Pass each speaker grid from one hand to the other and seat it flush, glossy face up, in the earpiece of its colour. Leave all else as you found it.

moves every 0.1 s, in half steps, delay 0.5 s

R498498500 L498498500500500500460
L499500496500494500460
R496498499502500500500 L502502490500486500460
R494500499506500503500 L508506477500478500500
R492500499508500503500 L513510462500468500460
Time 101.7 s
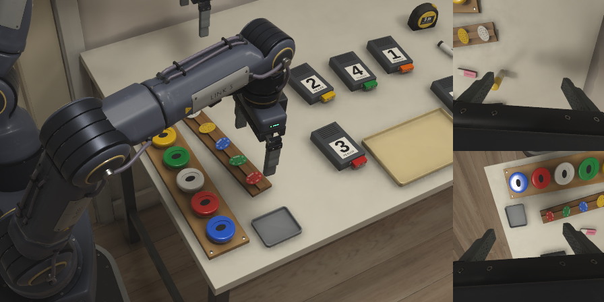C549 R523712436500600500461500592110e462653386 L493721540500600500461500592110e416657521

R492498499508502503500 L519514446500462500462
R490498498507502505500 L523516439500460500500
R490498498507500505500 L525518437500462500500
R492498499508500503500 L525518437500462500500
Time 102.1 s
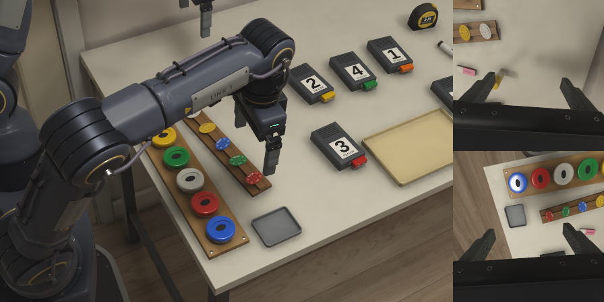C549 R523712436499600502461497592110e462653386 L494722536500600500449500586085e417657520

R492498499510500504500 L523516437500460498500
R490498498509500506500 L523516437500462498500
R490498498507502505500 L523518437500462500500
R490498498508502503500 L525518437500460500500
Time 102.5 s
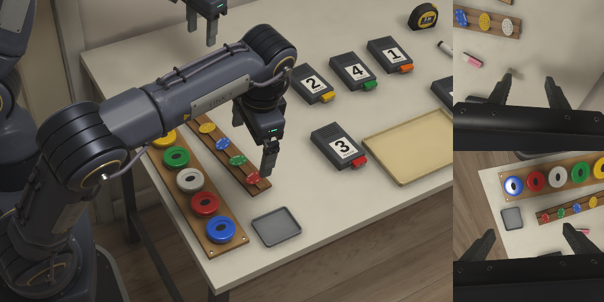C549 R521712436495600507462492592110e461653384 L499726525499600500429500570054e422657516

R490498498508500503500 L525518437500460498500
R490498500508500503500 L523518437500462498500
R490498500507500505500 L523518439498462500500
R490498498507500505500 L523516439498462500500
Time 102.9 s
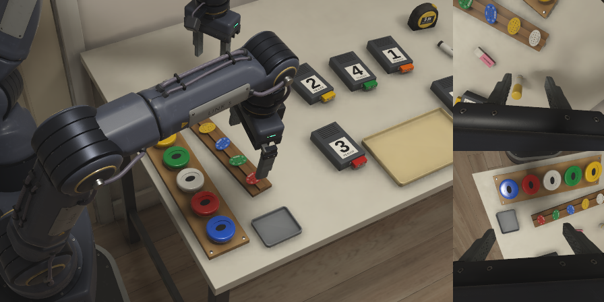C549 R520712436492599513463485592110e460653382 L504730511500600500411500546054e427658510

R492498499508502503500 L524516439500462500500
R490498500508502503500 L523518437500462500500
R490498500507500505500 L523518437500460498500
R492498501507500505500 L523516439500462498500
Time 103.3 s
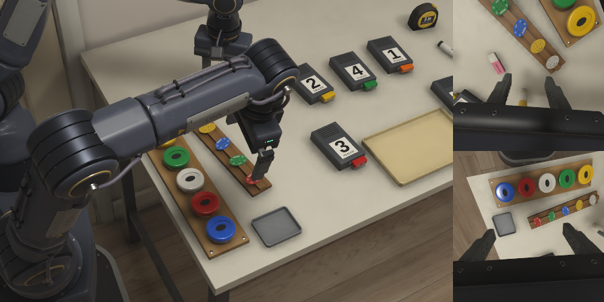C549 R518712435489598519464478591110e459653380 L510734497500600500402500518054e433660502

R492498499508500503500 L524518439500462500500
R490498498508500503500 L524518439500462500500
R490498498508502503500 L523522437500460498500
R490498500507502505500 L523526439500460498500
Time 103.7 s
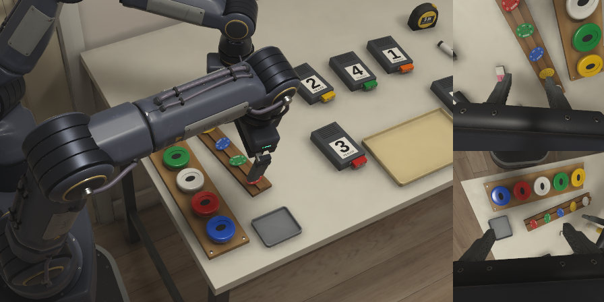C549 R516712435485596525465471589110e458653379 L517739482500600500401500484054e440663493

R490498500507500505500 L522532441498462500500
R492498501508500503500 L521536447498462500500
R492496501508502503500 L515532462500468498500
R490496500508502503500 L506524477500476498500
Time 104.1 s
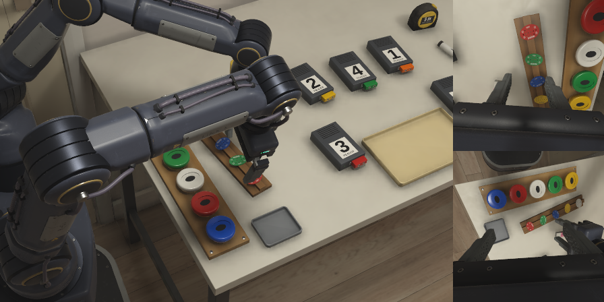C549 R514712435483594531467465588110e457652377 L523743468500600501411500455054e446668483

R490496500508500503500 L502514490500484500500
R494498501506500503500 L500506498
hold
hold
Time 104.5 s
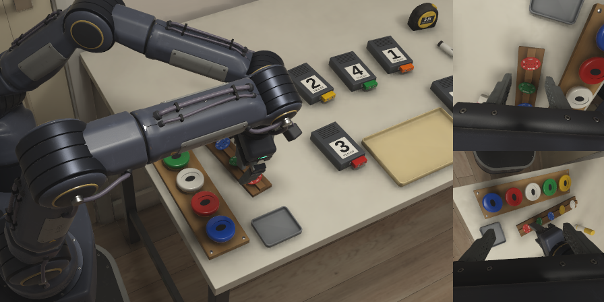C549 R513711435480591536469460586110e456652376 L527750459500600500424500435054e452675475

hold
hold
L496498501
R495498503 L495496503
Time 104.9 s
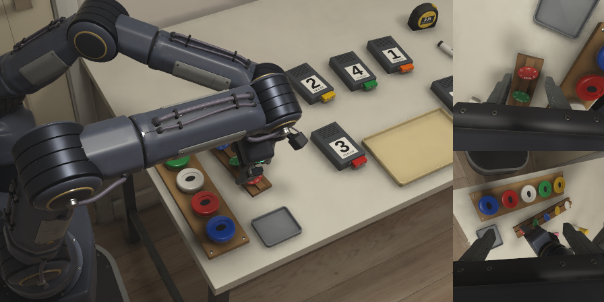C549 R512711435478589539470455584110e456652376 L527752457499600500428500430054e453677473

L495496503
R496496501
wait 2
L498510502
L498524502
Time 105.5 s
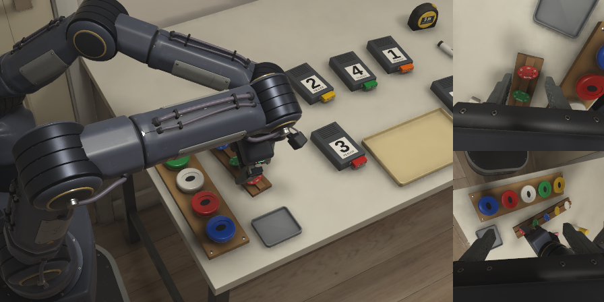C549 R512711435478589539470455584110e455652376 L527752457499600500428500430054e452676474

L498534502498502500500
L500536502
L498526502
L498514500
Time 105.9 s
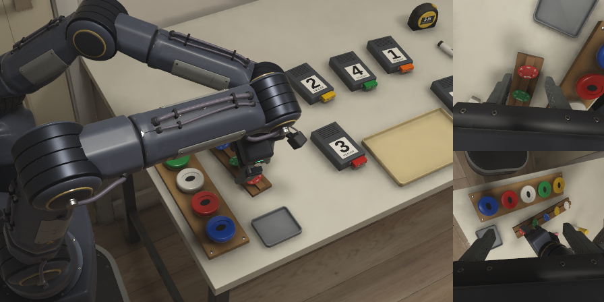C549 R512711435478589539470455584110e455652376 L527754457499600500428500430054e452676474

L498502500500500498500
hold
hold
L498498502500500500482
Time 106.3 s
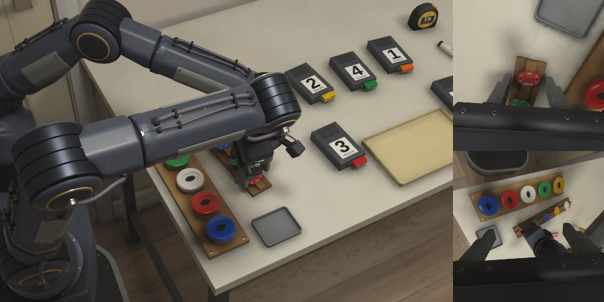C549 R512711435478589539470455584110e455652376 L527761458499600500428499431054e454678474

hold
hold
hold
hold
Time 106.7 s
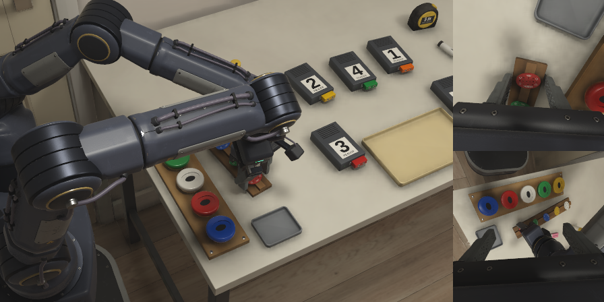C549 R512711435478589539470455584110e455652376 L527761458500600500428500431054e454678473

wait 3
R497500504506500503460 L498486500498500498500
R497500506511500506460 L498472500494500497500
R494500509517502509460 L492452501483502491500
R493500515520502512500 L483434503472502485500
R490502521522502512460 L468422509467502482500
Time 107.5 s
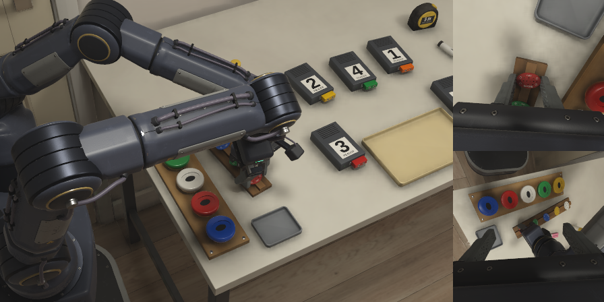C549 R512711435478589539470455584110e455652376 L527761458500600500428500431039e454678473

R492504521522502514460 L455418515465502482500
R492502521522502514461 L446420517467502482500
R492502523522502512500 L442418521467502482500
R492502523522502512500 L439420522465502482500
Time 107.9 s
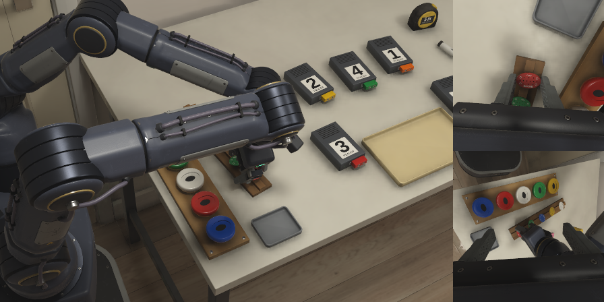C549 R512711437473582550474444579093e457653375 L526751457507599488427497432039e448670480

R492502521524502512500 L441422523465502482500
R494502521524502512500 L451438516466502484500
R495502519522502512500 L462454512466502484500
R495502519522502514500 L477470506467502482500
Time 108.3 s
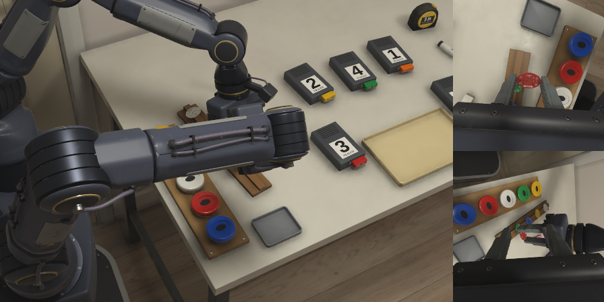C549 R510712441466571561481431570043e460654375 L517736460519592466425491434039e430657497

R492502521522502514500 L488480502465502480500
R495502519522502512500 L496488497465504482500
R495500519522502512500 L499490496467504482500
R493502519524502514500 L499492494467502482500
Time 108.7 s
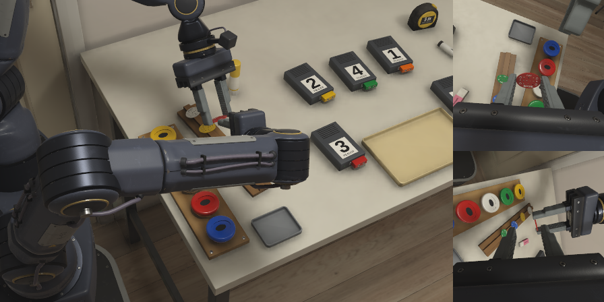C549 R509713446461554574490417555040e463656375 L504720465531575441423484439039e412652510

R492502521524502514500 L501490492465502482500
R492500521522502512500 L501490492465502480500
R492498523522502512500 L504488490465502480500
R492496521522502514500 L502488488465502482500
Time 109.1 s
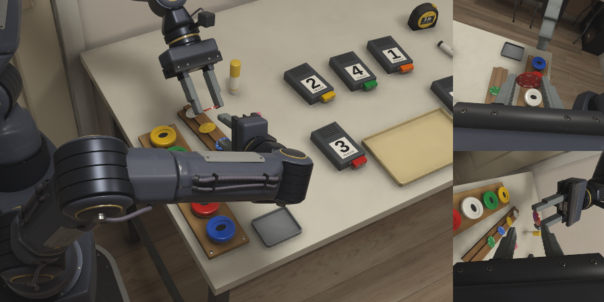C549 R508714450457539582498409542040e468658375 L503717465538555426419481444039e409654517

R493496519522502514500 L502490490467502482500e534534536
R494496513519502509500 L501490492472502483500
R495496507513502506500 L501492496480500488500
R495496503 L499496496
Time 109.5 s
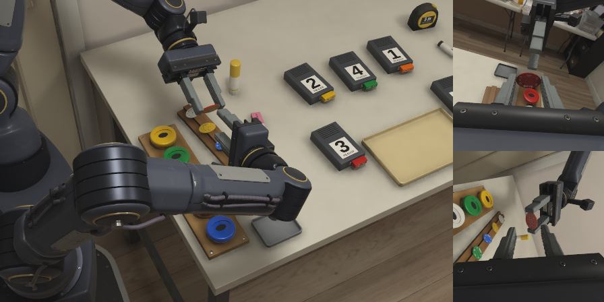C549 R507714455456519587508404526040e474662375 L504715463543529414416479450039e413658524

hold
R498498502500500500500
hold
hold
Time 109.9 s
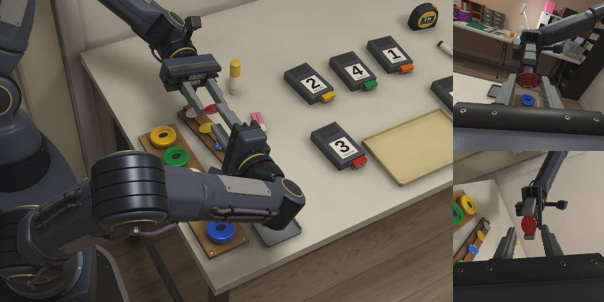C549 R506713458456502590517402511040e478665375 L505713461544503410412479456039e419664530

L498498500
hold
hold
hold
L498500498
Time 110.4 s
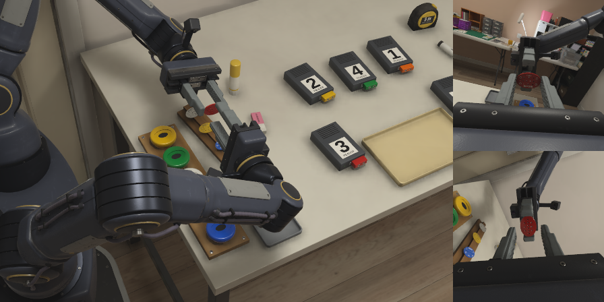C549 R506713459456500590519402509040e478665375 L505713461544501410412479457039e420664530

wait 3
R493498507
R487498514
R487498514
R490500509500500502500
R495500505
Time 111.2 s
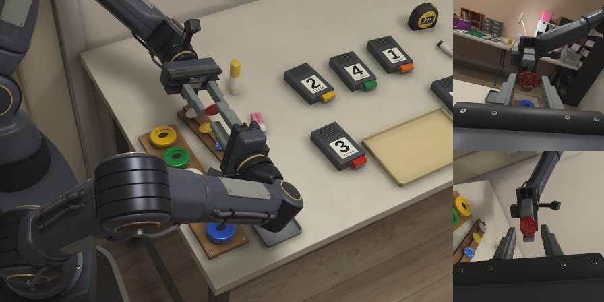C549 R506713459456500590519402509040e478665375 L505713460544501410412479457039e420664530

hold
R498498500
R496498499500500498484
hold
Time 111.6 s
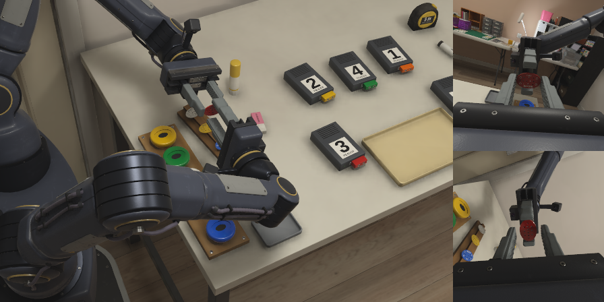C549 R504713461456500590519402510040e478664375 L505713460544501410412479457039e420664530

R498498500500500500500
hold
hold
hold
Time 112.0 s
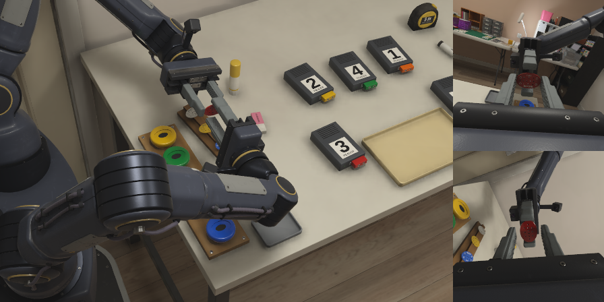C549 R504713461456500590519402509040e478664375 L505713460544501410412479457039e420664530

hold
hold
L498498500498502500515
hold
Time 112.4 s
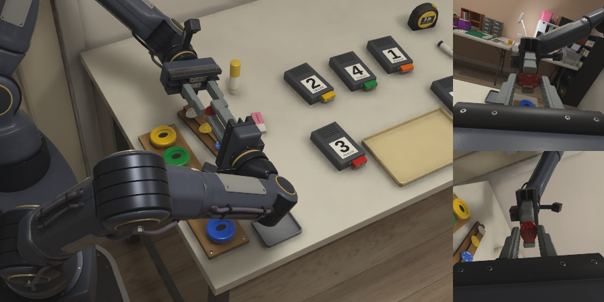C549 R504713461456500590519402510027e478664375 L505713460544501410412479457039e420664530

L498498500500500500500
hold
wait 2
R498500498498500498500 L497500504502500500500
R501500492494500497500 L494500509506498503500
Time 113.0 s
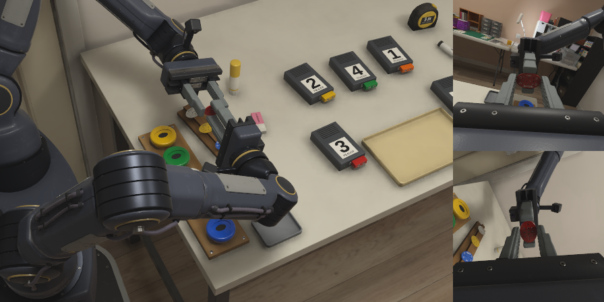C549 R504713461456500590519402509027e478664375 L505713460544500410412479457041e420664530

R505502485485498491500 L491502517515498509500
R506506479476496484500 L490506521524496514500
R506508479469494479500 L494512521531496519500
R501512484467494480500 L501516516533496522500
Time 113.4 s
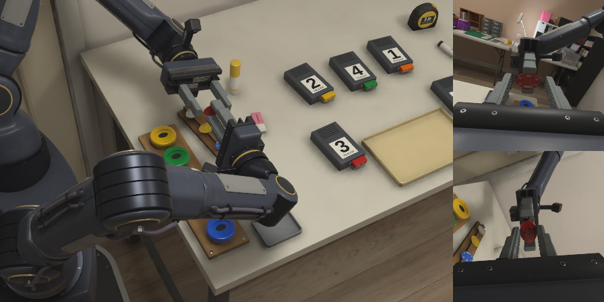C549 R504713461456501590519402510027e478664375 L505713460544501410412479457054e420664530

R498516486467496480500 L509522518533494522500
R496520485469496479500 L511532518531494519500
R494524485469494479500 L513540518533494520500
R494528485467494478500 L513546518533494522500
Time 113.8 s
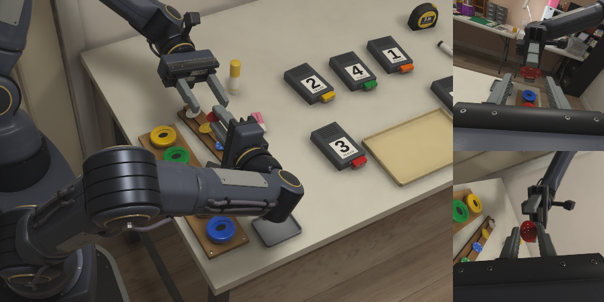C549 R505715457455520587508404526027e473661375 L503715465545520413416477451054e413659527

R496530485467496478500 L513550520533496522500
R496528485467496478500 L511550520531496519500
R497530483467494478500 L513550520533494520500
R497528483467494480500 L512548522533494522500
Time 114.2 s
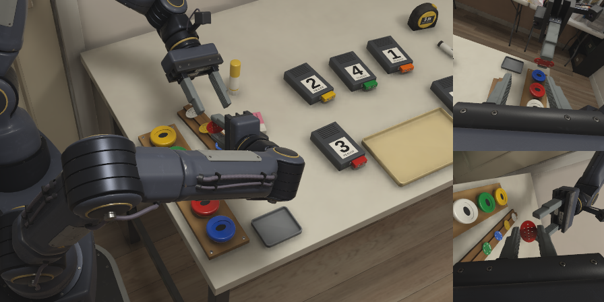C549 R505719454457546577492413548027e468658376 L506722469543547423421477442054e413656521

R497528483467496480500 L511548520533494522500
R497528483469496479500 L509544520533494520500
R497528481469494479500 L505536517533496520500
R499526482467494478500 L502530514531496519500
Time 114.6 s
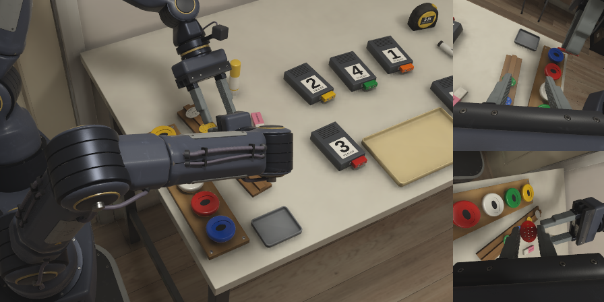C549 R505726451464570562477429567027e463655378 L509733473536570438427480434054e418656515

R499530484467494478500 L498526512531494519500
R499536484469496479500 L494522509533494522500
R499538484469496481500 L495520507533494522500
R501536484467496480500 L495522507533496522500
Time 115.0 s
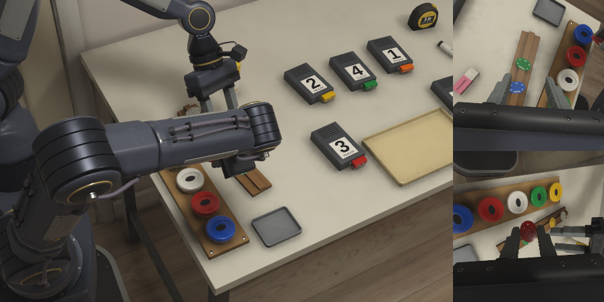C549 R505733446476589538463455582027e460653379 L512744478523590462433486427054e427657505

R500528488471496481500 L492520509530496517500
R499520492476496484500 L493514507522496514500
R499510496486498489500 L495508503513498508500
R498504498 L498504502506500503500
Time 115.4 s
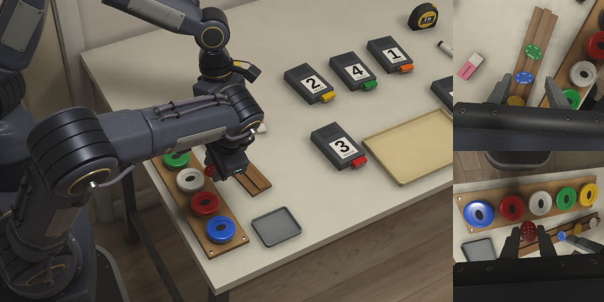C549 R505740443489598518456479587027e459653383 L511748480511598483438493422054e433659494

R498502500
L498500500
L498500500
hold
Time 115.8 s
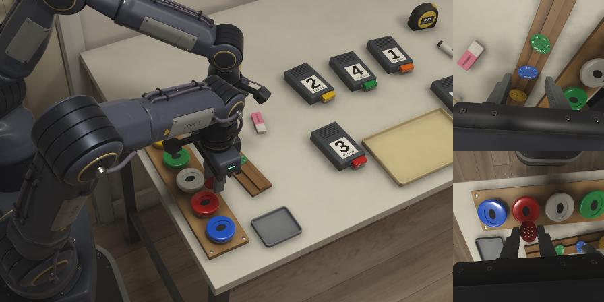C549 R506745441500600501452500588027e460652387 L511752481500600499440500420054e438662485

hold
R492508497 L498506500
R485518493 L498514500
R479528490 L498524500
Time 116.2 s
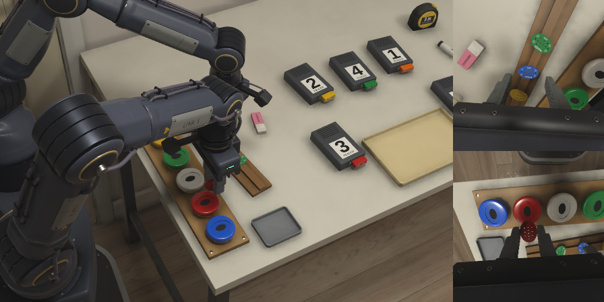C549 R506746441500600500452500588027e460652387 L510752481500600500440500420054e439662485

R478534488 L498530502500502500500
R485534491 L498528502
R492530497 L498524500
R496518499 L498514500
R496508499 L498506502
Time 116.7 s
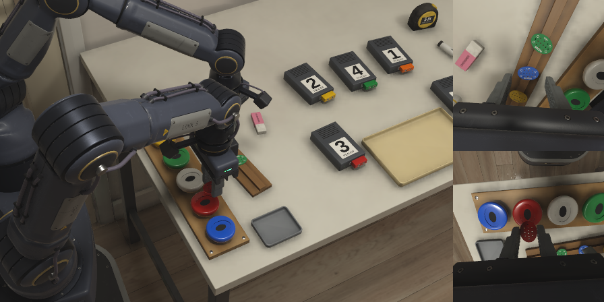C549 R503750440500600500452500588027e460652387 L510755481500600500440500420054e440663485

R498502502500502500500
R498500502
hold
R498500502500500500513 L498498500500500500482
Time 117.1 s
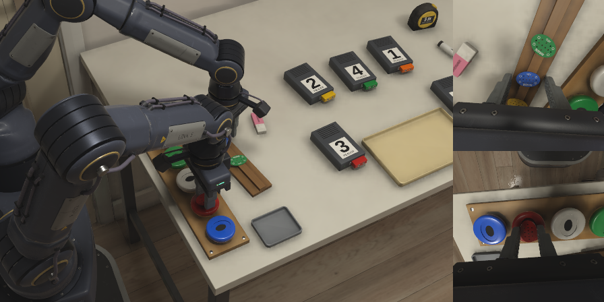C549 R502756438500600500452500588027e461653388 L510761481500600500439500421054e442664484

hold
hold
hold
hold
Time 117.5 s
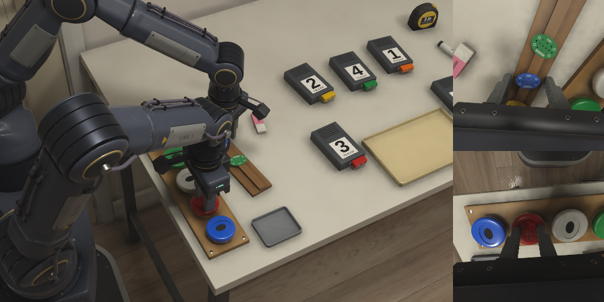C549 R501756438500600500453500588027e462653388 L510761481500600500439500421054e442664484

R498500500
hold
L498500502500500500497
L498500500500500500497
L498498500500500500497
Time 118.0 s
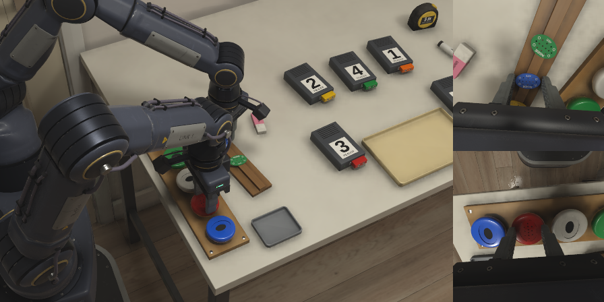C549 R501756438500600500453500588040e462653388 L510761481500600500439500421039e442664484

L498498500500500500497
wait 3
R498488502502500500500 L500488500498500498500
R496474501506500503500 L498472500495500495500
R495460505515502509500 L497452493486502489500
R496454510524504516500 L496438487476504486500
R500456512529504519500 L493430481470504483500
R501464516531504519500 L488428476469504481500
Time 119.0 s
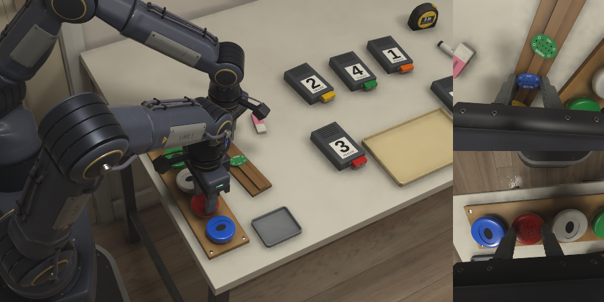C549 R501756439500600500453500588040e461653388 L511760481500600500439500421039e441664485

R501468518531504519500 L482428473469504481500
R503468517529504519500 L483430471471506481500
R503468517529504519500 L483428469471506481500
R503468517531504519500 L481426468469504481500
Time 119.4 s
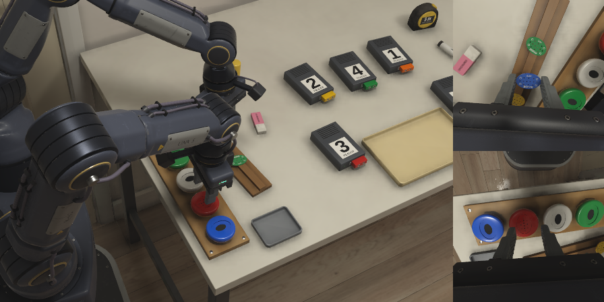C549 R501747440490598516456481588040e458652382 L510748478510598484437494422039e433658492

R503468517532504518500 L480434472469504481500
R503466517530504517500 L484442475469506481500
R503466517529504519500 L488460478471506481500
R503466517531506519500 L493472483471504481500
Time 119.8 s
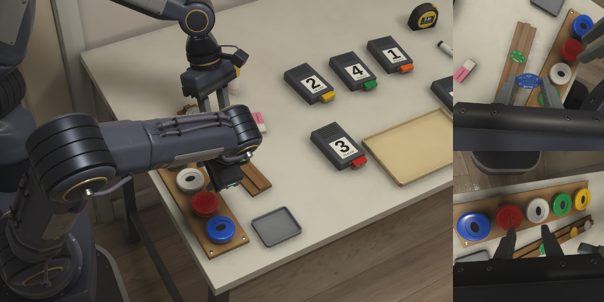C549 R502740444476589538464456582040e460653379 L507732472524589462433487427039e419653501

R506466515531506519500 L496480487469504481500
R504464515529504519500 L497486493469506481500
R504464515529504519500 L499492496471506481500
R506464515529504519500 L499492496471504481500
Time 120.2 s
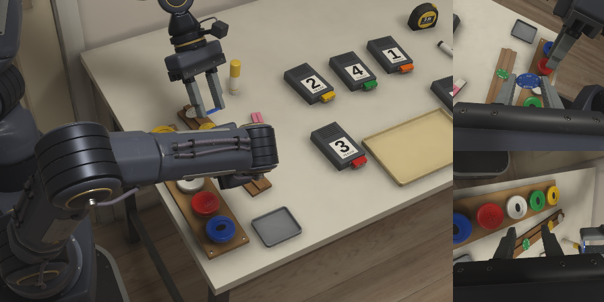C549 R503732448465572560476431568040e463655377 L503720466535572440427481434039e410651509

R506466515529504519500 L501492494471504481500
R506464515531504519500 L501490494469504481500
R503466517531504519500 L501490492469506481500
R501470518531504519500 L502490490469506481500
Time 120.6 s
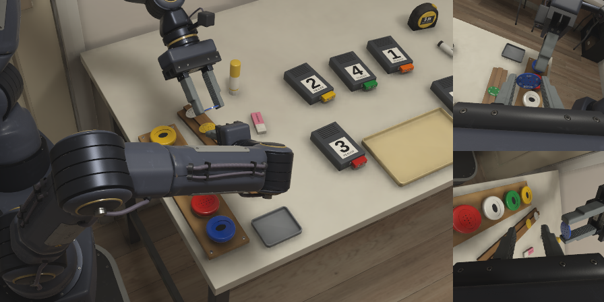C549 R504724452458551575489415551040e467657376 L503717464542551425422478442039e408652515

R499476518531506519500 L502490490469504481500
R499482516530506517500 L502490490471504481500
R498486512524504514500 L499490492476504484500
R499492506516502511500 L499494494484502489500
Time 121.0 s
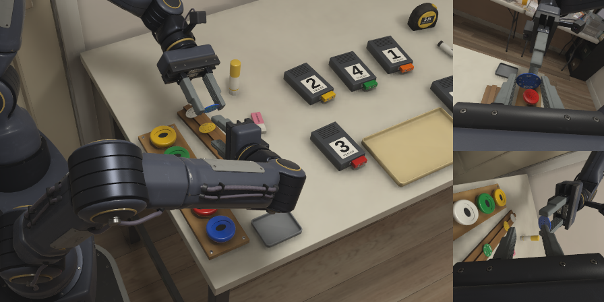C549 R506718455455529584502406534040e472660375 L504715463544529415417477449039e412656521

R495496503509500506500 L499496496491502492500
hold
L498498500500500500500
R498498500
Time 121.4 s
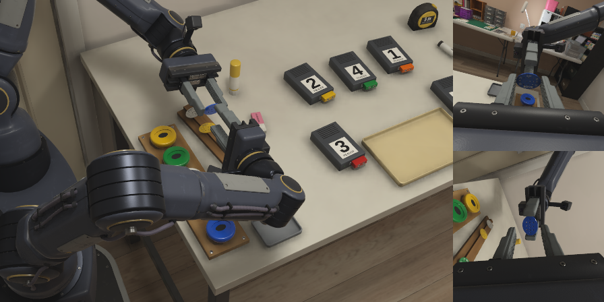C549 R506714458456505590516402513040e477664374 L505714461544505410413478456039e419661526

hold
hold
R492498509
R487498516500500502500
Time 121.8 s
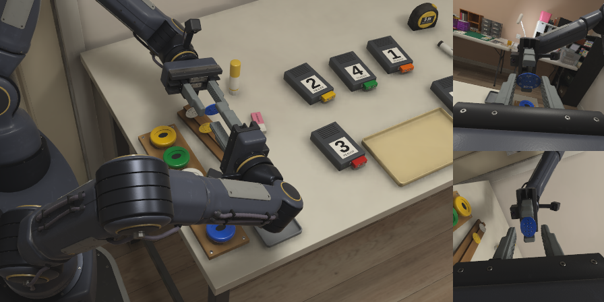C549 R506713459456500590519402509040e478665374 L505713460544500410412479457039e421662527

R489498514
R492498511
R495500505498500500500
hold
R498498500
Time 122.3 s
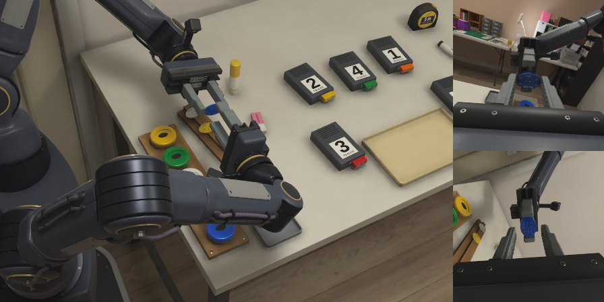C549 R505713460456500590519402509040e478665375 L505713460544500410412479457039e421662527

R498498500500500500484
hold
hold
hold
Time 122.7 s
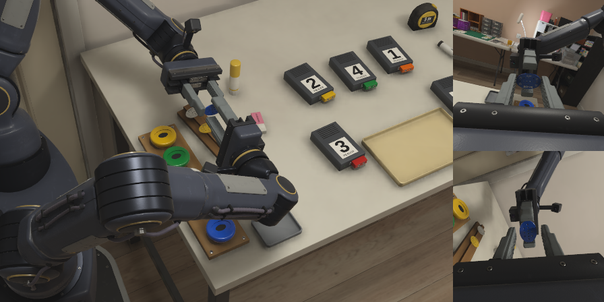C549 R504713462456500590519402510040e478665375 L505713460544500410412479457039e421662527

hold
hold
R498498500500500500496
hold
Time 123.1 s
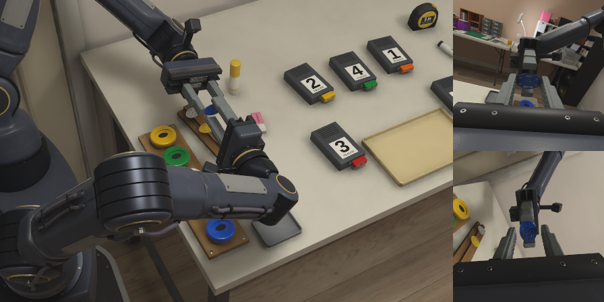C549 R504713462456500590519402510028e478665375 L505713460544500410412479457039e421662527

hold
L498500500500500500515
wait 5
R499500496498500500500 L495498503502500500500
R502502490494500497500 L492500509508500501500
R505504483486498489500 L491502515515502505500
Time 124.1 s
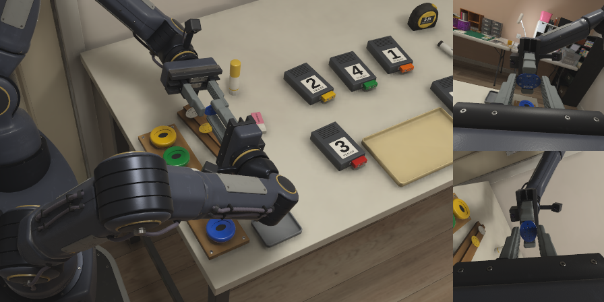C549 R504713462456500590520402510027e478665375 L505713460544500410412479457054e421662527

R509506473476496484500 L491506517527504509500
R509508471471496481500 L495510515535506510500
R505512470467494478500 L504514513536506512500
R505516472467494478500 L515524509536504512500
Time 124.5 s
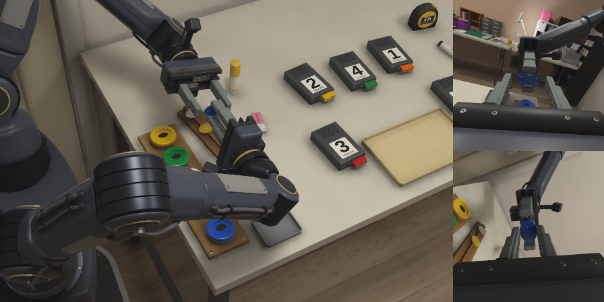C549 R504713461456502590519402512027e477664375 L504713461544503410412480457054e420662526

R505520470467494478500 L519532505537504510500
R503524470467494478500 L522542502539506511500
R503526470469496479500 L524546502536506512500
R503528470469496479500 L524548500536504512500
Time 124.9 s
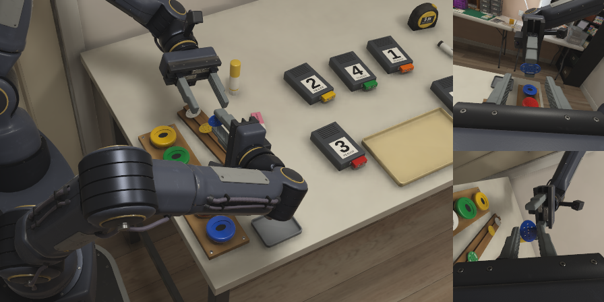C549 R506716455455527585504405532027e472661375 L504716464539526412412483456054e415658522

R505530470467494478500 L524550500537504510500
R503530468467494478500 L524548500537506510500
R505528468467496478500 L526550502536506512500
R505526468467496480500 L522546502537504510500
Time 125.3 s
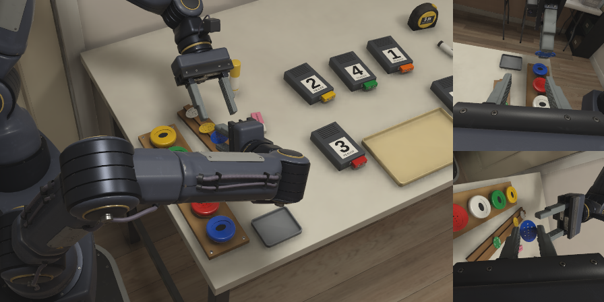C549 R508721448458553574488416553027e467658375 L509725465532553422411487455054e421658517

R505528468467494480500 L520544503537504510500
R504528466469494479500 L515536505537504510500
R506528466467494478500 L511530504536504512500
R506530466467496478500 L505524505536506512500
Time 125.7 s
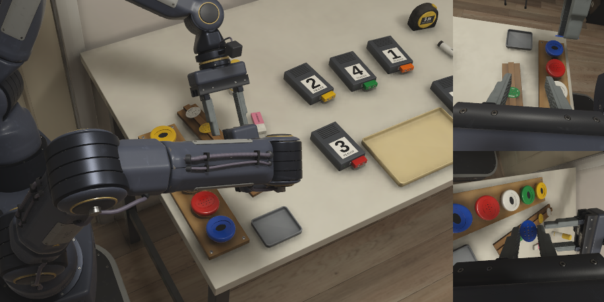C549 R509728441467575557473435571027e463655376 L515736466523575438411491456054e430659508

R505536468467496478500 L499524508537506510500
R505538470467494478500 L496522510537504510500
R506534477467494478500 L494522509537504510500
R505528483473496481500 L495518507533504510500
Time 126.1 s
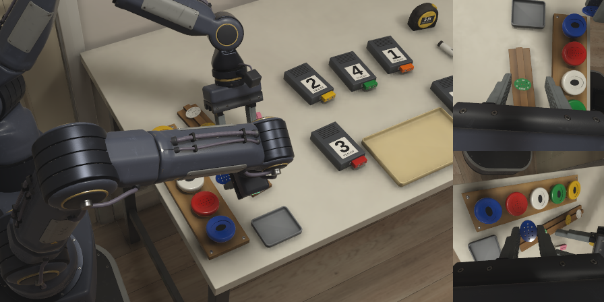C549 R511734434478591535462459583027e460654377 L519744466514591461410495457054e438662496

R502520490478496486500 L495514505525504508500
R499510496485498491500 L497508506515502505500
R498504500 L497504504
R498500500 L498502502502502500500
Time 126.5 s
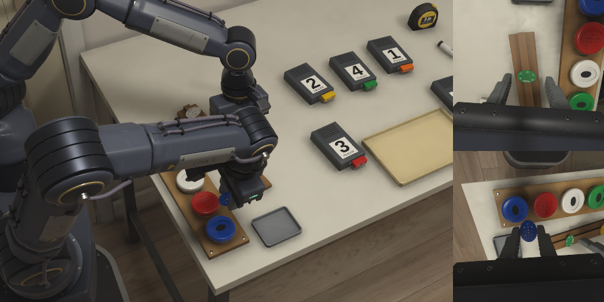C549 R513743427495600508453490588027e459653379 L519750468503599490408499461054e443665484

L498500500
L498498500
hold
hold
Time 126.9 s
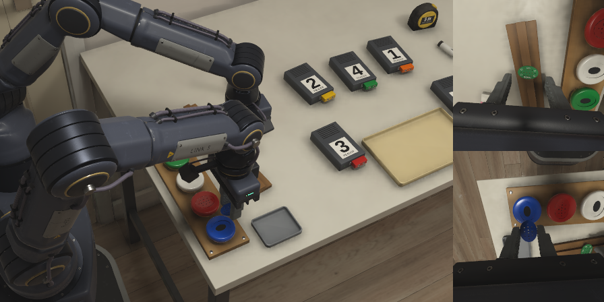C549 R514745426500600500452500588027e459653381 L519752469500600500408500462054e445668478

hold
R492508499 L498506502
R485518495 L498514502
R481528491500502500500 L498524502
R480534488 L498530502
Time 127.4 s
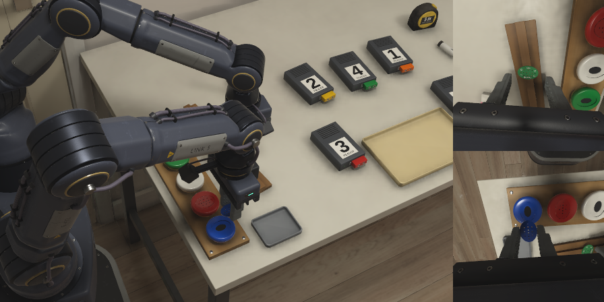C549 R514746426500600500452500588027e459653381 L519752469500600500407500462054e445668478

R483536493500502500500 L498528502
R490530496 L498522502500502500500
R496518499 L498514502
R498508500 L498508500
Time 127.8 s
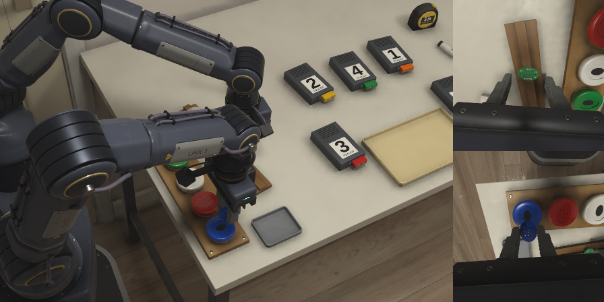C549 R512749425500600500452500588027e459653381 L519755469500600500407500462054e446669478

hold
hold
R498500502 L498498502
R498500502500500500513 L498498502500500500482
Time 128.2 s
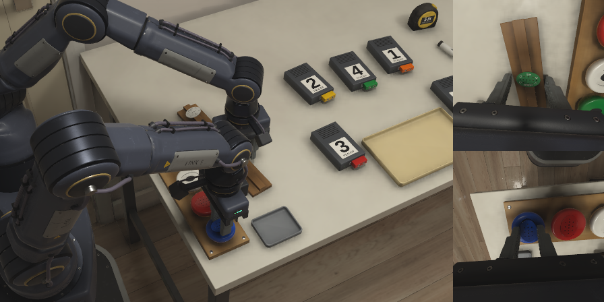C549 R510756424500600500453500588027e460653381 L519761469500600500407500463054e447670478

hold
hold
hold
hold
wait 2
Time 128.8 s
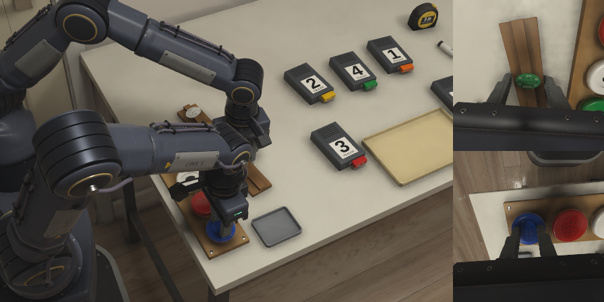C549 R510756424500600500453500588031e461653381 L519761469500600500407500463054e448670477

L498498500500500500497
L498498500500500500497
L498498502500500498497
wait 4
L500500500500500500497
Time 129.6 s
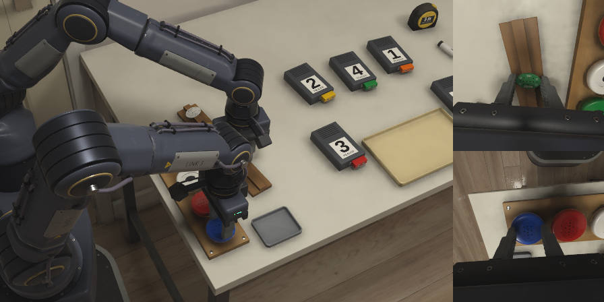C549 R509756424500600500453500588040e461653381 L519761469500600500407500463039e447670477

L500500500500500500497
L498498500
hold
R498498500
R498488500502500500500 L498488500496500499500
R498474502506502503500 L498472500492498499497
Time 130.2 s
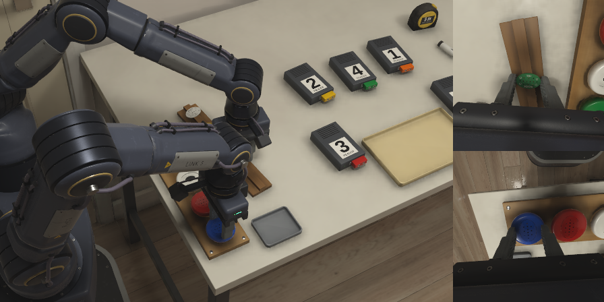C549 R509756424500600500453500588040e461653381 L519761469500600500407500463039e448670477

R497460508515504509500 L496456497483496495500
R493454515524504514500 L493448495473496491500
R494456523530502517500 L487446494467496488500
R495464528529502519500 L483450493467496490500
R495468530529504519500 L479452492467496490500
R495468532531504519500 L477452492465494490500
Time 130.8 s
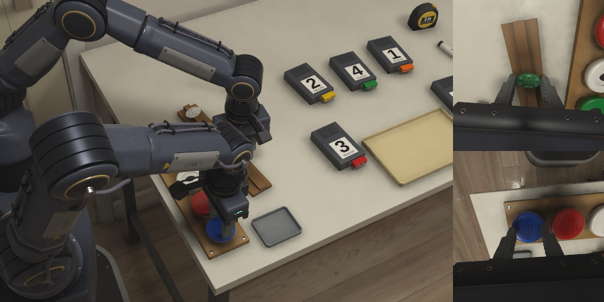C549 R509753424498600503454496589040e458653379 L519757469501600496407499462039e445668481

R494468534531504519500 L477452494465494490500
R495468532529504519500 L479452494466496488500
R495468532529504519500 L477452494466496488500
R495466532531506519500 L477450494465494490500
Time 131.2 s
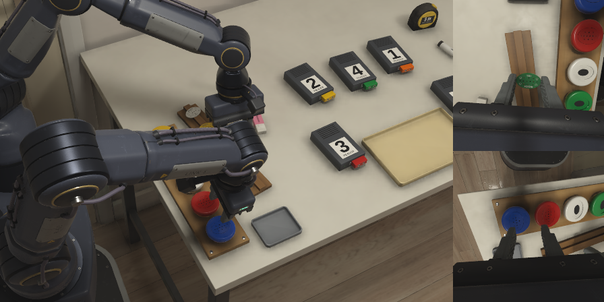C549 R509744429485596524458471586040e458653377 L516746467509596473409498460039e437661492

R497466530529506519500 L477450494465496490500
R497466530530504517500 L477450494465496490500
R497466532532504518500 L476450496465496490500
R497464530531504519500 L478452496466496488500
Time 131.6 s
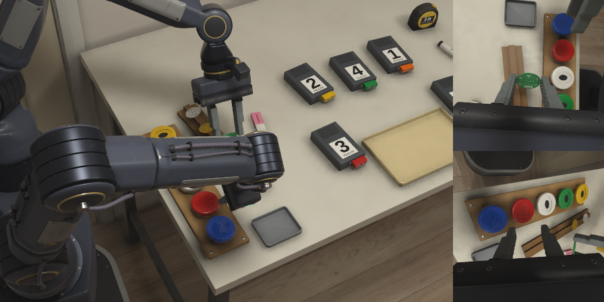C549 R508737436472584546467447578040e461655376 L512736466519584450410495457039e427656503

R497464528529504519500 L481460495465496490500
R497464528531504519500 L483468495465496490500
R497464528531504519500 L489478496467496490500
R497464530531504519500 L495484495466494488500
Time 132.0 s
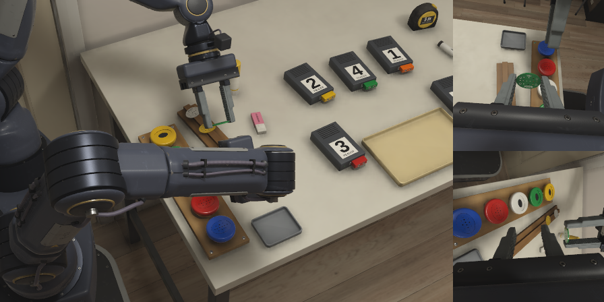C549 R507729443462564567481424562040e465657375 L506724464528564429411490455039e418655512

R497466530530504517500 L499488494466494488500
R495470532529504519500 L501490492465496490500
R493476527531506519500 L504490490465496490500
R494482523531504519500 L504490490467494488500
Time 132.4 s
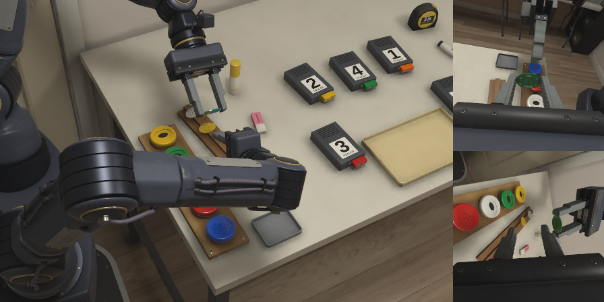C549 R507721450456541580495410544040e470659375 L503717463535542416412485455039e413655518

R495486515524504514500 L501492492473496491500
R496492510516504511500 L501494494481498495500
R495496505509502506500 L501496496489498496500
hold
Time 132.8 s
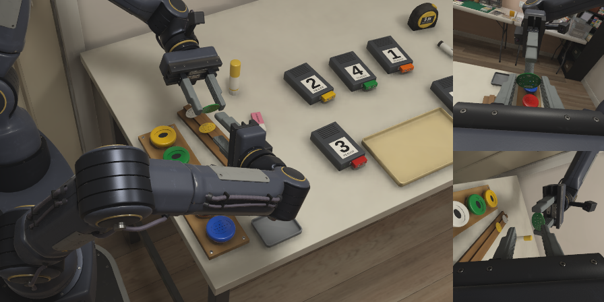C549 R506716455455520587508404526040e474662374 L504715462540519411412482456039e417659523

R498498500
hold
hold
R495498507
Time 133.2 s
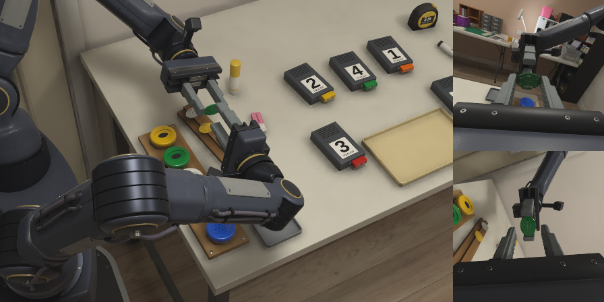C549 R506713458456501590518402510040e478665374 L505713461544501410412479457039e421662526

R489498514
R487498514500500502500
R490498510
hold
hold
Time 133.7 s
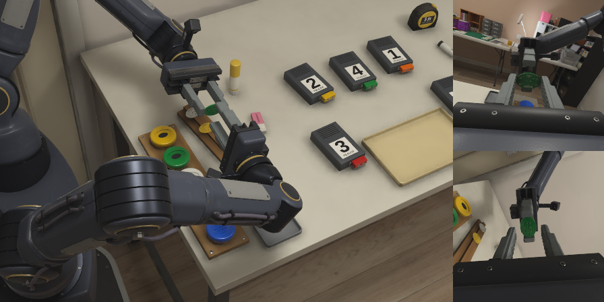C549 R505713459456500590519402509040e478665374 L505713460544500410412479457039e421662526

R498500500500500500484
hold
hold
hold
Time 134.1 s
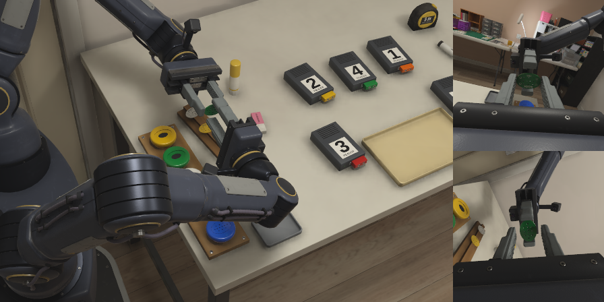C549 R504713461456500590520402509040e478665375 L505713460544500410412479457039e421662526

R498498502
hold
R498498500500500500496
R498498500
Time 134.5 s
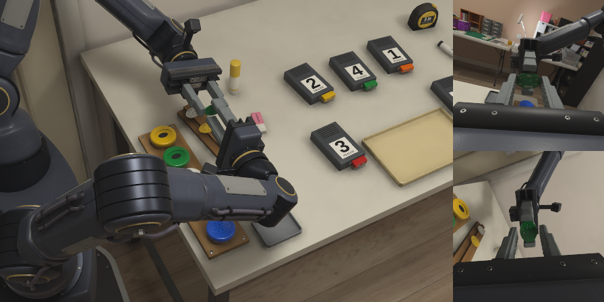C549 R504713461456500590520402509028e478665375 L505713460544500410412479457039e421662526

hold
L498498500500500500515
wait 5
R498498500498500500500 L498500502502500500500
R501500494494498497500 L495500507504500501500
R502502488491498492500 L491500515508500503500
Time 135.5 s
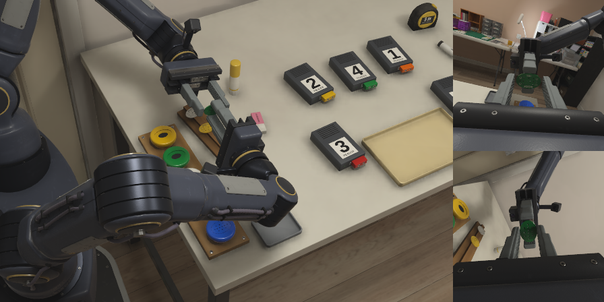C549 R504713461456500590520402509027e478665375 L505713460544500410412479457054e421662526

R503504484482498487500 L488504524517498509500
R503508482473496481500 L484506532524496512500
R498510488469494481500 L486510534526496515500
R495514495467494478500 L488514536526496515500
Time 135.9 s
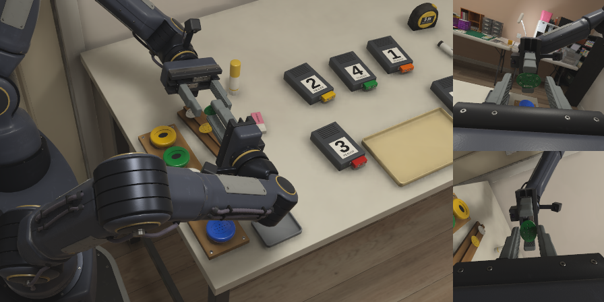C549 R504713461456502590519402511027e478665375 L505713461544501410412479457054e420662526

R488518502467496478500 L489520539528494513500
R482522509467496478500 L489526539528494513500
R479526515469494481500 L492532537526496515500
R479530519467494480500 L491536539528496515500
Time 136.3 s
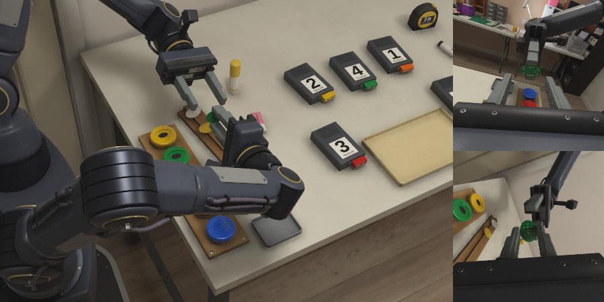C549 R505715458455523586506404529027e473661375 L502715467545519413415479452054e412657524

R478530521467496478500 L489536539528496515500
R476528520468496476500 L489536541528496515500
R479528519469494479500 L491536539528496515500
R479526519469494481500 L491536539528494515500
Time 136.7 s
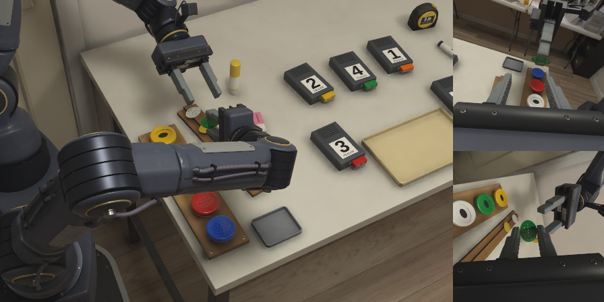C549 R502720459457550575490415551027e467657377 L500721476545541421419481444054e408655521

R479526517469496481500 L489536539528494513500
R479526517469496479500 L489536541528496513500
R481528517469494479500 L489536541526496515500
R481532519467494478500 L489538541528496515500
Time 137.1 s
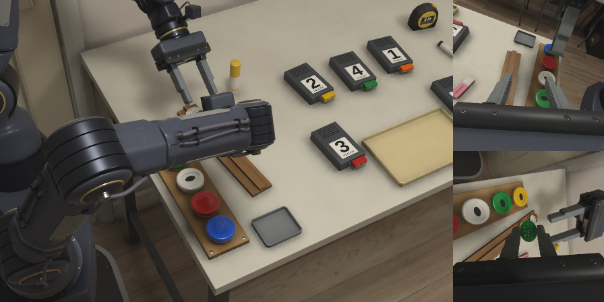C549 R497727464465573559475432569027e464655381 L498729485541561433423484438054e406654519

R481534517467496478500 L489542539528496515500
R482536513469496479500 L490546537528496515500
R486536510469494479500 L490546533528494515500
R491532505469494481500 L492540525526494513500
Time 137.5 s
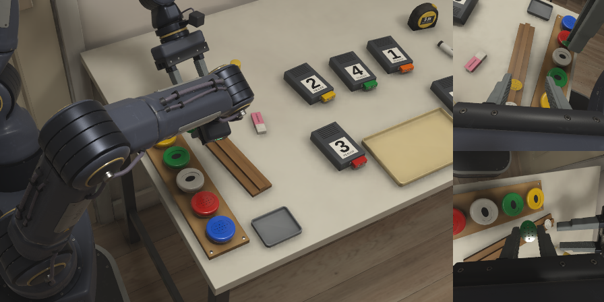C549 R493733468476589538463456581027e462653387 L496737494536578449427489432054e407653516

R494524499474496483500 L493528515521496510500
R498514498484498489500 L495516507515498509500
R498508498491500494500 L496508501509500506500
L498502500504500501500
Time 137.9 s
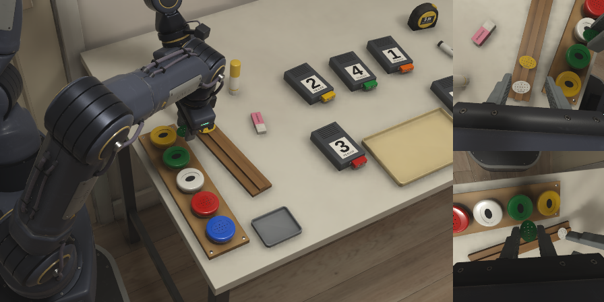C549 R490742471493599511453487587027e462653398 L494749503527591470431496428054e412653513

hold
hold
hold
hold
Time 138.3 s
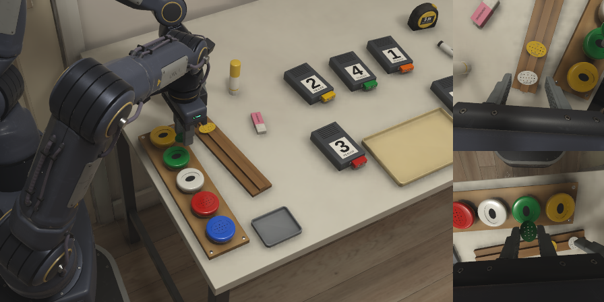C549 R490745471500600500452500588027e462653406 L493752505522595479432500427054e415653509

hold
R498500498
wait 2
R500498498
hold
R498500498 L498500498
R493508495 L498506498
R487516492 L500514498
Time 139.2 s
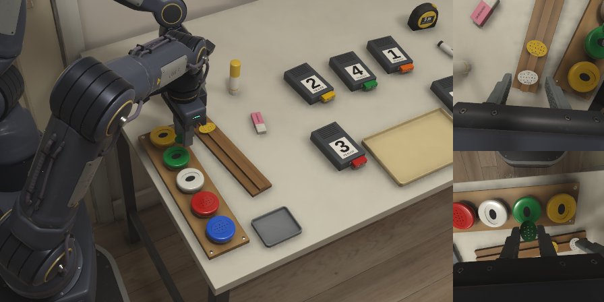C549 R490745471500600500452500588027e462653406 L493752505523595479432500427054e415653509

R482528489 L500524500
R480536488 L498530500500502500500
R483536491500502500500 L498528500
R491530494 L498524500
R496518497 L498514500
R498508500 L498506500
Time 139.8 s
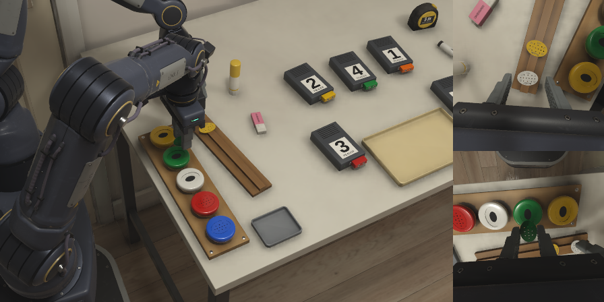C549 R488748470500600500452500588027e462653405 L494754504523595479432500427054e417654510

hold
hold
R498500498500500500513 L498498498500500500482
hold
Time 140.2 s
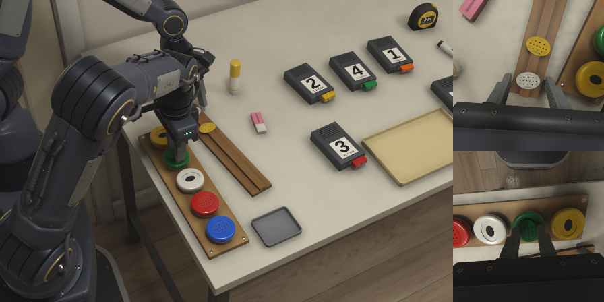C549 R485756468500600500453500588027e463654407 L494761504522595479431500427054e420655510

hold
hold
hold
hold
L500498500500500500497
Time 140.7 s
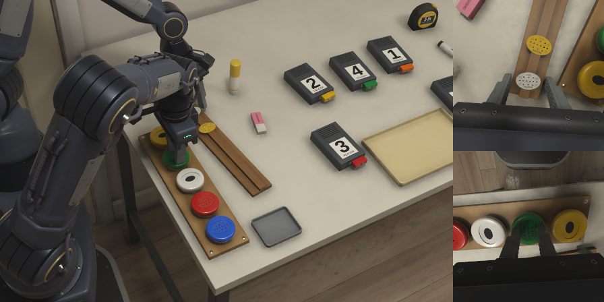C549 R485756468500600500453500588027e463654407 L493761504523595479431500427054e420655510

L500498500500500500497
R500500500 L498500498500500500497
L498500498500500500497
hold
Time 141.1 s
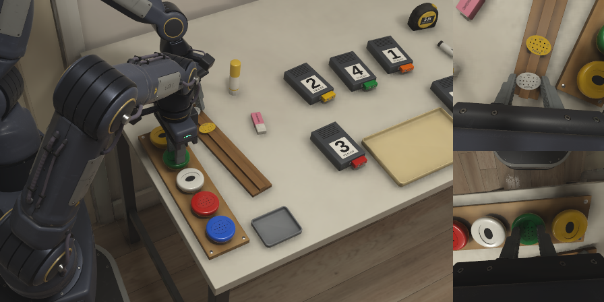C549 R485756468500600500453500588027e463654407 L493761504523595479431500427039e420655510

hold
hold
L498498500500500500497
L498498500500500500497
L498498500500500500497
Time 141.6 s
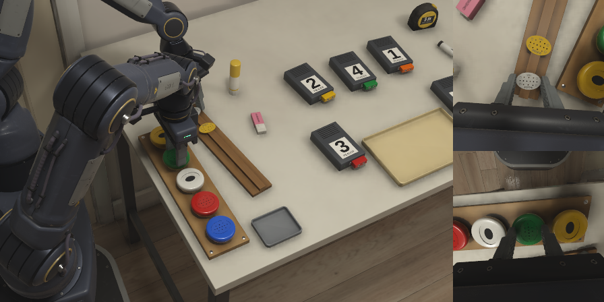C549 R485756468500600499453500588040e463654407 L493761504522595478431500427039e420655510

L500500500500500500497
R500492500502500500500 L500492498500500498497
R498482500504500501500 L498480498498500498500
R498466500511500506500 L499464492491500494500
R500452498520502512500 L503450484480502488500
R507450495526504517500 L507446473472504485500
R514454490529504519500 L511448461468502482500
R521458485531504519500 L512452451469502481500
R525458482531504519500 L511454447469504481500
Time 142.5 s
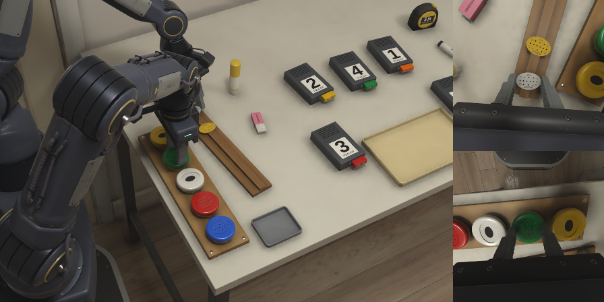C549 R486752469498600504453496588040e462653404 L494757504525594476431499427039e417654511

R527458482529506519500 L511452445468504482500
R527460482529504519500 L511454447468502482500
R528458480531504519500 L511452445468502482500
R526458480529504519500 L511452445468502482500
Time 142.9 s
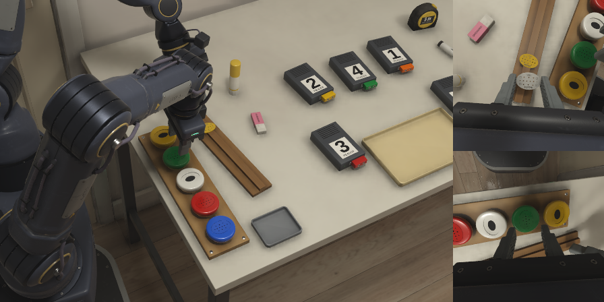C549 R488744467487597522457475587040e462653391 L496747498534584458430493429039e411654516

R528456480529504519500 L511450447469504481500
R527456482529504519500 L511450449469504481500
R528456480531506519500 L509452447468502482500
R526458480531504519500 L509454449468502482500
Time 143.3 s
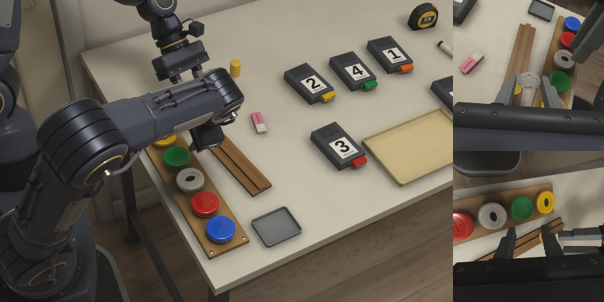C549 R494735463474586543466450579040e462654383 L498737486543567440427487433039e408654520

R525462482531504519500 L508456451467504482500
R523468486529504519500 L507464459468504482500
R516476491529504519500 L503472468469502481500
R509482495529504519500 L502480478469502481500
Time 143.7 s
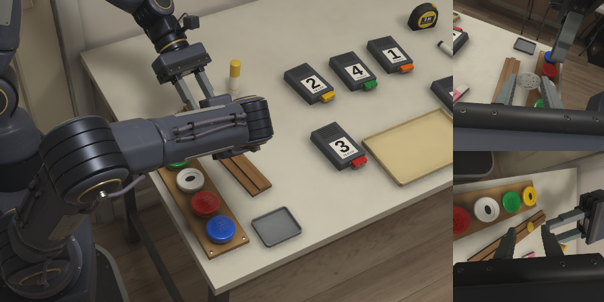C549 R501724459463567564479427565040e464655378 L502726473550542424423482439039e408656523

R502488500529504519500 L502486488468502482500
R497490506531504519500 L501486492468504482500
R494490509531506519500 L501486492468504482500
R494490511529506519500 L501486492469502481500
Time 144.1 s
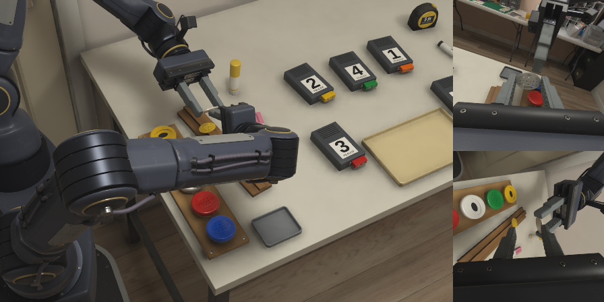C549 R506718456458548577491413549040e469658376 L504718464552520417419479445039e413659527

R494490509526504517500 L499488494472502483500
R495492507520502514500 L499492494478502488500
R495494503513502508500 L499494496487502492500
hold
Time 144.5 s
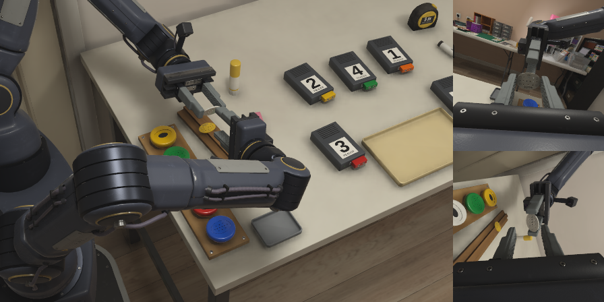C549 R507715457455519587508404525040e474662374 L504715461551489414415478452039e422667533

R496498501502500500500 L498498500498500500500
hold
hold
hold
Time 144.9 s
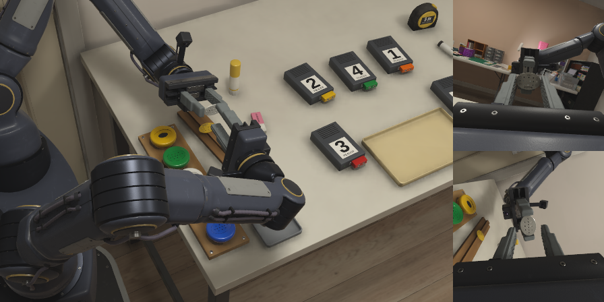C549 R506713458456502590518402511040e478665373 L505713460548471417412479457039e429674536

hold
hold
hold
hold
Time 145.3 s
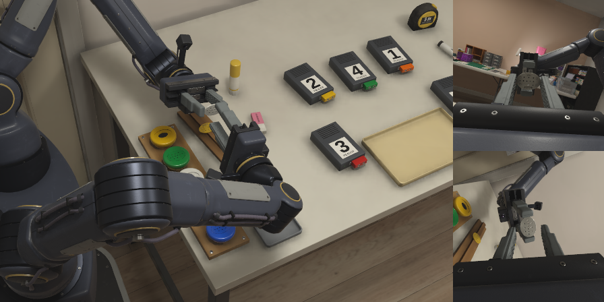C549 R506713458456500590519402509040e478665373 L505713460548470417412479457039e430675536

R493500507
R489500514
R489498514500500502500
R492498511
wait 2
R498500500498500500484
hold
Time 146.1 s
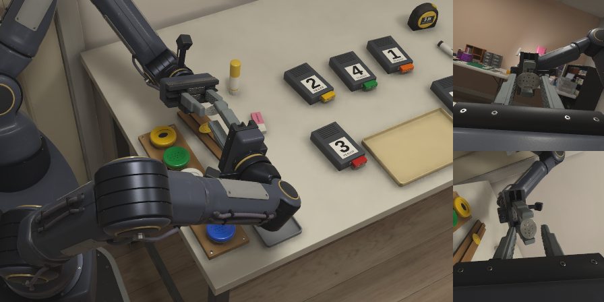C549 R505713460456500590519402509040e478665374 L505713460548470417412479457039e430674536

R498498500500500500500
hold
hold
hold
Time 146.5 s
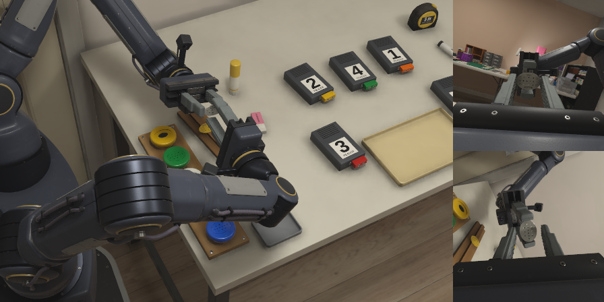C549 R504713461456500590520402509040e478665374 L505713460548470417412479457039e430674536

R498500500500500500496 L498498502500500500515
hold
hold
hold
hold
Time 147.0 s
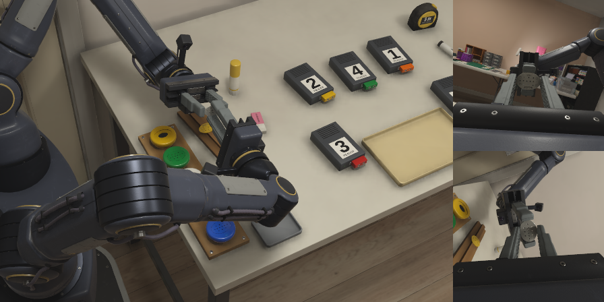C549 R504713461456500590520402510027e478665374 L505713460548470417412479457039e430674536

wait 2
L496500499
R498498498498500498500 L496502501502500500500
R501498492495498495500 L493504507508500501500
R502502486487498492500 L489506514515502505500
R503506482478496486500 L486510520525502510500
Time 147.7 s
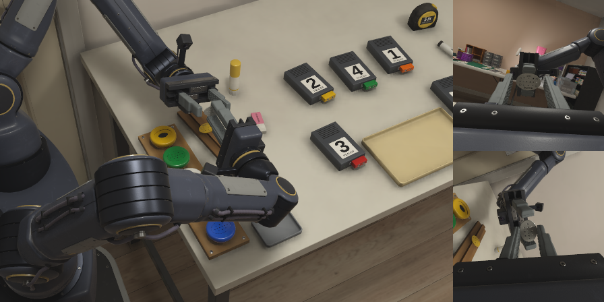C549 R504713461456500590520402510027e478665374 L505713461548470417412479457054e430674536

R501508484473496481500 L488514522532502514500
R498510489471496481500 L492514521534502514500
R495514495471496481500 L498518522534502514500
R490518498471494481500 L498522522532502514500
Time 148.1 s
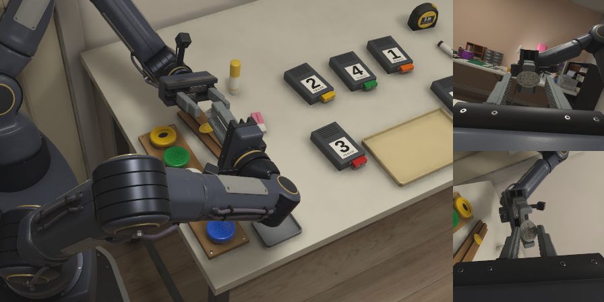C549 R505714460456506589516402515027e477664374 L504714462548476415412480456054e427672536

R488520500471494481500 L498526522534502514500
R490524500471496481500 L500528522534502514500
R488526500471496481500 L500530522534502514500
R488526502471496481500 L498532524534502514500
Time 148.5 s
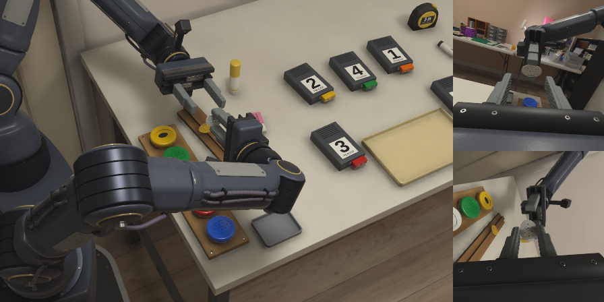C549 R505717457455534583500408538027e471660375 L502718468547506412414482452054e418664532

R488524502471496481500 L498532524534502514500
R488526500469496481500 L500532526534502514500
R490526498469494481500 L500530526534502514500
R490524498471494481500 L498530526534502514500
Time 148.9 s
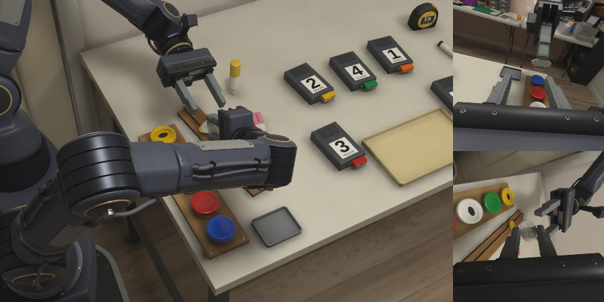C549 R503722457458555573487417555027e466657377 L503724472544529415415485450054e414660527

R490522498471496481500 L498530526534502514500
R490522498471496481500 L497530528534502514500
R490524498471496481500 L497530528534502514500
R490526498471494481500 L498532526534502514500
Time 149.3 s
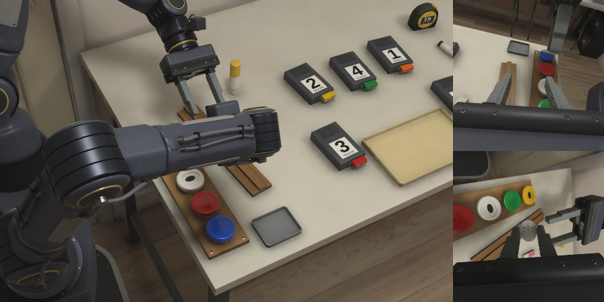C549 R501728457466575557474435571027e463655379 L503731478539554425415489448054e414657523

R490530498471494479500 L497534528534502514500
R492534499471496481500 L497540528534502514500
R492534497471496481500 L496540526534502514500
R495534495471496481500 L496538522534502514500
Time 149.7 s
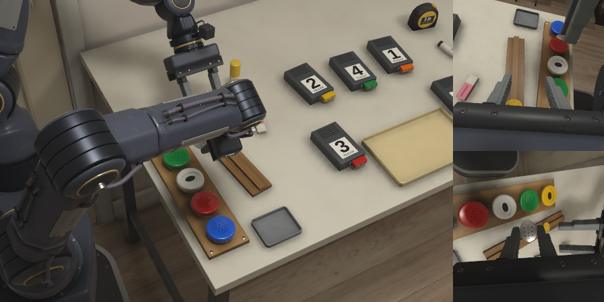C549 R499734457478591535462459583027e461653383 L502739485529577444415493447054e416656517

R497526495474496483500 L495530515530502513500
R499518496480496486500 L496522510525502510500
R499510496488498490500 L497512506515502505500
R498504498
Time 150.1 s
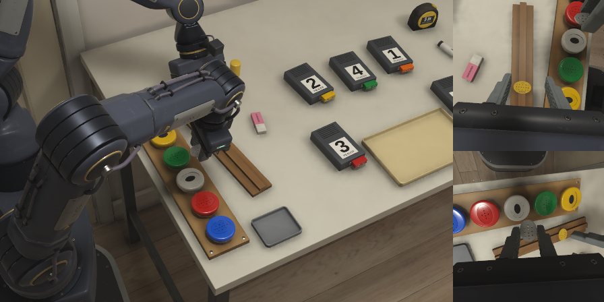C549 R498741457490598516455481587027e462653389 L502747490520590462415497447054e421656511

L498500500502500500500
hold
hold
hold
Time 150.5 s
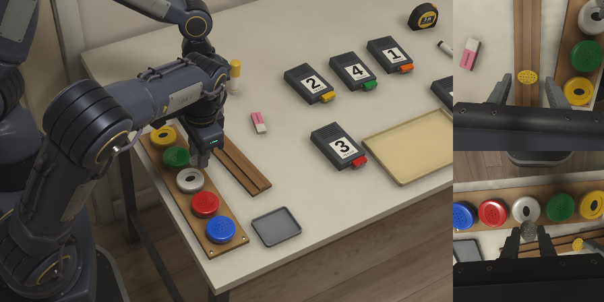C549 R498745456500600500452500588027e462653394 L502752493513597479414500448054e426656505

R492508497 L498506500
R487518492 L498514500
R482530489 L498524500
R480536488500502500500 L500530500
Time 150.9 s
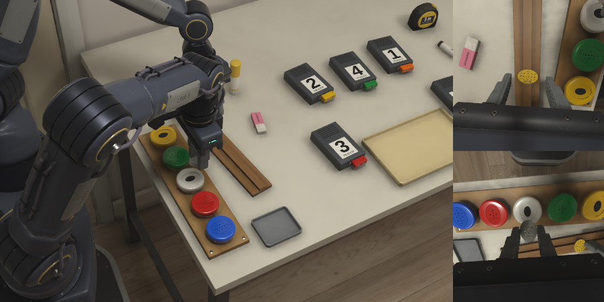C549 R498745456500600500452500588027e462653395 L502752493513597480414500448054e426656504

R485536491 L498530500
R492528497 L498522500500502500500
R496518499 L498514500
R498510500 L498508500
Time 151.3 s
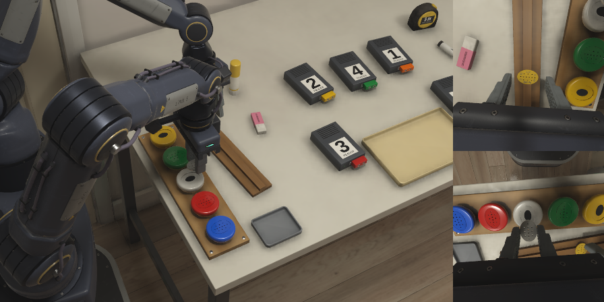C549 R495751454500600500452500588027e462653394 L502756493513597480414500448054e427657504

L498502500
hold
R498500498500500500513 L500498500500500500482
hold
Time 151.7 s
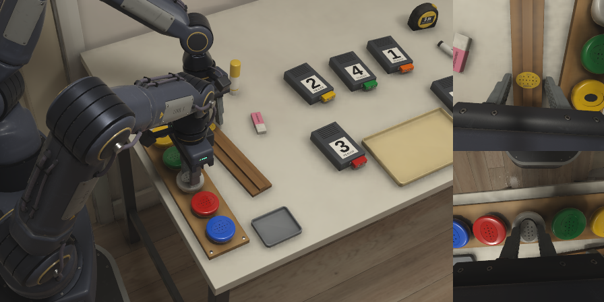C549 R494756453500600500453500588027e463653396 L502761493512597479414500449054e430658505

hold
hold
hold
hold
hold
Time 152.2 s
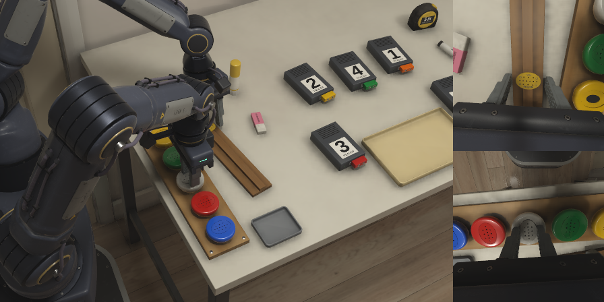C549 R494756453500600500453500588027e463653396 L502761493512597479414500449054e431659505

L498498500500500500497
L498498500500500500497
L498498498500500500497
L498498498500500500497
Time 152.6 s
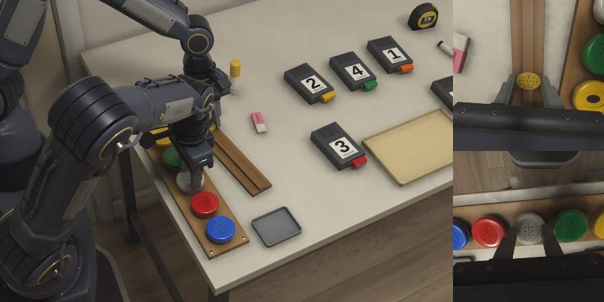C549 R494756453500600500453500588040e463653396 L502761493512597479414500449039e431659505

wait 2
L498500500500500500497
L498500500500500500497
L498498500500500500497
L498498500500500498497
L500498500500500498497
hold
R498498500 L498498500
R498488502502500500500 L498488500498500500497
R498472502506502503500 L498472498494498499497
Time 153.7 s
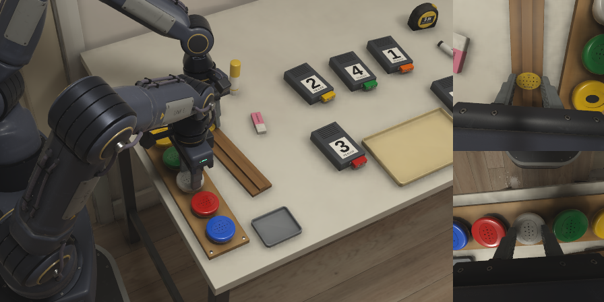C549 R494756453500600500453500588040e463653396 L502761493512597479414500449039e430659505

R502454502515502509500 L500452488483498493500
R506442503524502516500 L500438478473498489500
R512438502529504519500 L500432465469498489500
R518440501529504519500 L502432454468498486500
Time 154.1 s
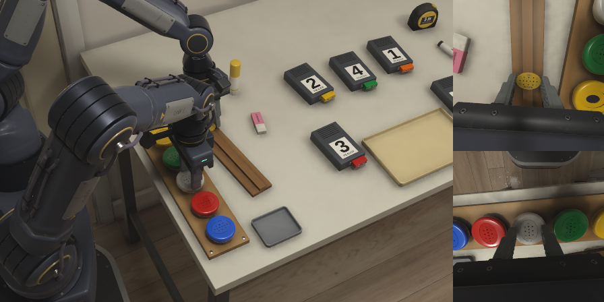C549 R494755453500600501453500588040e463653395 L502760493513597479414500449039e430658505

R524438500529504519500 L499432447466498486500
R529438499530504517500 L499432445466498486500
R531438497531506519500 L500430441466498486500
R527440496531504519500 L499432443468498486500
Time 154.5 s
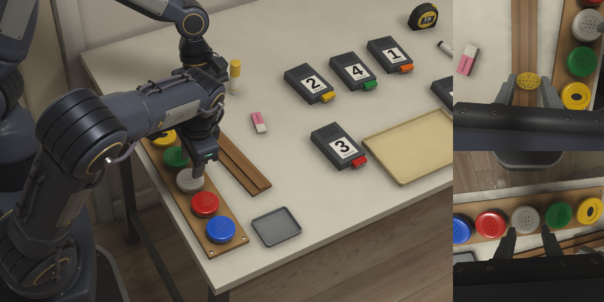C549 R496742454488597519457477587040e460652387 L502746487521589460415496448039e422656510

R527444498531504519500 L499436445466498486500
R522452500529504519500 L498444451466498486500
R518464501529504519500 L498458461466500486500
R510474502529504519500 L498470473468500486500
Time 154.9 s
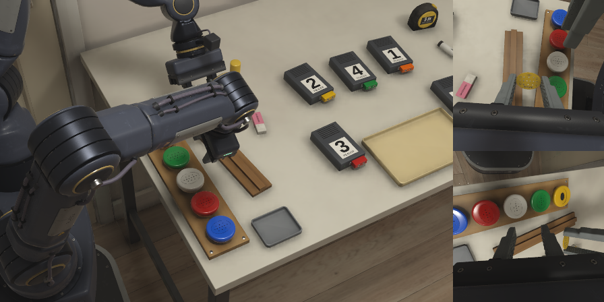C549 R502729454475588541465452581040e460653381 L503731474530574440415492448039e415654514

R504484503529504519500 L499482484467498488500
R499490504530504517500 L500488490466498488500
R497492506530504517500 L501490496466498486500
R497490506529504519500 L500490498468498486500
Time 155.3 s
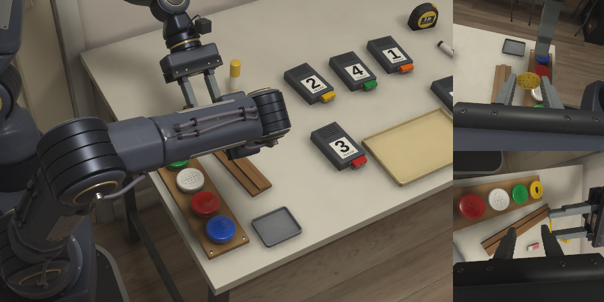C549 R507719454465572560476431568040e463655379 L503720465538553424415488449039e411654517

R497490504529506519500 L498490498468498486500
R495492505529506519500 L499490496468498486500
R495490507531504519500 L501488494466498486500
R494490509531504519500 L503486494466498486500
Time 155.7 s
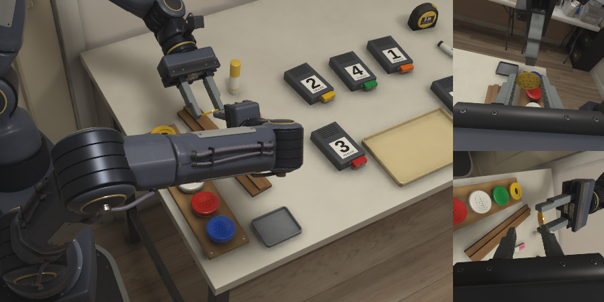C549 R507717454459554574487417554040e467657377 L503718463543532415414485451039e413657523

R494490509531504519500 L503488492466498486500
R494492509528504517500 L501488492468498486500
R495492507522504514500 L501490494473498489500
R495494505516502511500 L501492496481498493500
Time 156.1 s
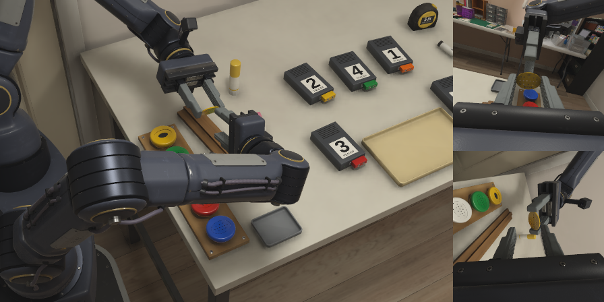C549 R507715456455526586504405531040e472660375 L504715462546502411413481454039e418662529

R495496503509500506500
hold
hold
hold
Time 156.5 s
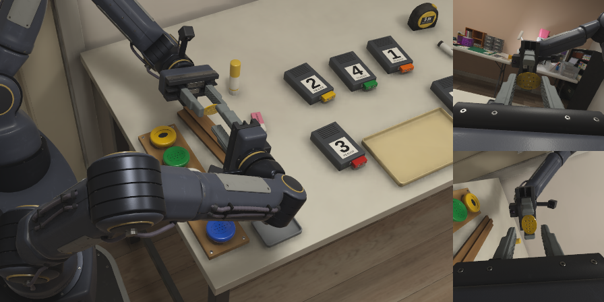C549 R506714458456505590516402513040e477664374 L505713461547481414412479457039e426670534

R494498509
R489498518 L498498500
R487498518500500502500
R490498510
R495498505
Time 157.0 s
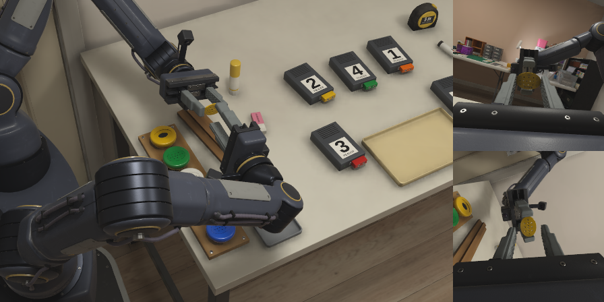C549 R506713458456500590519402509040e478665374 L505713461547477415412479457039e427672535

hold
R498500500
R498500500500500500484
hold
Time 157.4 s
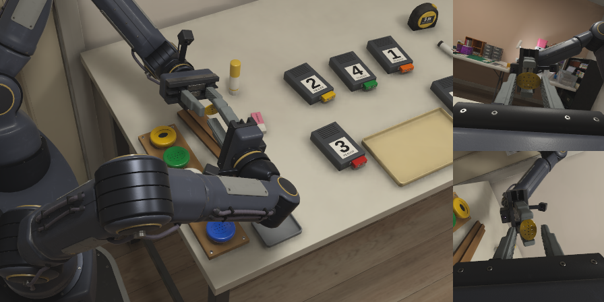C549 R504713461456500590520402509040e478665374 L505713461547477415412479457039e427672535

hold
hold
hold
hold
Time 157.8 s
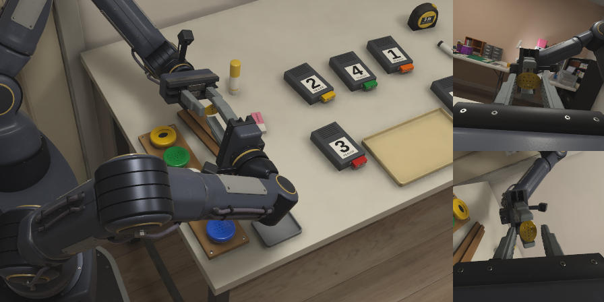C549 R504713462456500590520402509040e478665375 L505713460547477415412479457039e427672535

hold
R496498499500500500496
hold
hold
hold
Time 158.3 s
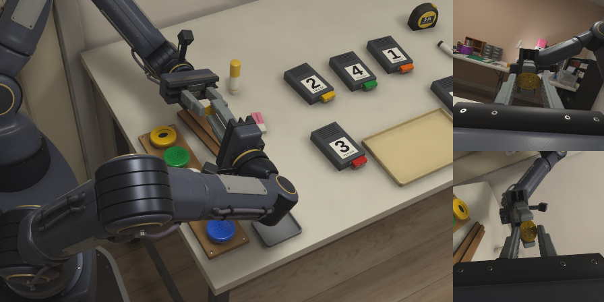C549 R504713462456500590520402509027e478665375 L505713460547477415412479457039e427672535

hold
L498498500498500500515
hold
hold
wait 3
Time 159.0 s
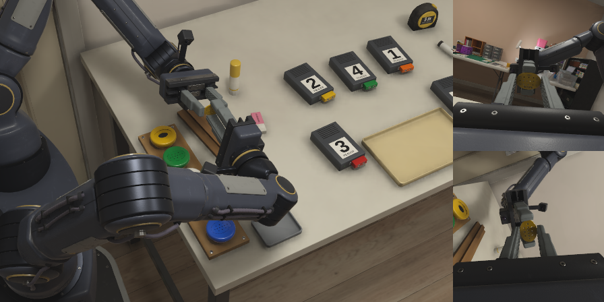C549 R504713462456500590520402509027e478665375 L505713460547476415412479457039e427672535

R500500500 L498500500502500500500
R501500494494500497500 L495502505504500501500
R504502489489500492500 L492504513508500501500
R505504485482498487500 L485506526515502505500
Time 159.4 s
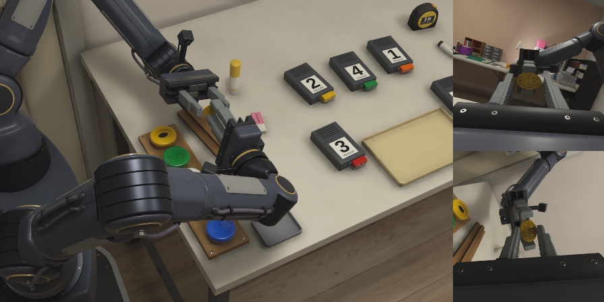C549 R504713462456500590520402509027e478665375 L505713460547476415412479457054e427672535

R503508482473496481500 L482510535523504508500
R498510488467494478500 L483508542527504509500
R490512496467494480500 L487506542527504509540
R482518509469496481500 L489506543527504511540
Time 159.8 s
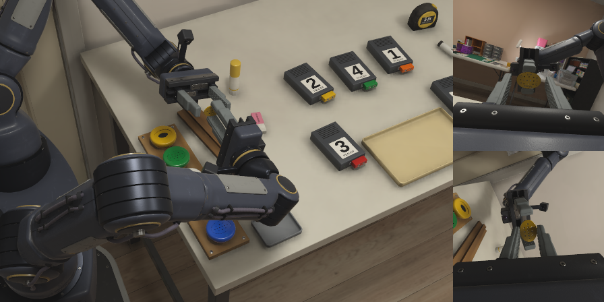C549 R504714461456504590517402513027e477664374 L504714462547479414412480457054e426671535

R477522518469496479500 L490506547529504511540
R473526528469494479500 L492504547527504509540
R470530535467494478500 L492504547527504509536
R469530537467496478500 L490506545527502509500
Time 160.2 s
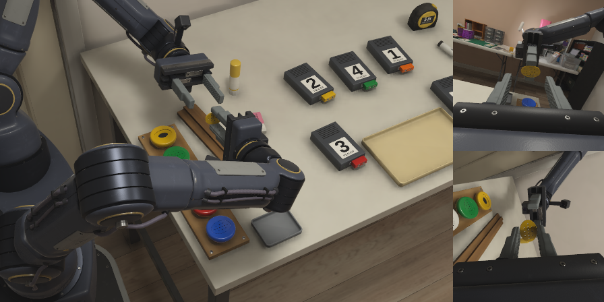C549 R504716458455530584502406535027e471660375 L501715470545498411412482456054e417664533

R467528537467496478500 L490506547529502509500
R467526537469496481500 L490504549527504511500
R469528537469496481500 L490504549527504511500
R472526536469494479500 L490504547527504509500
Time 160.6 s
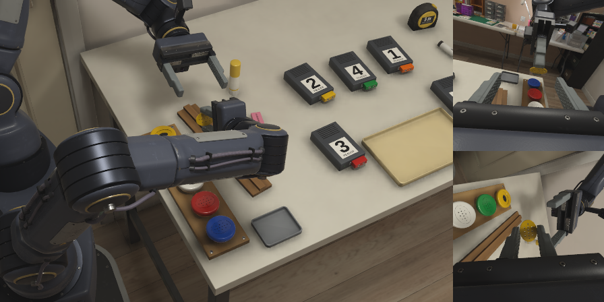C549 R499722464459556572486418556027e466656379 L499717481542520412412484455094e410660530

R470526533469494479500 L492504547527504509500
R470528535467496478500 L492504547527504509500
R472530536467496478500 L490504549529504509500
R472534532469496479500 L490502549527504509500
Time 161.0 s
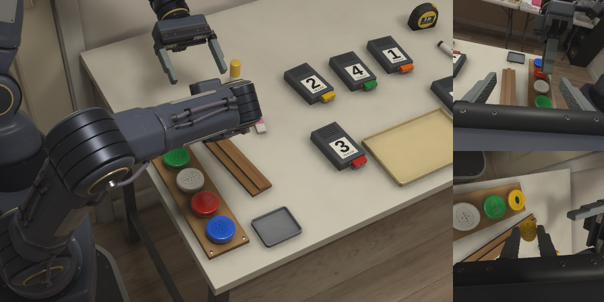C549 R492729472467578554472438573027e464654385 L497718492538541417412487454110e407658527

R473536528469496481500 L491502543527502511500
R480536523467494478500 L492504537529502511500
R485532514469494479500e483504574 L493504527527504509500
R491524507476496484500e484504558 L495502517521504506500
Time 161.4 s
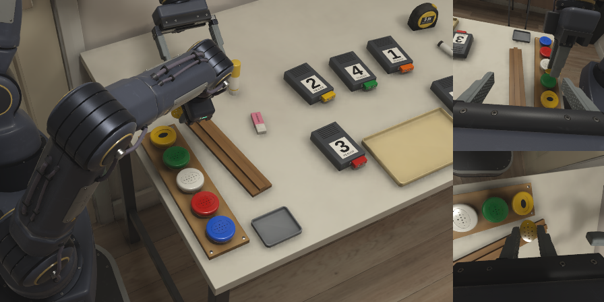C549 R485736481482594529459466585027e463653397 L495720504531562428412491454110e406657526

R496516501484498489500 L497500508515502505500
R501508496491498494500
R500502498
R498500498 L498500498
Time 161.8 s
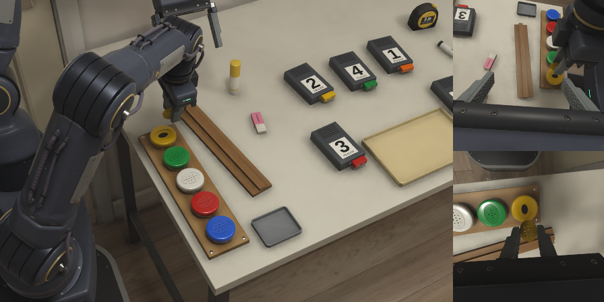C549 R482743486495600508453491588027e461654413 L494720511525576440411493454110e406656524

hold
hold
hold
hold
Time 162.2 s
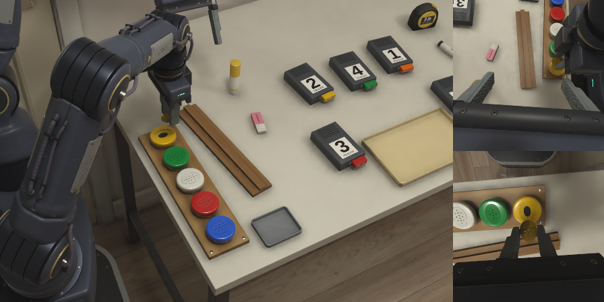C549 R482745486500600500452500588027e460655418 L493721513523580445411494455110e407655523

hold
L499498494
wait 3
R493508495
R487518492500502500500
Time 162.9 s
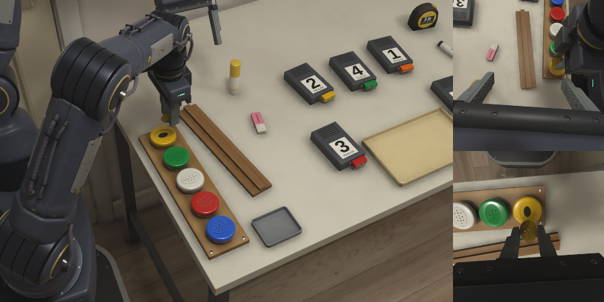C549 R482745486500600500452500588027e460655418 L493721512523580445411494455110e407655523

R482528489
R482536489500502500500
R485536491
R493530495
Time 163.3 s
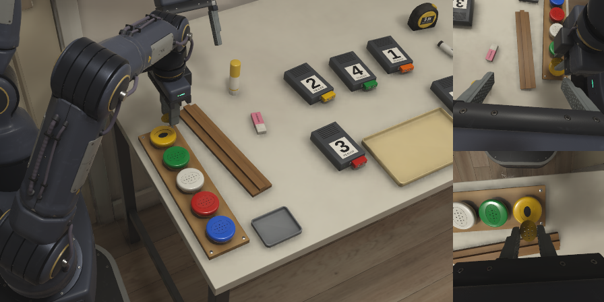C549 R481746486500600500452500588027e460655417 L493721512523580445411494455110e407655523

R496518497
R498508498500500500513
R500502498
hold
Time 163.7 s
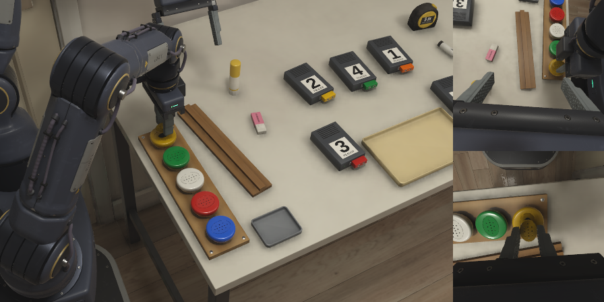C549 R478754484500600500453500588027e460655419 L493721512523580445411494455110e407655523

hold
hold
hold
hold
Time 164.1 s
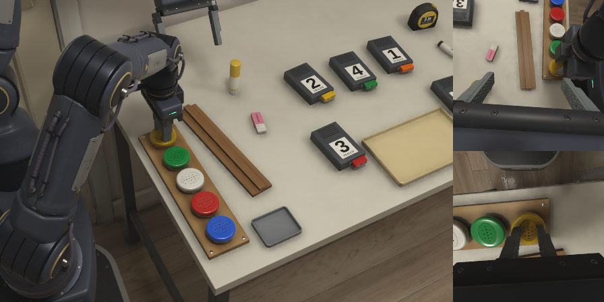C549 R478756484500600500453500588027e460655420 L493721512523580445411494455110e407655523

hold
R498490498
R498476498500500500540
R503454496502500500540
R508434489500500500540
R517424481500500500540
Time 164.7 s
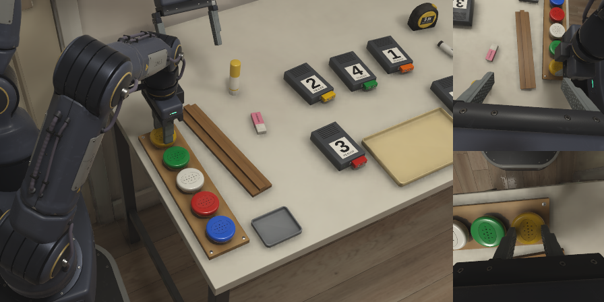C549 R478756484500600500453500588040e460656420 L493721512523580445411494455110e407655523

R526424476500500500540
R529428472500500500540
R527436474500500500540
R517458483500500500530
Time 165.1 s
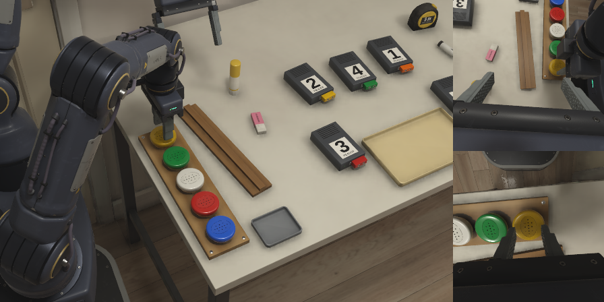C549 R478749483500600500453500588040e458653415 L493721512523580445411494455110e407655523

R510478490
R503492494
hold
hold
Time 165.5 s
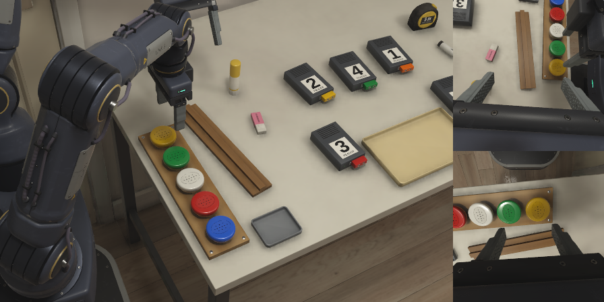C549 R484733478500600500453500588080e457651407 L493721512523580445411494455110e407655523

hold
hold
hold
hold
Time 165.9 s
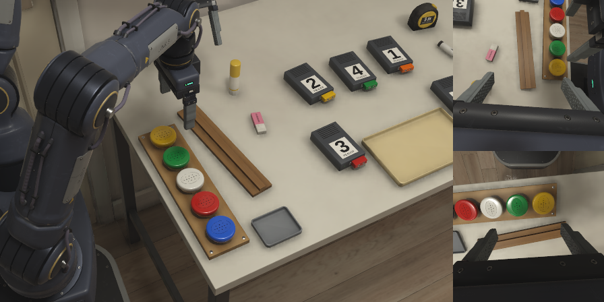C549 R486729476500600500453500588110e457651406 L493721512523580445411494455110e407655523

hold
hold
hold
hold
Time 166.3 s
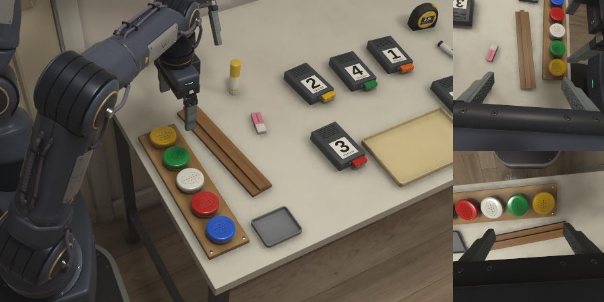C549 R486729476500600500453500588110e457651406 L493721512523580445411494455110e407655523

hold
hold
hold
hold
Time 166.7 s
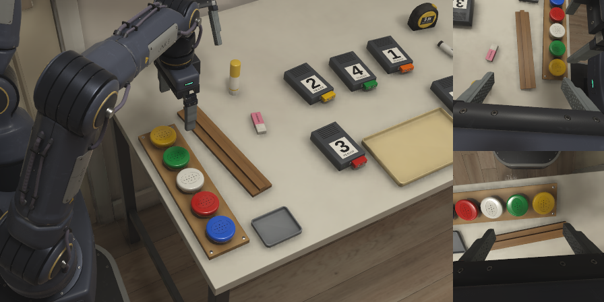C549 R486729476500600500453500588110e457651406 L493721512523580445411494455110e407655523

done
